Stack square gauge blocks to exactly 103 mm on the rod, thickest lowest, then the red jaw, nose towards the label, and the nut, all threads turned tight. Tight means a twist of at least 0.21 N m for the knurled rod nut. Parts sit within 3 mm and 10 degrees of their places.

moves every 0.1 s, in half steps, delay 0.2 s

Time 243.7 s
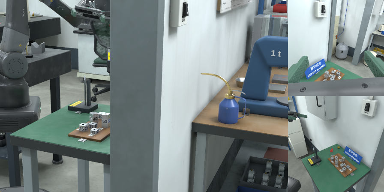C517 R444550690521507402404480478110e372494704

hold
B497497500
B488490500
B476480500
B465471500
R495498493 B459466500
B456464500
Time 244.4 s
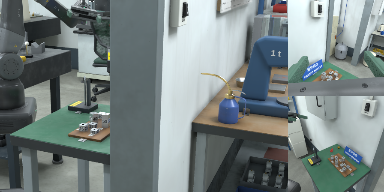C517 R437550681521507402404480479110e364494694

B458465500
B463469500
B471476500
B482485500
B493494500
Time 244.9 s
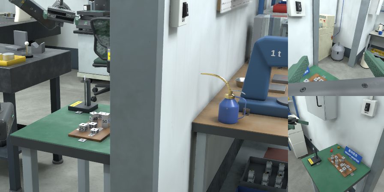C517 R418550659521507402404480478110e346494674

hold
hold
hold
hold
hold
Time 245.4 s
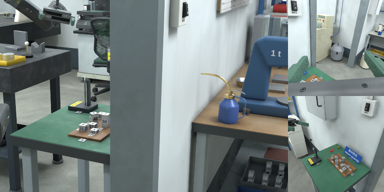C517 R417550658521507402404480478110e345494672

hold
R500502498502500498460
R503508494511506493460
R503518488522512487460
R508530483535518480460
R510538481544524473460
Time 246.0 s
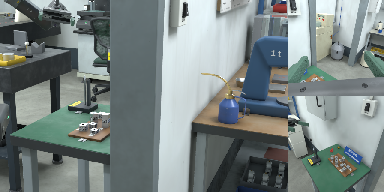C517 R418551657518512402403485480095e345495672

R510540481546528469467
R510540483544532467500
R510540483544536467500
R510540483542538469500
R510538483540540471500
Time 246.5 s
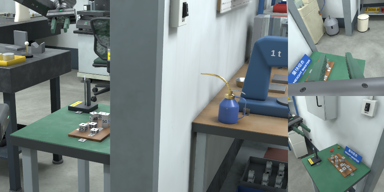C517 R420562652502546411401516506037e346494670

R512536485538542470500
R512536487536544470500
R511534489536546470500
R513534490534548472500
R514534488531550474500
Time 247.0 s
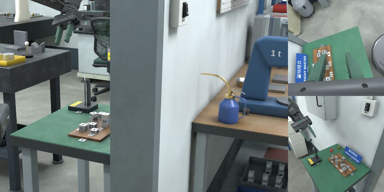C517 R424572648489576436421532552037e347494667

R512534487531550476500
R511530489531552478500
R513530490529554479500
R515530490526554481500
R515528490526556483500
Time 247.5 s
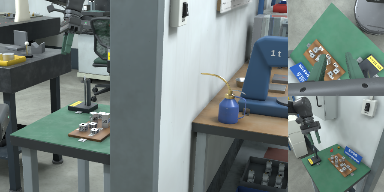C517 R427582645486594468464525590037e350495664

R516528488528556483500
R518528488526556485500
R517528490526558487500
R517528490526558489500
R516526488527558491500
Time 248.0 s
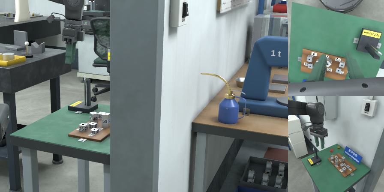C517 R432590642492600499519502598037e354495660

R516526488527558493500
R518524486527558495500
R518524486527560495500
R518526488527560497500
R518524488526558499500
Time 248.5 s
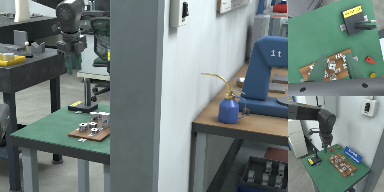C517 R438597638506597525567477570037e358497655

R520524486528558501500
R518524484528558501500
R518522484528558501500
R518522486530556504500
R518524484530556506500
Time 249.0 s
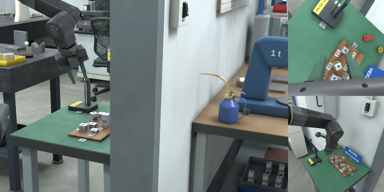C517 R443604634525588541593466516037e363498649

R518524484532556506500
R518522484532556506500
R518522482532556506500
R518522482533556508500
R519522480533554508500
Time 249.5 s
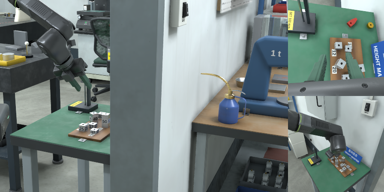C517 R448611630545576546587475457037e368501642

R516522482531550508500
R512518485526540505500
R507512491518528504500
R503504494508514503500
R500500500502504500500
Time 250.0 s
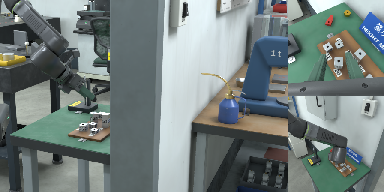C517 R453617625561567543559498419037e372504636

hold
hold
hold
hold
R498496504
hold
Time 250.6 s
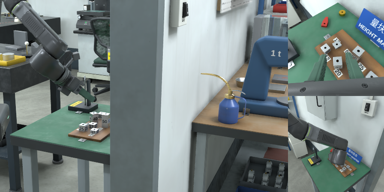C517 R453617624562566542556500417037e372504636

hold
hold
R500518502
R500540500
R504558500
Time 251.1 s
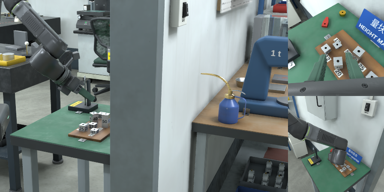C517 R453618624562566542556500417037e372504636

R507564505
R511558509
R513546512
R511534509
R507524509
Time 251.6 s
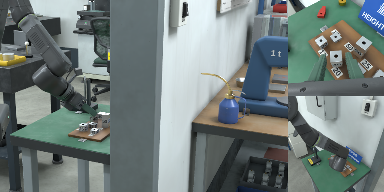C517 R456634626562566542556500417037e384512629

R502510504
R500502502
hold
R498498502500500500463
hold
hold
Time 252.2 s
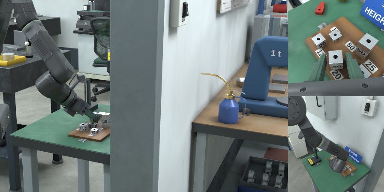C517 R457637627562566542556500417037e387514628

hold
hold
hold
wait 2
R498478504500502500500
R497460510498508500500
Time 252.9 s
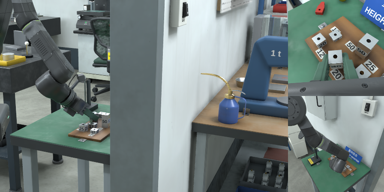C517 R457637627562566542556500417023e387514628

R495454524496518498500
R491456537496528498500
R490460545496532498500
R488464547496532498500
R488464547496534498500
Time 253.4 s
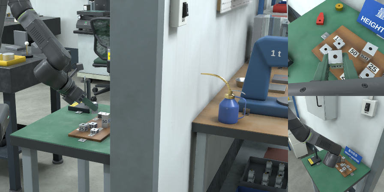C517 R456627634569567528539497408024e376505640

R488462549496534498500
R486460553497532496500
R486460553497532496500
R489466545498526498500
R490474535500520496500
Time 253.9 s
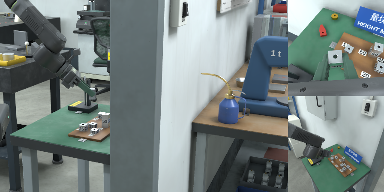C517 R453617647576565502508493401024e361497655

R492476529500518496500
R492476531502518498500
R487470543504522500500
R483464554504528500500
R481460558506532501500
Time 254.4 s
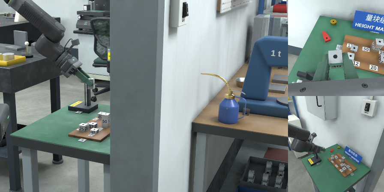C517 R451610657576564487488494401024e352495660

R483462556508532501500
R485470544508524501500
R490480531508516501500
R494490515504510500500
hold
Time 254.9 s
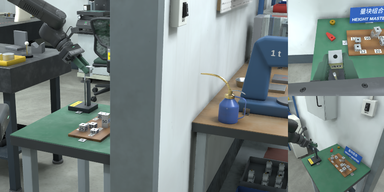C517 R446602670570566473464500407024e345494664

R500498500
hold
R498498500
R490500503
R483500504
R481500504
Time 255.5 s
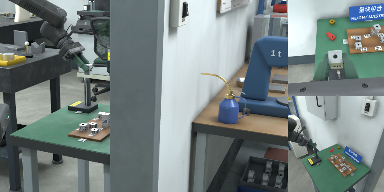C517 R446601671569566472463500407024e344494664

R485502504
R492504503
R496506502
R498510500498500500500
R498512500496500498500
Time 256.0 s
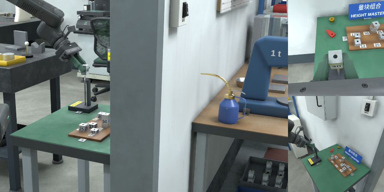C517 R443602672570566472463500407024e343494664

R498516502494500497500
R498522502
R500536500502500500500
R500552498506500503500
R500568498506500503500
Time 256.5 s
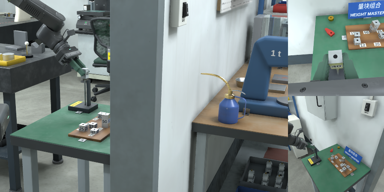C517 R442609672570565471463498407024e350495667

R498580500
R498580500
R498570502
R498548500
R498530500
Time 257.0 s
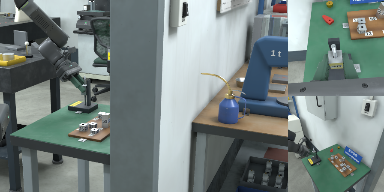C517 R443627672569567473463500407024e370501676

R498518500
R498512500
R498506500
R498504500500500500522
hold
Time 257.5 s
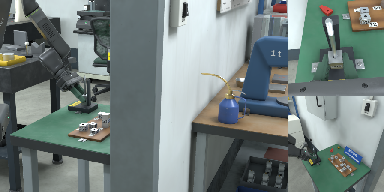C517 R443634672569567472463500407024e377505680

hold
hold
hold
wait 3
R498500496
hold
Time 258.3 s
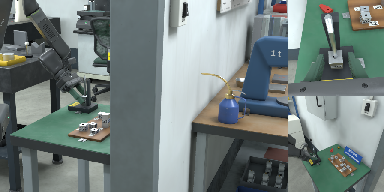C517 R443635672569567472463500407046e377505680

hold
hold
R481484506
R463464510500500500491
R452440496504498500500
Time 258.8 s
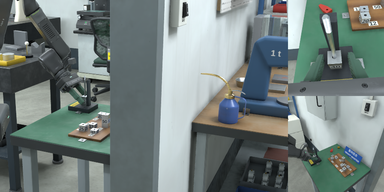C517 R441634672569567472463500407046e375504679

R450424478508496499500
R450414462511496495500
R455414454511496491500
R467424444509496491500
R478440435505498491500
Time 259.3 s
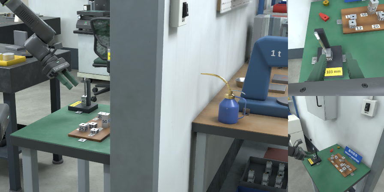C517 R428614666572566479466508406037e341493663

R495468423501504494500
R510496417500506502500
R524520414499506506500
R535530414497506506500
R538542416497504508500
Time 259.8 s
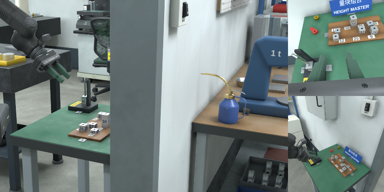C517 R428608645574564479463511408037e330493661

R538548416497502508500
R536550420e598518437
R535546424496500500500
R538542420492500497500
R540546420488498497500
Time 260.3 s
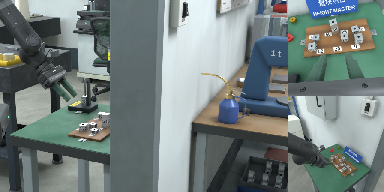C517 R438621623570567476462507408037e356497647

R535542426489498495500
R525532441489500495500
R516518464492500497500
R506508487
hold
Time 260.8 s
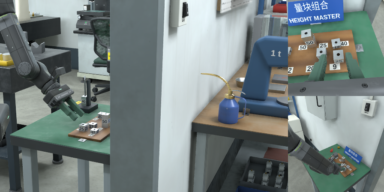C517 R446631605572563471463500407037e372506630

hold
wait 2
R500498504
hold
R500498504
hold
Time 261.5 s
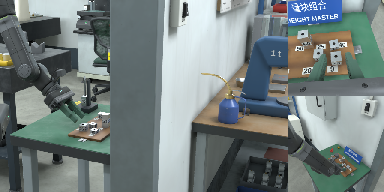C517 R446631605572563471463500407037e372506629

hold
R504512498
R511524495498500498500
R515528496
R515528496
R512522497500498500500
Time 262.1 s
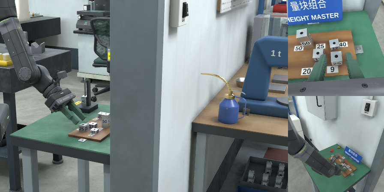C517 R448635604573562471463500407037e377510626

R506516499
R502508500
hold
hold
R498498502500500500463
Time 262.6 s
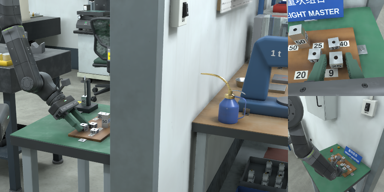C517 R451639603573562471463500407037e381513623

hold
hold
hold
R500498502
hold
hold
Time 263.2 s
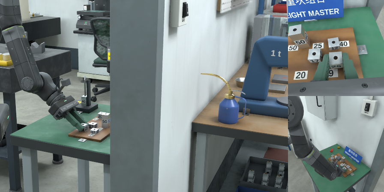C517 R451639604573562471463500407023e381513623

hold
R497478506
R498456518502500502500
R494450550505500505500
R493452576509498509500
R492456586509498511500
R492458586507498509500
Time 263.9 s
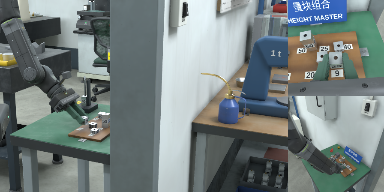C517 R450631611571565473464502407023e373505635

R491460590503498506500
R493458594501500506500
R490460598499500506500
R490462600496500502500
R492460596494500497500
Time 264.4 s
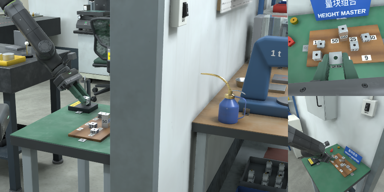C517 R448619635566571477464503407023e359497653

R495456594495502493500
R493456592495502491500
R495456590495502487500
R497464572495502487500
R498474552497500490500
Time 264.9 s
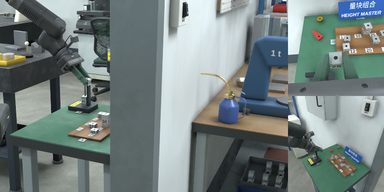C517 R447607663570566472463499407023e349494664

R499486528
hold
R500498500
hold
hold
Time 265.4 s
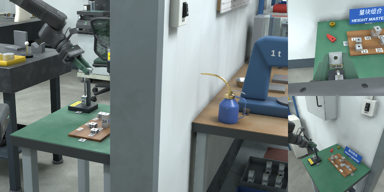C517 R447603670573562471463500407023e347494665

R498500500
R494500501
R488500503
R481500504
R481502506
R485502504
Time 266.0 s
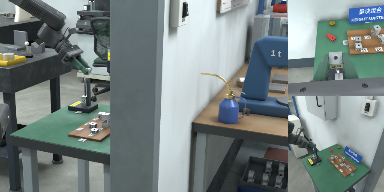C517 R444603671573562471463500407023e346494665

R492504503
R496508500
R500510500498500498500
R500514500494500497500
R498520502492500497500
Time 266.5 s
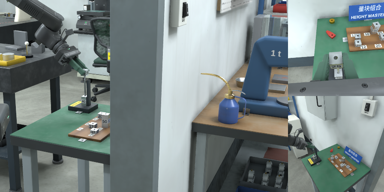C517 R443605672573562471463500407023e347494666

R498526502
R498540500504500502500
R500552500508500503500
R500562500506500503500
R498560500
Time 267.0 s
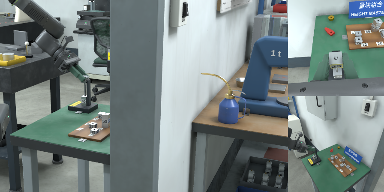C517 R443615672573561470463499407023e357496671

R498546500
R498528500
R498516500
R498510500
R500506500
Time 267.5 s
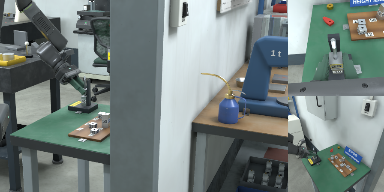C517 R443626672573562471463500407023e369501677

R500502500500500500522
hold
hold
hold
hold
hold
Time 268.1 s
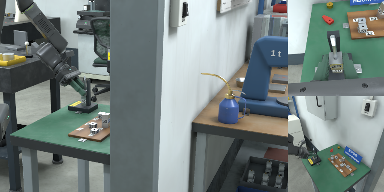C517 R443627672573562471463500407040e370501677

R498500498
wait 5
R498500498
hold
hold
R481484506
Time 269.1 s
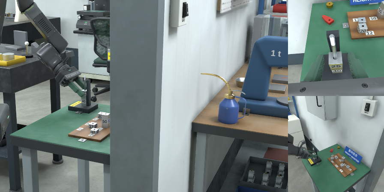C517 R443627672573562471463500407045e370501678

R463468508500500498491
R451448490503496492500
R448436467503494488500
R450430448504492482500
R460436435504492480500
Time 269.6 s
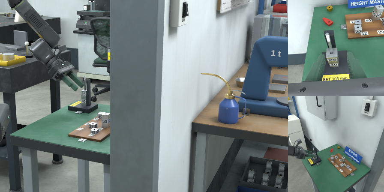C517 R433617669576559474466503406036e353496671

R482460419501498488500
R505488408497504496500
R531518411496506503500
R546542419497506510500
R552552422497508512500
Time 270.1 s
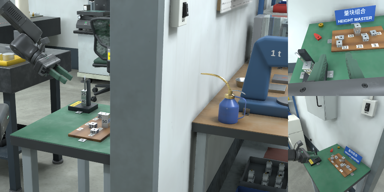C517 R430609648582552475468506406036e342494663

R554554424499508512500
R554554424501506512500
R554554424501504512500
R553554426501502510500
R551552430501500510500
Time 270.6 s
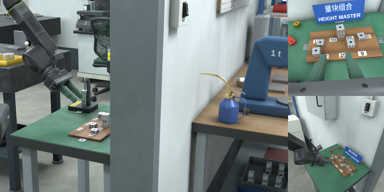C517 R444623627574561471463501407036e370500658

R541542445
R529528461500502504500
R515514480
hold
R498498500500500500500
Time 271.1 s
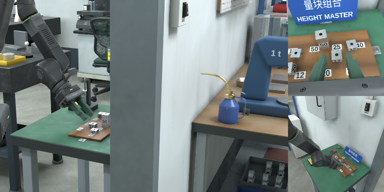C517 R454633613570566472462500407036e384507650

R498498502
hold
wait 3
R500498502
hold
hold
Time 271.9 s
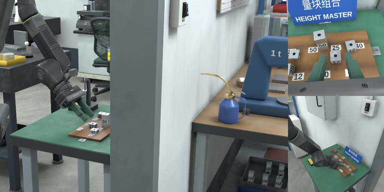C517 R454633614570566472462500407036e384507650

hold
R508514499
R517530494500498500500
R519534494
R513524495
R506512499
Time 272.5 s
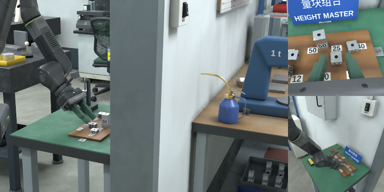C517 R457638613570566472463500407036e391511649

hold
R498498500
R498498500500500500463
hold
hold
hold
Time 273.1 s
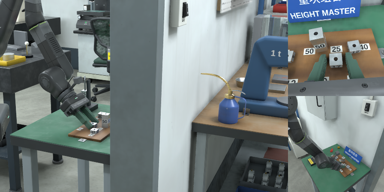C517 R458640612570566472463500407036e393513649

hold
hold
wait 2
R497478506
R496456514498500498500
R489446539495500495500
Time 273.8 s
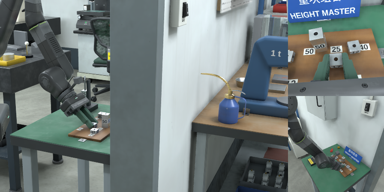C517 R458638612570566472463500407023e391512649

R484448565493500493500
R482450578493500493500
R484454581493500495500
R482456580495500495500
R482456580496500498500
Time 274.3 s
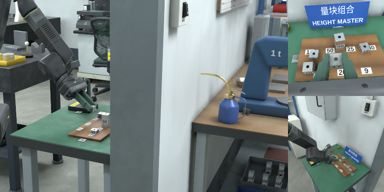C517 R455625629573560468463496407023e376503659

R482456580
R482456580500500500500
R482456580504500500500
R482458580506500503500
R482460580507500505500
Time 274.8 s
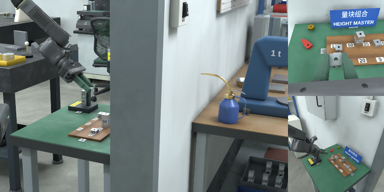C517 R450613651573559466462495408023e359497665

R482460578509500507500
R486468565509498507500
R490478545507498505500
R495488522
R499496506
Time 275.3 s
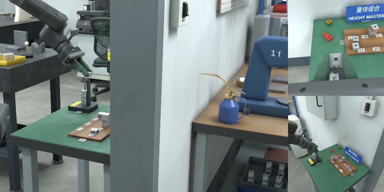C517 R446604670570565471462499407023e348494665

hold
hold
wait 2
R498498498
R498500496
hold
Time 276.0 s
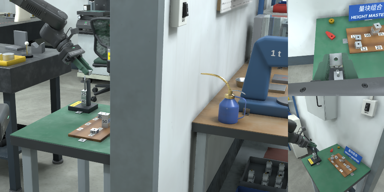C517 R446604670570566472462500407023e347494665

hold
hold
R491498505
R483498508
R481500508
R485502504502498500500
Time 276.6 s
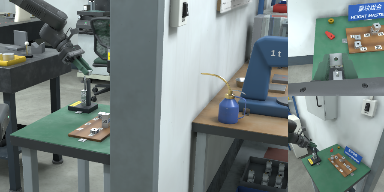C517 R445604671570566471462500407023e346494665

R492504503
R496506502
R498510502498500500500
R498512500496500500500
R498518500494502497500
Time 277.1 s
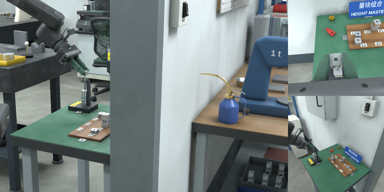C517 R443605672570566473463500407023e346494665

R498524502494502497500
R500536502500500500500
R500546498508500503500
R498544498
R498536500
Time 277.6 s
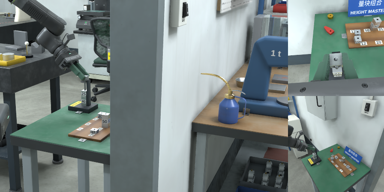C517 R443613672570565471463499407023e355496669

R498526502
R500516500
R498510498
R498504498500500500523
R498502500
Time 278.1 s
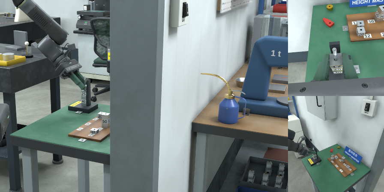C517 R443621672570566472463500407023e362498672

hold
hold
hold
hold
hold
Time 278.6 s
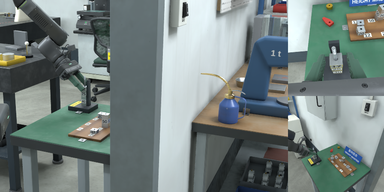C517 R442621672570566472463500407046e362498672

hold
R481482506
R461468505502498502491
R444470479503498504500
R438480444505498509500
R444492417507500509500
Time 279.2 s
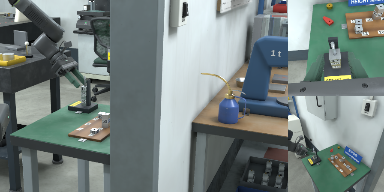C517 R435616671569567473463500407046e351495668

R461502405507502507500
R494516403507502507500
R522524404505502505500
R539528412504502502500
R546524421
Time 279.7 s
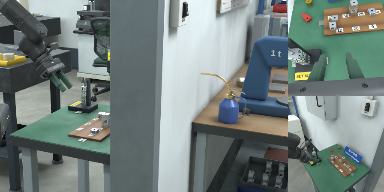C517 R429618646564573477463504407037e344494659

R548522421498498496500
R550524417499496492500
R553528416497494490500
R555528414494492487500
R555526414490492485500
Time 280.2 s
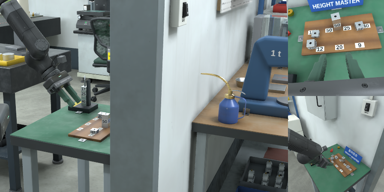C517 R442626624568571480465506406037e364499645

R555526416488492482500
R547522429486494484500
R535516448488496486500
R518506470493496491500
R505500489497498496500
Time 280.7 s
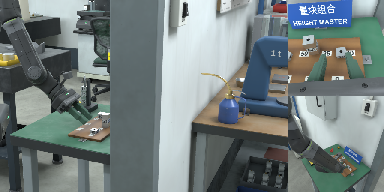C517 R455633603578558477472500404037e379511625

hold
hold
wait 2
R500498504
R499498506
hold
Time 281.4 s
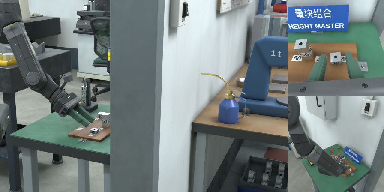C517 R456633602579557477473499404037e379512624

hold
R500500502
R510514499
R519526496502500500500
R521528494
R517520496
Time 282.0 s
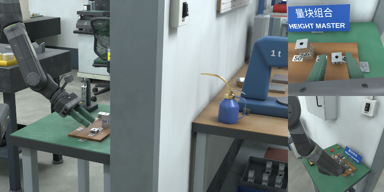C517 R458636602579557477472500404037e382514622

R508510499
hold
R498498502
R498498502500498500463
hold
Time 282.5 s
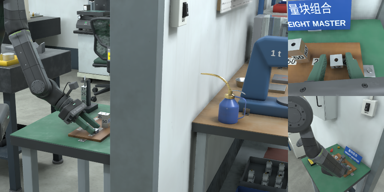C517 R461639601579557478473500404037e386517620

hold
hold
hold
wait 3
R497476508500502502500
R494454519502502504500
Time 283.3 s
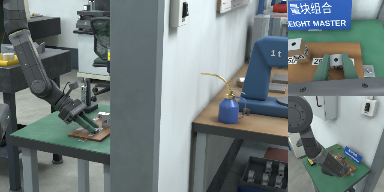C517 R461639601579557478473500404023e385517620

R486442549505502507500
R481446574509502511500
R480452578507504511500
R483458571503504510500
R484460569503504508500
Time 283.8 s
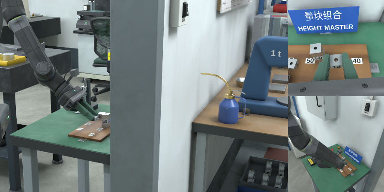C517 R458627612575563480471503404023e374504637

R483458572500506504500
R482460580500506504500
R480466580500504504500
R483472574498504502500
R483474572498504500500
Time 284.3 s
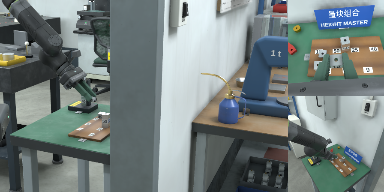C517 R454616632570568476466502406023e361497653

R482470582497504496500
R479468594495502493500
R478468600495502489500
R480470596495502487500
R485474577495500487500
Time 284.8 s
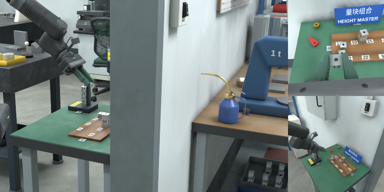C517 R449608658572563471463499407023e351495663

R490480553497500490500
R495490528501500494500
hold
hold
hold
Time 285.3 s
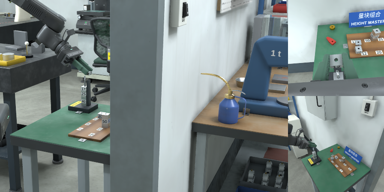C517 R446603671576557470463500407023e349495667

hold
hold
R500500498
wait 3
R490500503
R481500506
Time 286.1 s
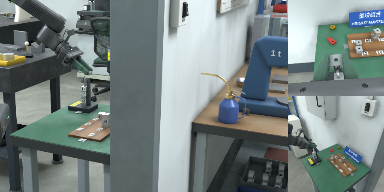C517 R447604670576557470463500407023e349495667

R481500506
R484502502
R490506501
R496508502
R498510502496500500500
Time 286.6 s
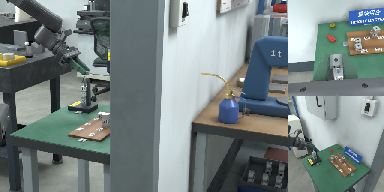C517 R443604671576557470463500407023e347494667

R498512502494500497500
R498518502492500497500
R498522502492500497500
R498530500502500500500
R498538498510500503500
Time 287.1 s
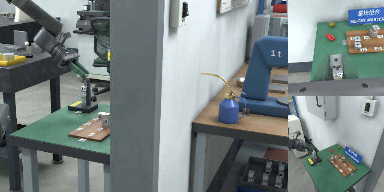C517 R442608672577555467463497407023e353496671

R500532498509500505500
R500520500504500502500
R498510500
R498506500
R498504500
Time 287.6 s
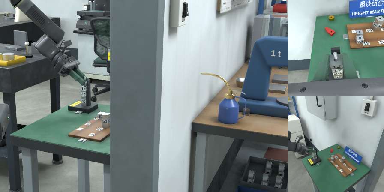C517 R442616672576557470463500407023e359497673

R500504500500500500523
hold
hold
hold
hold
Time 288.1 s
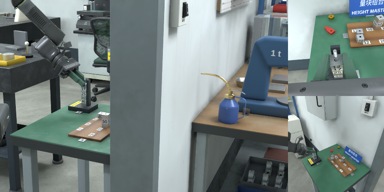C517 R442617672576557470463500407023e360498674

hold
hold
hold
R481488504
R465476506500500500491
R454472480500502500500
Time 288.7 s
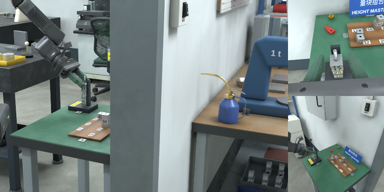C517 R441616672576557470463500407046e359497673

R456480448500506500500
R469494422502508502500
R491506410502510504500
R524524420499510506500
R552538440499508508500
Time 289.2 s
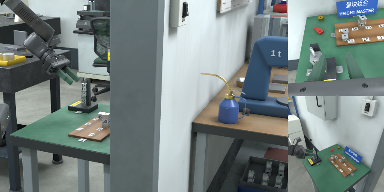C517 R433612658574559466458500409037e347494666

R570546454501506508500
R575546461501502506500
R577546463502500504500
R579544463502500502500
R577544465502498502500
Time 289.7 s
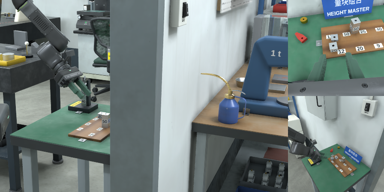C517 R453626643568564464455499411037e371501664

R572542468504496502500
R557532475
R540522483502498500500
R519510492
hold
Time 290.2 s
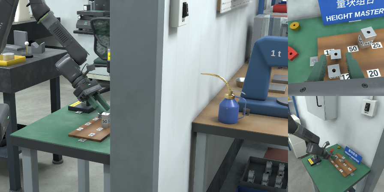C517 R468635636568566467456500410037e389510660

hold
hold
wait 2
R498496502
hold
hold
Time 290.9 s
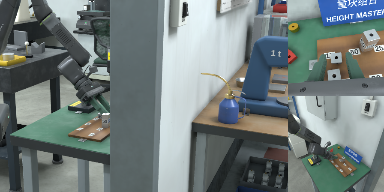C517 R469635636568566467457500410037e390510660

hold
R504510497
R511520493
R513522494
R511518495
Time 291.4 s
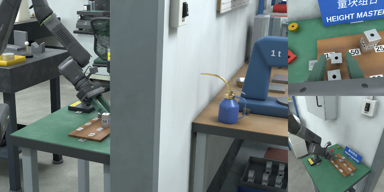C517 R470637635568566467457500410037e392512660

hold
R500502500
hold
R498498500498500500463
hold
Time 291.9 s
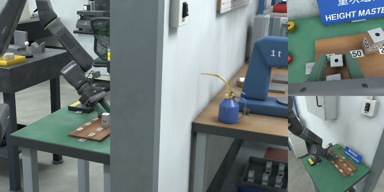C517 R472640634568566467457500410037e395514660

hold
hold
hold
hold
hold
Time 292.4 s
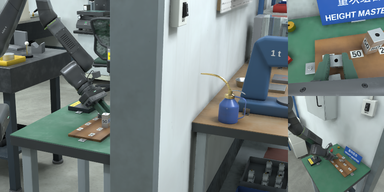C517 R472640634568565467457499410022e395514660

hold
R496476503
R491452511
R474434529498500498500
R462426550497500496500
R454424563
R452428565498498498500
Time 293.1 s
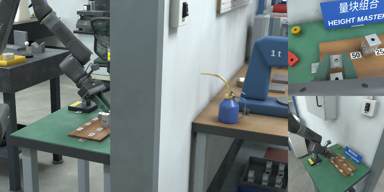C517 R468629639569564466456499410022e382506662

R450434566
R447438570500496500500
R444444576502494502500
R446452576503492504500
R456464561503492504500
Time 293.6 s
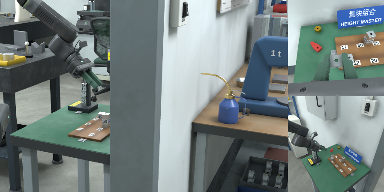C517 R455611658570563467459498409022e357496665

R469476543
R483490522502498500500
R495496507502498500500
hold
hold
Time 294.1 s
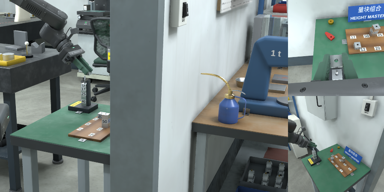C517 R446604670570565471463499407022e347494665

hold
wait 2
R500500498
hold
R500500500
hold
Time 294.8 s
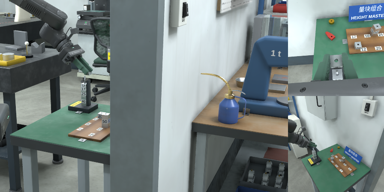C517 R446604670570565472463499407022e347494665

hold
R490500503
R481500506
R481500508
R485502506
R492506503
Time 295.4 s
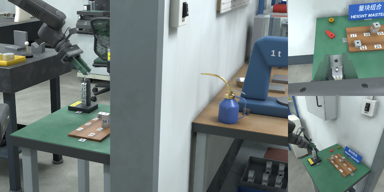C517 R444604671570565472463499407022e345494665

R496508502
R498510502496502500500
R498512500492500497500
R498518502491500495500
R498522502491500495500
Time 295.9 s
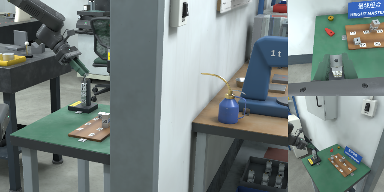C517 R442606672571564470463497407022e348494666

R500524502498500500500
R500524500507500505500
R500518498511500505500
R498512498508500503500
R498508500
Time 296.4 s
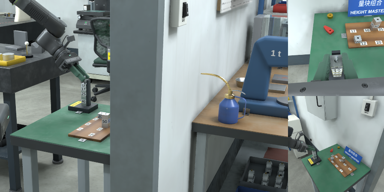C517 R443612672571564470463498407022e354496668

R500506500502500500523
hold
hold
hold
hold
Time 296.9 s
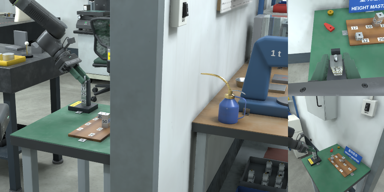C517 R443614672570565471463499407045e355496669

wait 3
R481484506
R473472511500498500491
R508472499498490496500
R559484481499482490500
R590496473499476490500
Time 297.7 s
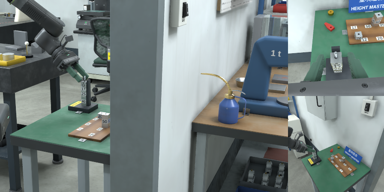C517 R440610673571565472464499407045e349495667

R600502470499474492500
R603504468499472494500
R596506471498472496500
R565508480498480498500
R531508490498488500500
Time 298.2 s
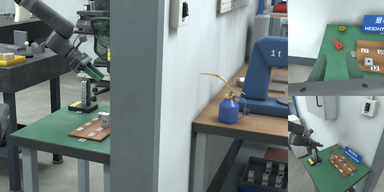C517 R464610665580559490487500401036e365498664

R514506498498490500500
R514506498500492500500
R515508496500494502500
R513510495500494502500
R513510495500492502500
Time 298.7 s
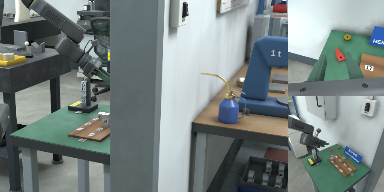C517 R473612663580560498498499400036e371501663

R511512493500492502500e520508502
R511512493500494502500e520510515
R521522496497488506500
R529548495497478512500
R531570490498472518500
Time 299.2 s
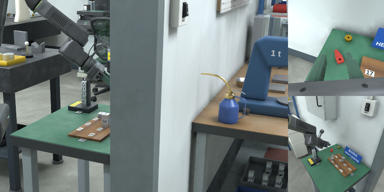C517 R477616661579562504506499400036e378504663

R527578491498470520500
R519570494496474518500
R513554495498480514500
R506530497499488510500
R500512498
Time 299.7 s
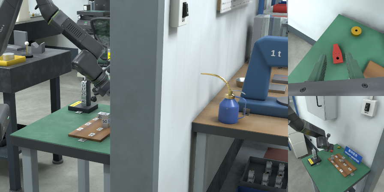C517 R484635659565574520530499405036e395514658

R498500502
hold
hold
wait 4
R504508502500498500500
R507520505
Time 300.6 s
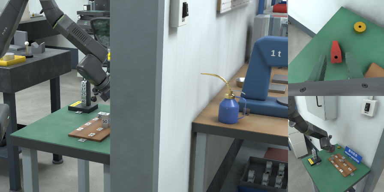C517 R485638659562576521533500406036e397515658

R509522505
R507516505
R502508502
R500502500
hold
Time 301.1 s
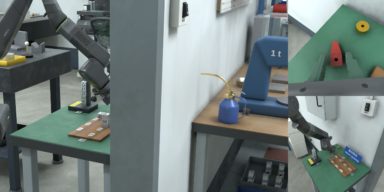C517 R487642660561576522534500406036e401519658

R498498500500500500463
hold
hold
hold
hold
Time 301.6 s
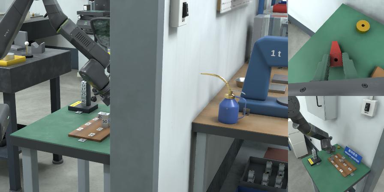C517 R487642660561576522534500406023e401519658

hold
R496478502498496500500
R489458505498488500500
R477450509494472501500
R466452514488454503500
R460454517486444502500
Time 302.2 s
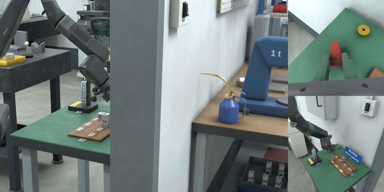C517 R485635661558577527544498410023e396515658

R456456517486440500500
R456458517486438500500
R456460517488438501500
R456460515488438501500
R456460515490438499500
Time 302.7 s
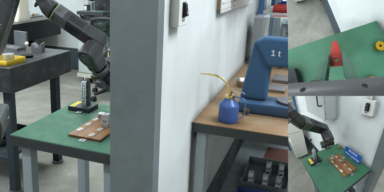C517 R474624665537582543585488448023e388509657

R456460515490438499500
R456460513492438499500
R454460513492438501500
R454460513494438501500
R456460513496438502500
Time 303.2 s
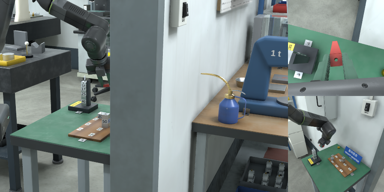C517 R462613669510586549599486505023e383506658

R456460511496438503500
R454462511497438506500
R452464510499438508500
R452474510501438512500
R451486508502440516500
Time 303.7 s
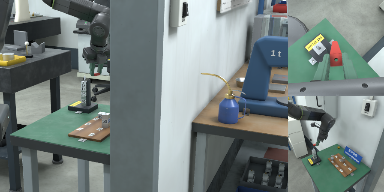C517 R450603672478588543579490560023e382506661

R451502508503444523500
R453510506505450527500
R461510505503462525500
R473506505502474516500
R484502502501486508500
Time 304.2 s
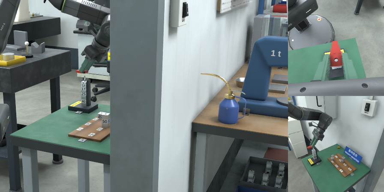C517 R438603674444578527543499590023e390511666

hold
hold
hold
R508500497
R517500494
R517500492
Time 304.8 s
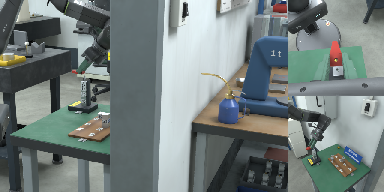C517 R436604674440576524537500593023e392512667

R511500493502500500500
R506504497
R502506498
R500510500496500500500
R498512502492500497500
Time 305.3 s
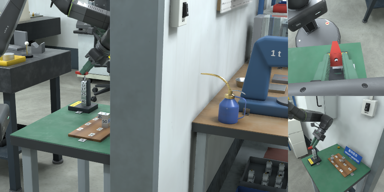C517 R440605673439576524537500593023e395514667

R498516502491500495500
R496520502491500495500
R498520502498500498500
R498516500506500503500
R500510498509500505500
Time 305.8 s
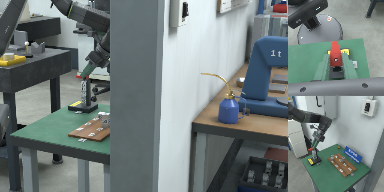C517 R440609673441579519537505593023e396515668

R500506498510500503523
hold
hold
hold
hold
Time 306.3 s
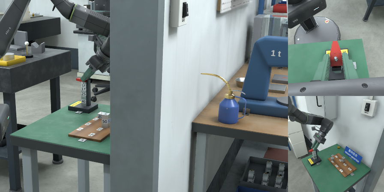C517 R440612673440576524537500593043e398516667

hold
R498474500
R504454498498496496496
R523464491498482482500
R542486485496464467500
R553502480495454461500
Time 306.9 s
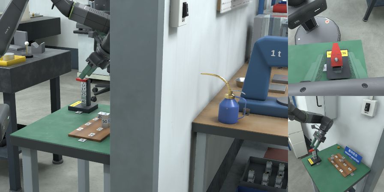C517 R442606672441578522534499594046e395514667

R555512480492448463500
R553520478490446467500
R553524480489442473500
R551526480489440476500
R549528482486440482500
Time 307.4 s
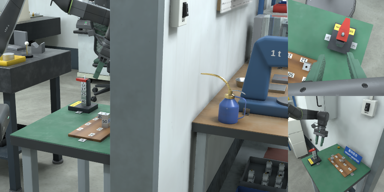C517 R456608666465594495489501599042e393513672

R547528481486440486500
R547528481485438488500
R545526481485438490500
R544526485483438494500
R544526485482438498500
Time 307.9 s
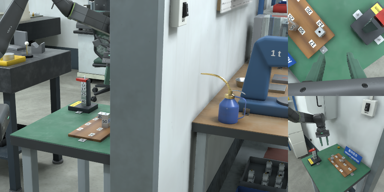C517 R470616661489595470438517576042e396516676

R546524485482438500500
R544522485482438500500
R544524487482438502500
R544524487481440504500
R544524487481440506500
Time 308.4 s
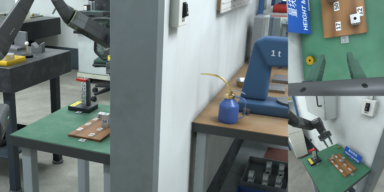C517 R482623657513588455407526525042e400520679

R542522487481440508500
R542522489481440508500
R543524491479440508500
R543522491479442510500
R541522491479442510500
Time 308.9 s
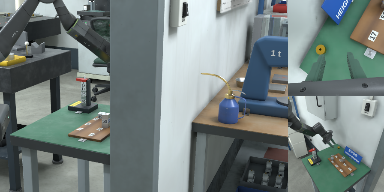C517 R496630654535581453410516460042e406524677

R539522491481446508500
R531518494485458506500
R521512496489470505500
R510502499496484502500
hold
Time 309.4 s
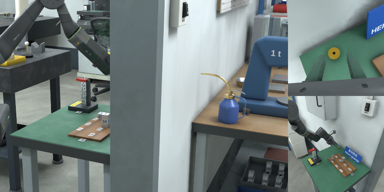C517 R505636652548577458433501426042e411529673

R498498500
hold
R498502498
R503514494
R507526489
R509528489498500500500
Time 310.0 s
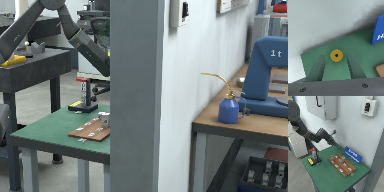C517 R506637652549577459436500423042e412530673

R507522493
R502512496
hold
hold
R498498500500500500460
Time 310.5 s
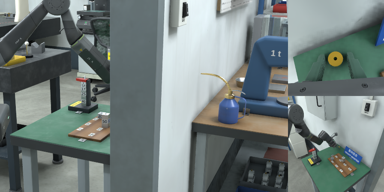C517 R508643649549577459436499423042e415533672

R500498500500500500460
R500498500500500500460
hold
R498498502500500500490
R498498502500500498490
R498498500500500498490
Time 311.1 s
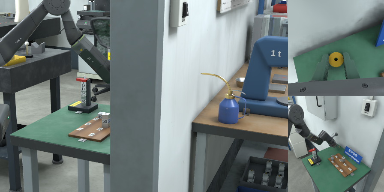C517 R508643649549577459436499423027e415534672

hold
hold
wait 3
R494478501
R483456504500498502500
R454446515500498504500
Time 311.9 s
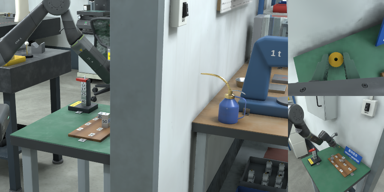C517 R508641649550576459436500423027e414532672

R427448521500496504500
R412450526500494504500
R410452525500494504500
R410454527500494504500
R410454525500494504500
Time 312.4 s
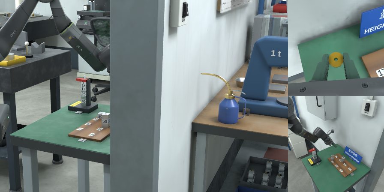C517 R492629655549578461440498420027e398517673

R410452525500494502500
R410452525500492500500
R412452528500492500500
R412454528500492498500
R414454528500490496500
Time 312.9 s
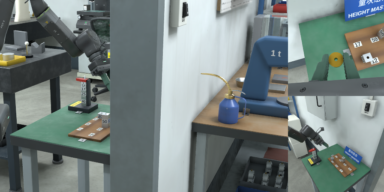C517 R468616662551578464445497416027e375503673

R418454526502488496500
R433464520502490496500
R454476515502494496500
R477488507
hold
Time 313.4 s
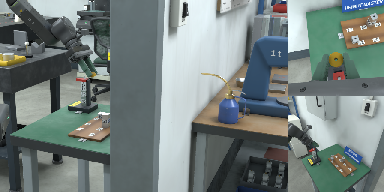C517 R448605669557576469453499412027e352496669

hold
hold
R500498500
hold
R498498502500498500500
R494500503
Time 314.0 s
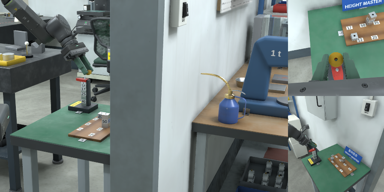C517 R446604670557576470453500412027e351495669

R489500505
R487500505
R487500505
R489502505
R491502505
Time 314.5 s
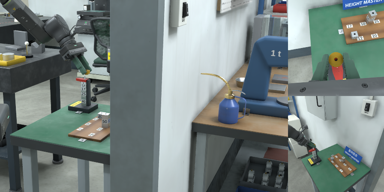C517 R444604671557576470454500411027e349495669

R494504503
R494506501
R496508500
R498510500
R500510500
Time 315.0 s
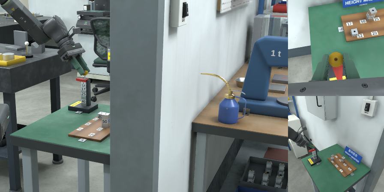C517 R442606672557576470454500411027e350495669

R500512500
R500510500
R498510500
R498506500
R500498500
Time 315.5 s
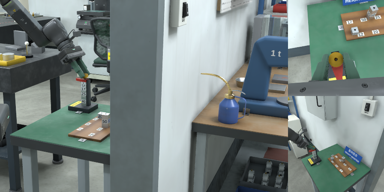C517 R442608672557576470454500411027e352496670

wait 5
R500500500500500500510
R500500500500500500509
hold
hold
hold
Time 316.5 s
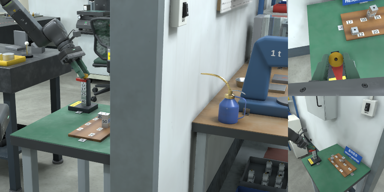C517 R442608672557576470454500411027e352496670

hold
R498498500502500502500
R498500498503500508500
R498500498506500513500
R498502500508500517500
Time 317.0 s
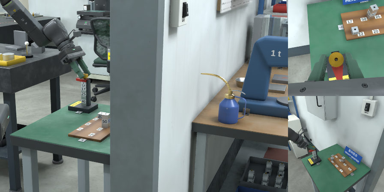C517 R442608672555578471454499411036e352496670

R498500502510500519500
R500502502511500522500
R498502500511502522500
R498502500511502526500
R498500500513500528500
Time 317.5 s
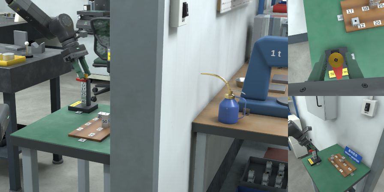C517 R442609672540589479454500411036e352496670

R496500500514500530500
R496500502514500530500
R496500502514500530500
R496498502515500528500
R498498502513500524500
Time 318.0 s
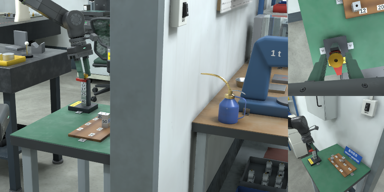C517 R441609672514599492454499411036e359497670

R498498502510492519500
R498498500505468511500
R498498500502446504500
R498498498500436500500
R498500498500442500464
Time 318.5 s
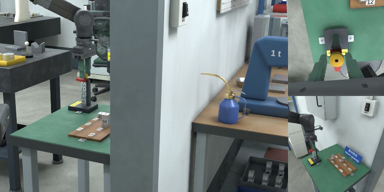C517 R441609672500600500475500403036e364499669

R498500500500466500500
R498498500500486500500
R498498500
hold
hold
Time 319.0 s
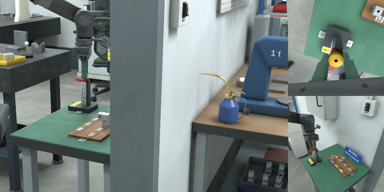C517 R441609672500600500503500400027e365499669

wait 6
R498498500500550500500
R498498500500600500500
R498498500500618500500
R498498500500618500500
R498498500498618500500
R498498500498620500500
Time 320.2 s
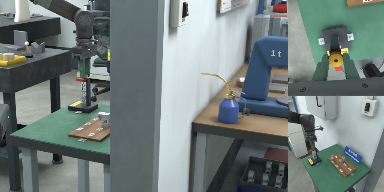C517 R441609672500600500438500422027e365499669

R498498500500620500500
R498498500500618500500
R498498500500618500500
R498498500500620500500
R498498500500620500500
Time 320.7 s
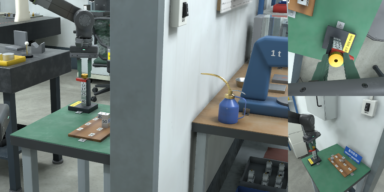C517 R441609672500600500402500521027e364499669

R498498500500618500500
R498498500500618500500
R498498500500618500500
R498498500500620500500
R498498500500620500500
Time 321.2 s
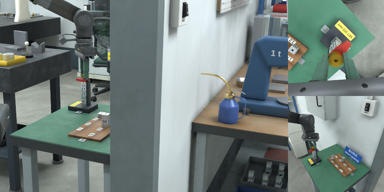C517 R441609672500600500477500597027e364499669

R498498500500618500500
R498498498500618500500
R498498498500620500500
R498498498500620500500
R498498498500618500500
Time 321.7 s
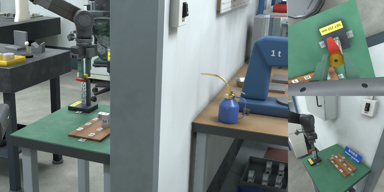C517 R441609672500600500577500563027e364499669

R498498498500618500500
R498498498500620500500
R498498498500620500500
R498498498500618500500
R498500498500610500510
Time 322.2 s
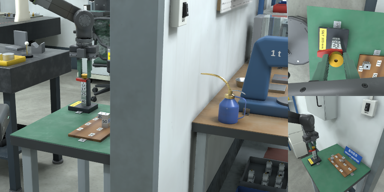C517 R441609672500600500591500458027e364499669

R498498498500572500509
R498498500500530500500
hold
hold
hold
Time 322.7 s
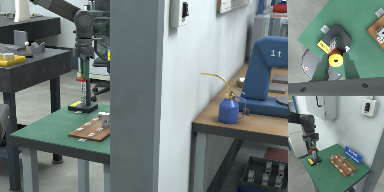C517 R441609672500600500545500411027e364499669

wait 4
R498500500
hold
hold
hold
R498498498500450500500
R498498498500400500500
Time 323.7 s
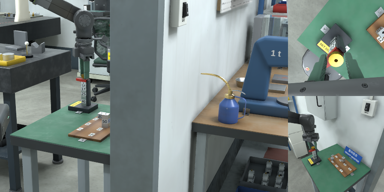C517 R441609672500600500545500411036e364499669

R498500500500384500500
R498500500500382500500
R498498500500380500500
R498498500500382500500
R498500500500382500500
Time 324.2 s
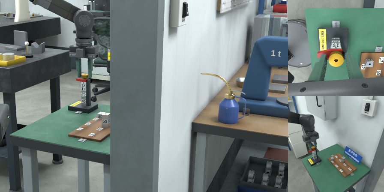C517 R441609672500600500600500494036e364499669

R500500500500382500500
R500498500500382500500
R498498500500380500500
R498498500500380500500
R498500500500382500500
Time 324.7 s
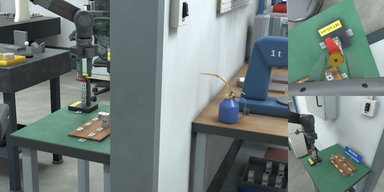C517 R441609672500600500549500587036e364499669

R498500500500382500500
R498500500500382500500
R498498500500382500500
R498498500500380500500
R498498500500380500500
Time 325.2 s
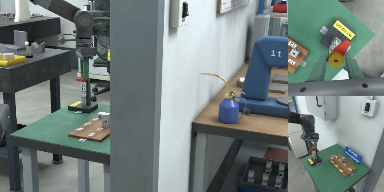C517 R441609672500600500444500583036e365499669

R500498500500382500500
R500500500500382500500
R498500500500382498500
R498498500500382498500
R498498500500380500500
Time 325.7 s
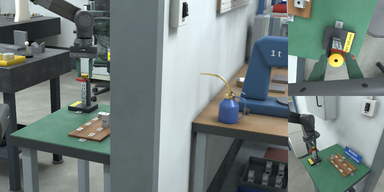C517 R441609672500600500401500485036e365499669

R498500500500380500500
R498500498500382500500
R498498498500382500500
R500498500500388500464
R500498500500428498500
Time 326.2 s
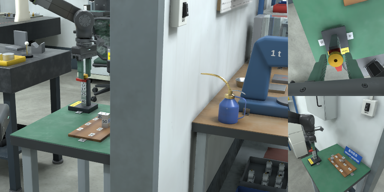C517 R441609672500600500470500405036e365499669

R498498500500472498500
R498498500500494500500
hold
hold
hold
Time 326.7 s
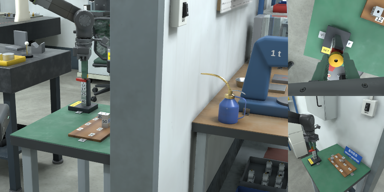C517 R441609672500600500503500400027e365499669

hold
R498500500500550500500
R498500500500600500500
R498500500500618500500
R498500500500618500500
R498500500500618500500
R498500500500618500500
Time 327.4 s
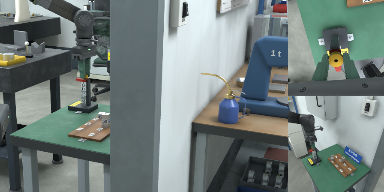C517 R441609672500600500438500422027e365499669

R498500500500620500500
R498500500500620500500
R498500500500618500500
R498500500500618500500
R498500500500620500500
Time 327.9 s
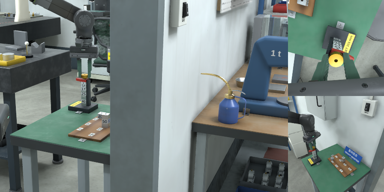C517 R441609672500600500402500522027e365499669

R498500500500620500500
R498500500500618500500
R498500500500618500500
R500500500500618500500
R500500500500620500500
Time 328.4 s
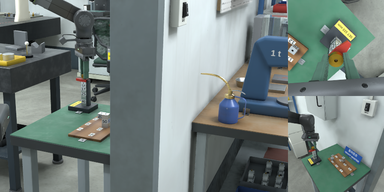C517 R441609672500600500477500597027e365499669

R500500500500620500500
R498500498500618500500
R498500498500618500500
R498500498500620500500
R498500498500620500500
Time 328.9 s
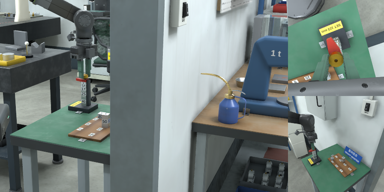C517 R441609672500600500577500563027e364499669

R498500498500618500500
R498500498500618500500
R498500498500618500500
R498500498500620500500
R498500498500612500510
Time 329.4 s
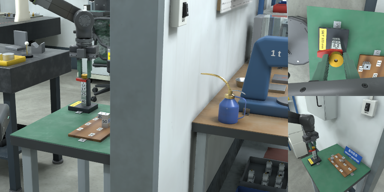C517 R441609672500600500591500458027e365499669

R498500498500572500509
R498500498500528500500
R498500498500506500500
hold
hold
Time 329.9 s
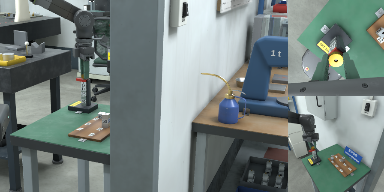C517 R441610672500600500545500411037e365499669

hold
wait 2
R498498500500450500500
R498498500500400500500
R498500500500384500500
R498500500500382500500
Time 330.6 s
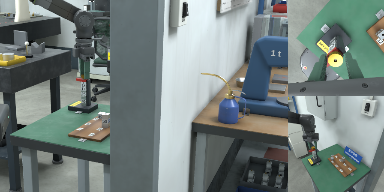C517 R441610672500600500567500425036e365499669

R498500500500380500500
R498498500500382500500
R498498500500382500500
R498498500500382500500
R498500500500382500500
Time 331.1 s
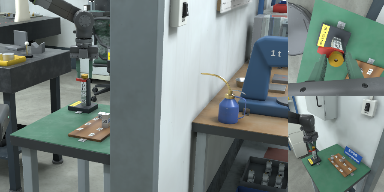C517 R441610672500600500596500526036e365499669

R498500500500380500500
R498500500500380500500
R498498500500382500500
R500498500500382500500
R500498500500382500500
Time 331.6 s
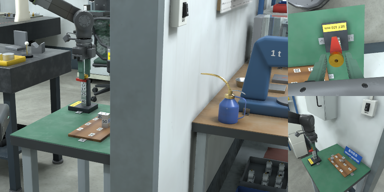C517 R441610672500600500518500598036e365499669

R498500500500382500500
R498500500500380500500
R498498500500380500500
R498498500500382500500
R498498500500382500500
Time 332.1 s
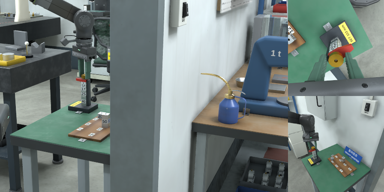C517 R441610672500600500419500559036e365499669

R500500500500382498500
R500500500500380498500
R498498500500380500500
R498498500500382500500
R498500500500382500500
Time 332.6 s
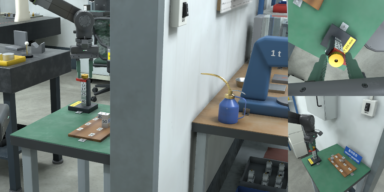C517 R441610672500600500412500453036e365499669

R498500500500382500500
R498498500500390500464
R498498500500428500500
R498498500500470498500
hold
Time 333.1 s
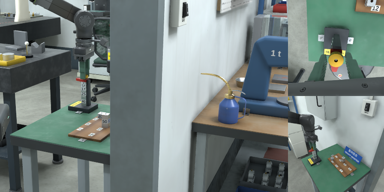C517 R441610672500600500496500400036e365499669

R498500500500500500500
hold
hold
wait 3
R498500500500550500500
R498500500500600500500
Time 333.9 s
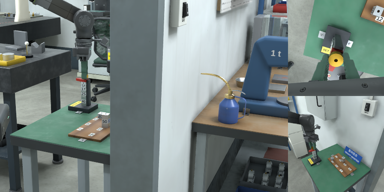C517 R441610672500600500503500400027e365499669

R498500500500618500500
R498500498500618500500
R498500498500618500500
R498500498500618500500
R498500498500618500500
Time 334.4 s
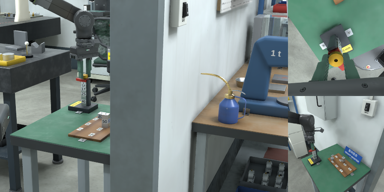C517 R441610672500600500410500456027e365499669

R498500498500620500500
R498500498500620500500
R498500498500618500500
R498500498500618500500
R498500498500620500500
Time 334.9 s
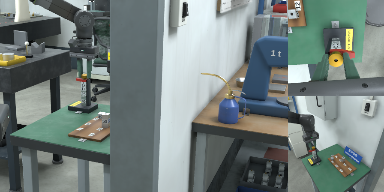C517 R441610672500600500415500552027e365499669

R498500498500620500500
R498500498500618500500
R498500500500618500500
R498500500500620500500
R498500500500620500500
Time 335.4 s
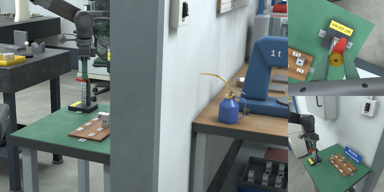C517 R441610672500600500510500600027e365499669

R498500500500618500500
R498500500500618500500
R498500500500620500500
R498500500500620500500
R498500500500618500500
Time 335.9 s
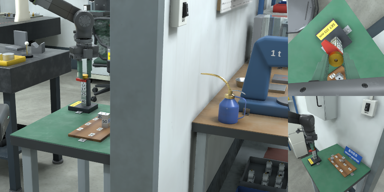C517 R441610672500600500594500534027e365499669

R498500500500618500500
R498500500500618500500
R498500500500620500500
R498500500500612500510
R498500500500572500509
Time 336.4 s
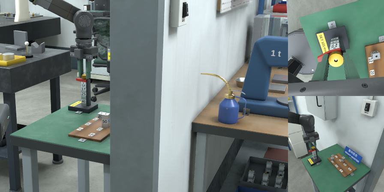C517 R441610672500600500572500430027e365499669

R498500500500528500500
R498500500500506500500
hold
hold
hold
hold
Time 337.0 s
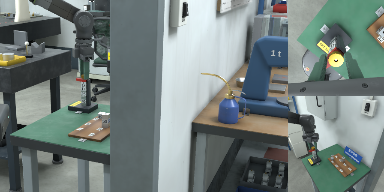C517 R441610672500600500545500411036e365499669

R500498500500450500500
R500498500500400500500
R498498500500384500500
R498500500500382500500
R498500500500380500500
R498500500500380500500
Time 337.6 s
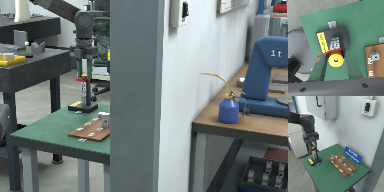C517 R441610672500600500596500471036e365499669

R498498500500382500500
R498498498500382500500
R498498498500382500500
R498498500500382500500
R500500500500380500500
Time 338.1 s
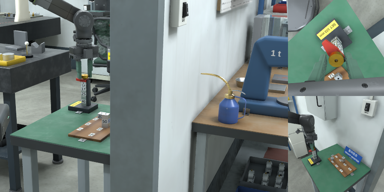C517 R441610672500600500559500581036e365499669

R500500500500380500500
R498500500500382500500
R498498500500382500500
R498498500500382500500
R498498500498382500500
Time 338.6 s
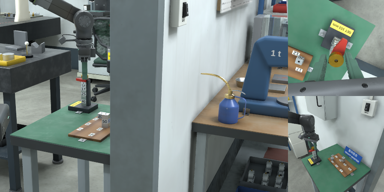C517 R441610672500600500463500593036e365499669

R498500500498380500500
R498500500500380500500
R498500500500382500500
R498498500500382500500
R498498500500382500500
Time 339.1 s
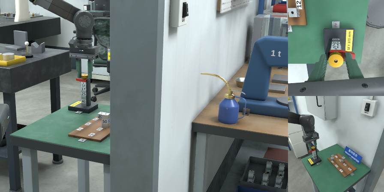C517 R441610672500600500400500507036e365499669

R500498500500382500500
R500498500500380500500
R498500500500380500500
R498500500500382500500
R498498500500390500464
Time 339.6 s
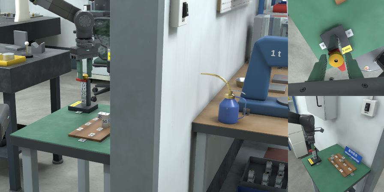C517 R441610672500600500460500408036e365499669

R498498500500428500500
R498498500500470500500
hold
hold
hold
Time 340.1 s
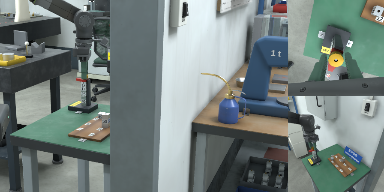C517 R441610672500600500503500400027e365499669

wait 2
R498500500500550500500
R498500500500600500500
R498500500500618498500
R498500498500618498500
R498500498500618500500
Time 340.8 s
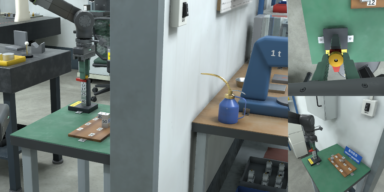C517 R441610672500600500447500415026e365499669

R498500498500620500500
R498500498500620500500
R498500498500618500500
R498500498500618500500
R498500498500620500500
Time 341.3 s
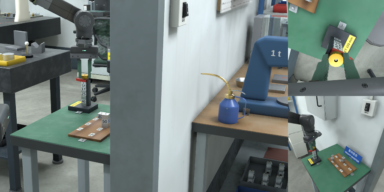C517 R441610672500600500401500510026e365499669

R498500498500620500500
R498500498500618500500
R498500498500618500500
R498500498500620500500
R498500500500620500500
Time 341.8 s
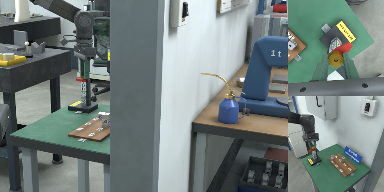C517 R441610672500600500466500594026e365499669

R498500500500618500500
R498500500500618500500
R498500500500618500500
R498500500500620500500
R498500500500620500500
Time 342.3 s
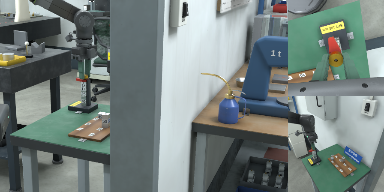C517 R441610672500600500570500572026e365499669

R498500500500618500500
R498500500500618500500
R498500500500620500500
R498500500500620500500
R498500500500618500500
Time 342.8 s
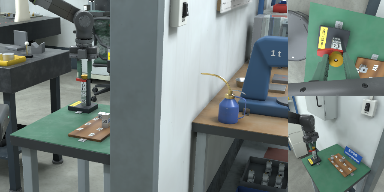C517 R441610672500600500595500468026e365499669

R498500500500610500510
R498500500500572500509
R498500500500528500500
R498500500500506500500
hold
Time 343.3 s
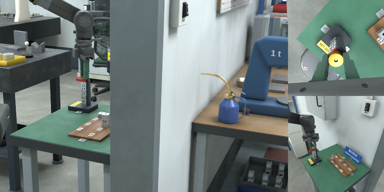C517 R441610672500600500546500411035e365499669

R500500500500500500500
hold
hold
hold
R498498500500452500500
R498498500500402500500
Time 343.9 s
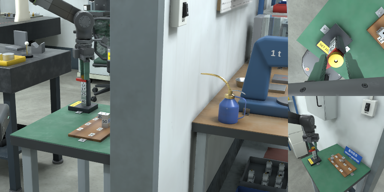C517 R441610672500600500546500411035e365499669

R498498500500384500500
R498498500500384500500
R498500500500382500500
R498500500500382500500
R498500500500384500500
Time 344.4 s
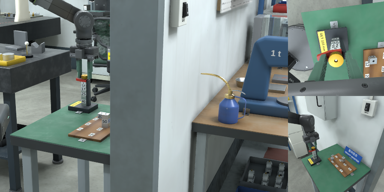C517 R441610672500600500598500481035e365499669

R498498498500384500500
R498498498500382500500
R500498500500382500500
R500500500500384500500
R498500500500384500500
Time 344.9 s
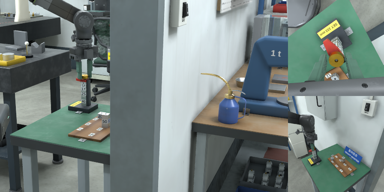C517 R441610672500600500561500579035e365499669

R498498500500384500500
R498498500500390500464
R498500500500430500500
R498500500500472500500
hold
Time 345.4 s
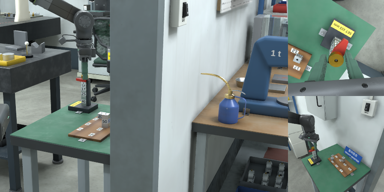C517 R441610672500600500463500593035e365499669

hold
hold
hold
hold
R498498500498538500500
R498498500498574500500
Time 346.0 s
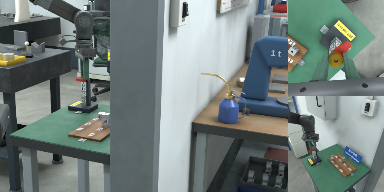C517 R441610672500600500458500591027e365499669

R498498500500588500500
R498498500500590500500
R498498500500590500500
R498498500500584500500
R498498500500554500500
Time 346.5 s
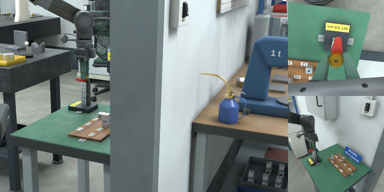C517 R441610672500600500534500594027e365499669

R498498498500522500500
hold
hold
R498498500500522500500
R498498500500544500500
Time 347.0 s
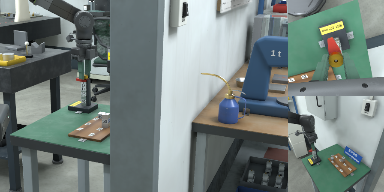C517 R441610672500600500556500583027e365499669

R498498500500552500500
R498498498500554500500
R498498498500554500500
R498498498500552500500
R498498498500554500500
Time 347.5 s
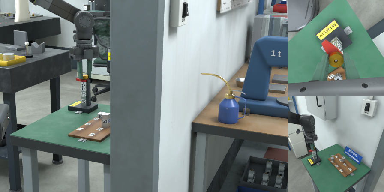C517 R441610672500600500587500549027e365499669

R498498498500554500500
R498498500500554500500
R498498500500554500500
R498498500500554500500
R498498500500554500500
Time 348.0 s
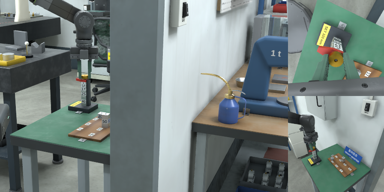C517 R441610672500600500600500502026e365499669

R498498500500554500500
R498498500500556500500
R498500500500556500500
R498500500500554500500
R498500500500554500500
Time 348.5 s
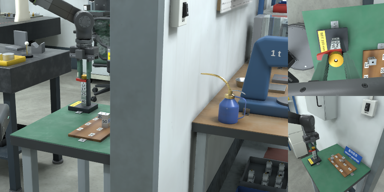C517 R441610672500600500589500454027e365499669

R498500500500554500500
R498498500500554500500
R498498500500552500500
R500498500500534500500
hold
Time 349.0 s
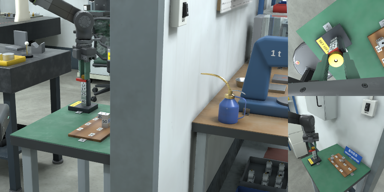C517 R441610672500600500557500418027e365499669

hold
R498498500500500500528
hold
hold
hold
hold
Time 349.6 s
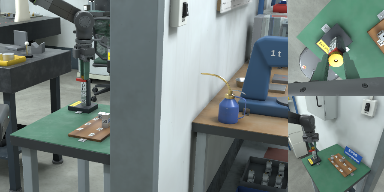C517 R441610672500600500552500415041e365499669

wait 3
R498496500
R498480500
R498460500
R490440499
R478426497
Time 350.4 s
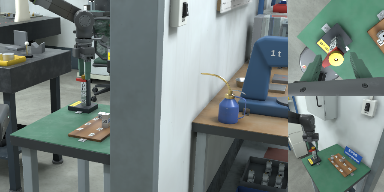C517 R441607672500600500552500415055e363498669

R464422496
R458428495
R464444496
R474462497
R486482498
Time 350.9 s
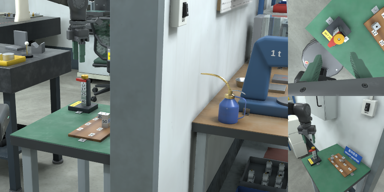C517 R433589671500600500552500415055e347494665

hold
hold
hold
hold
hold
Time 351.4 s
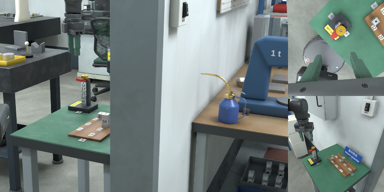C517 R431585671500600500552500415055e345494664

R500500500
hold
hold
hold
hold
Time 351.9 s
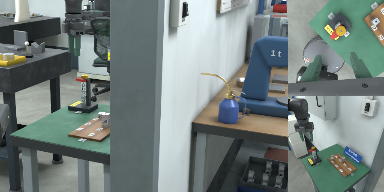C517 R431585671500600500552500415055e345494664

hold
hold
hold
hold
hold
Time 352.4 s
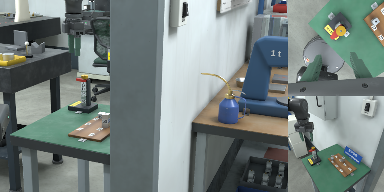C517 R431585671500600500552500415055e345494664

done
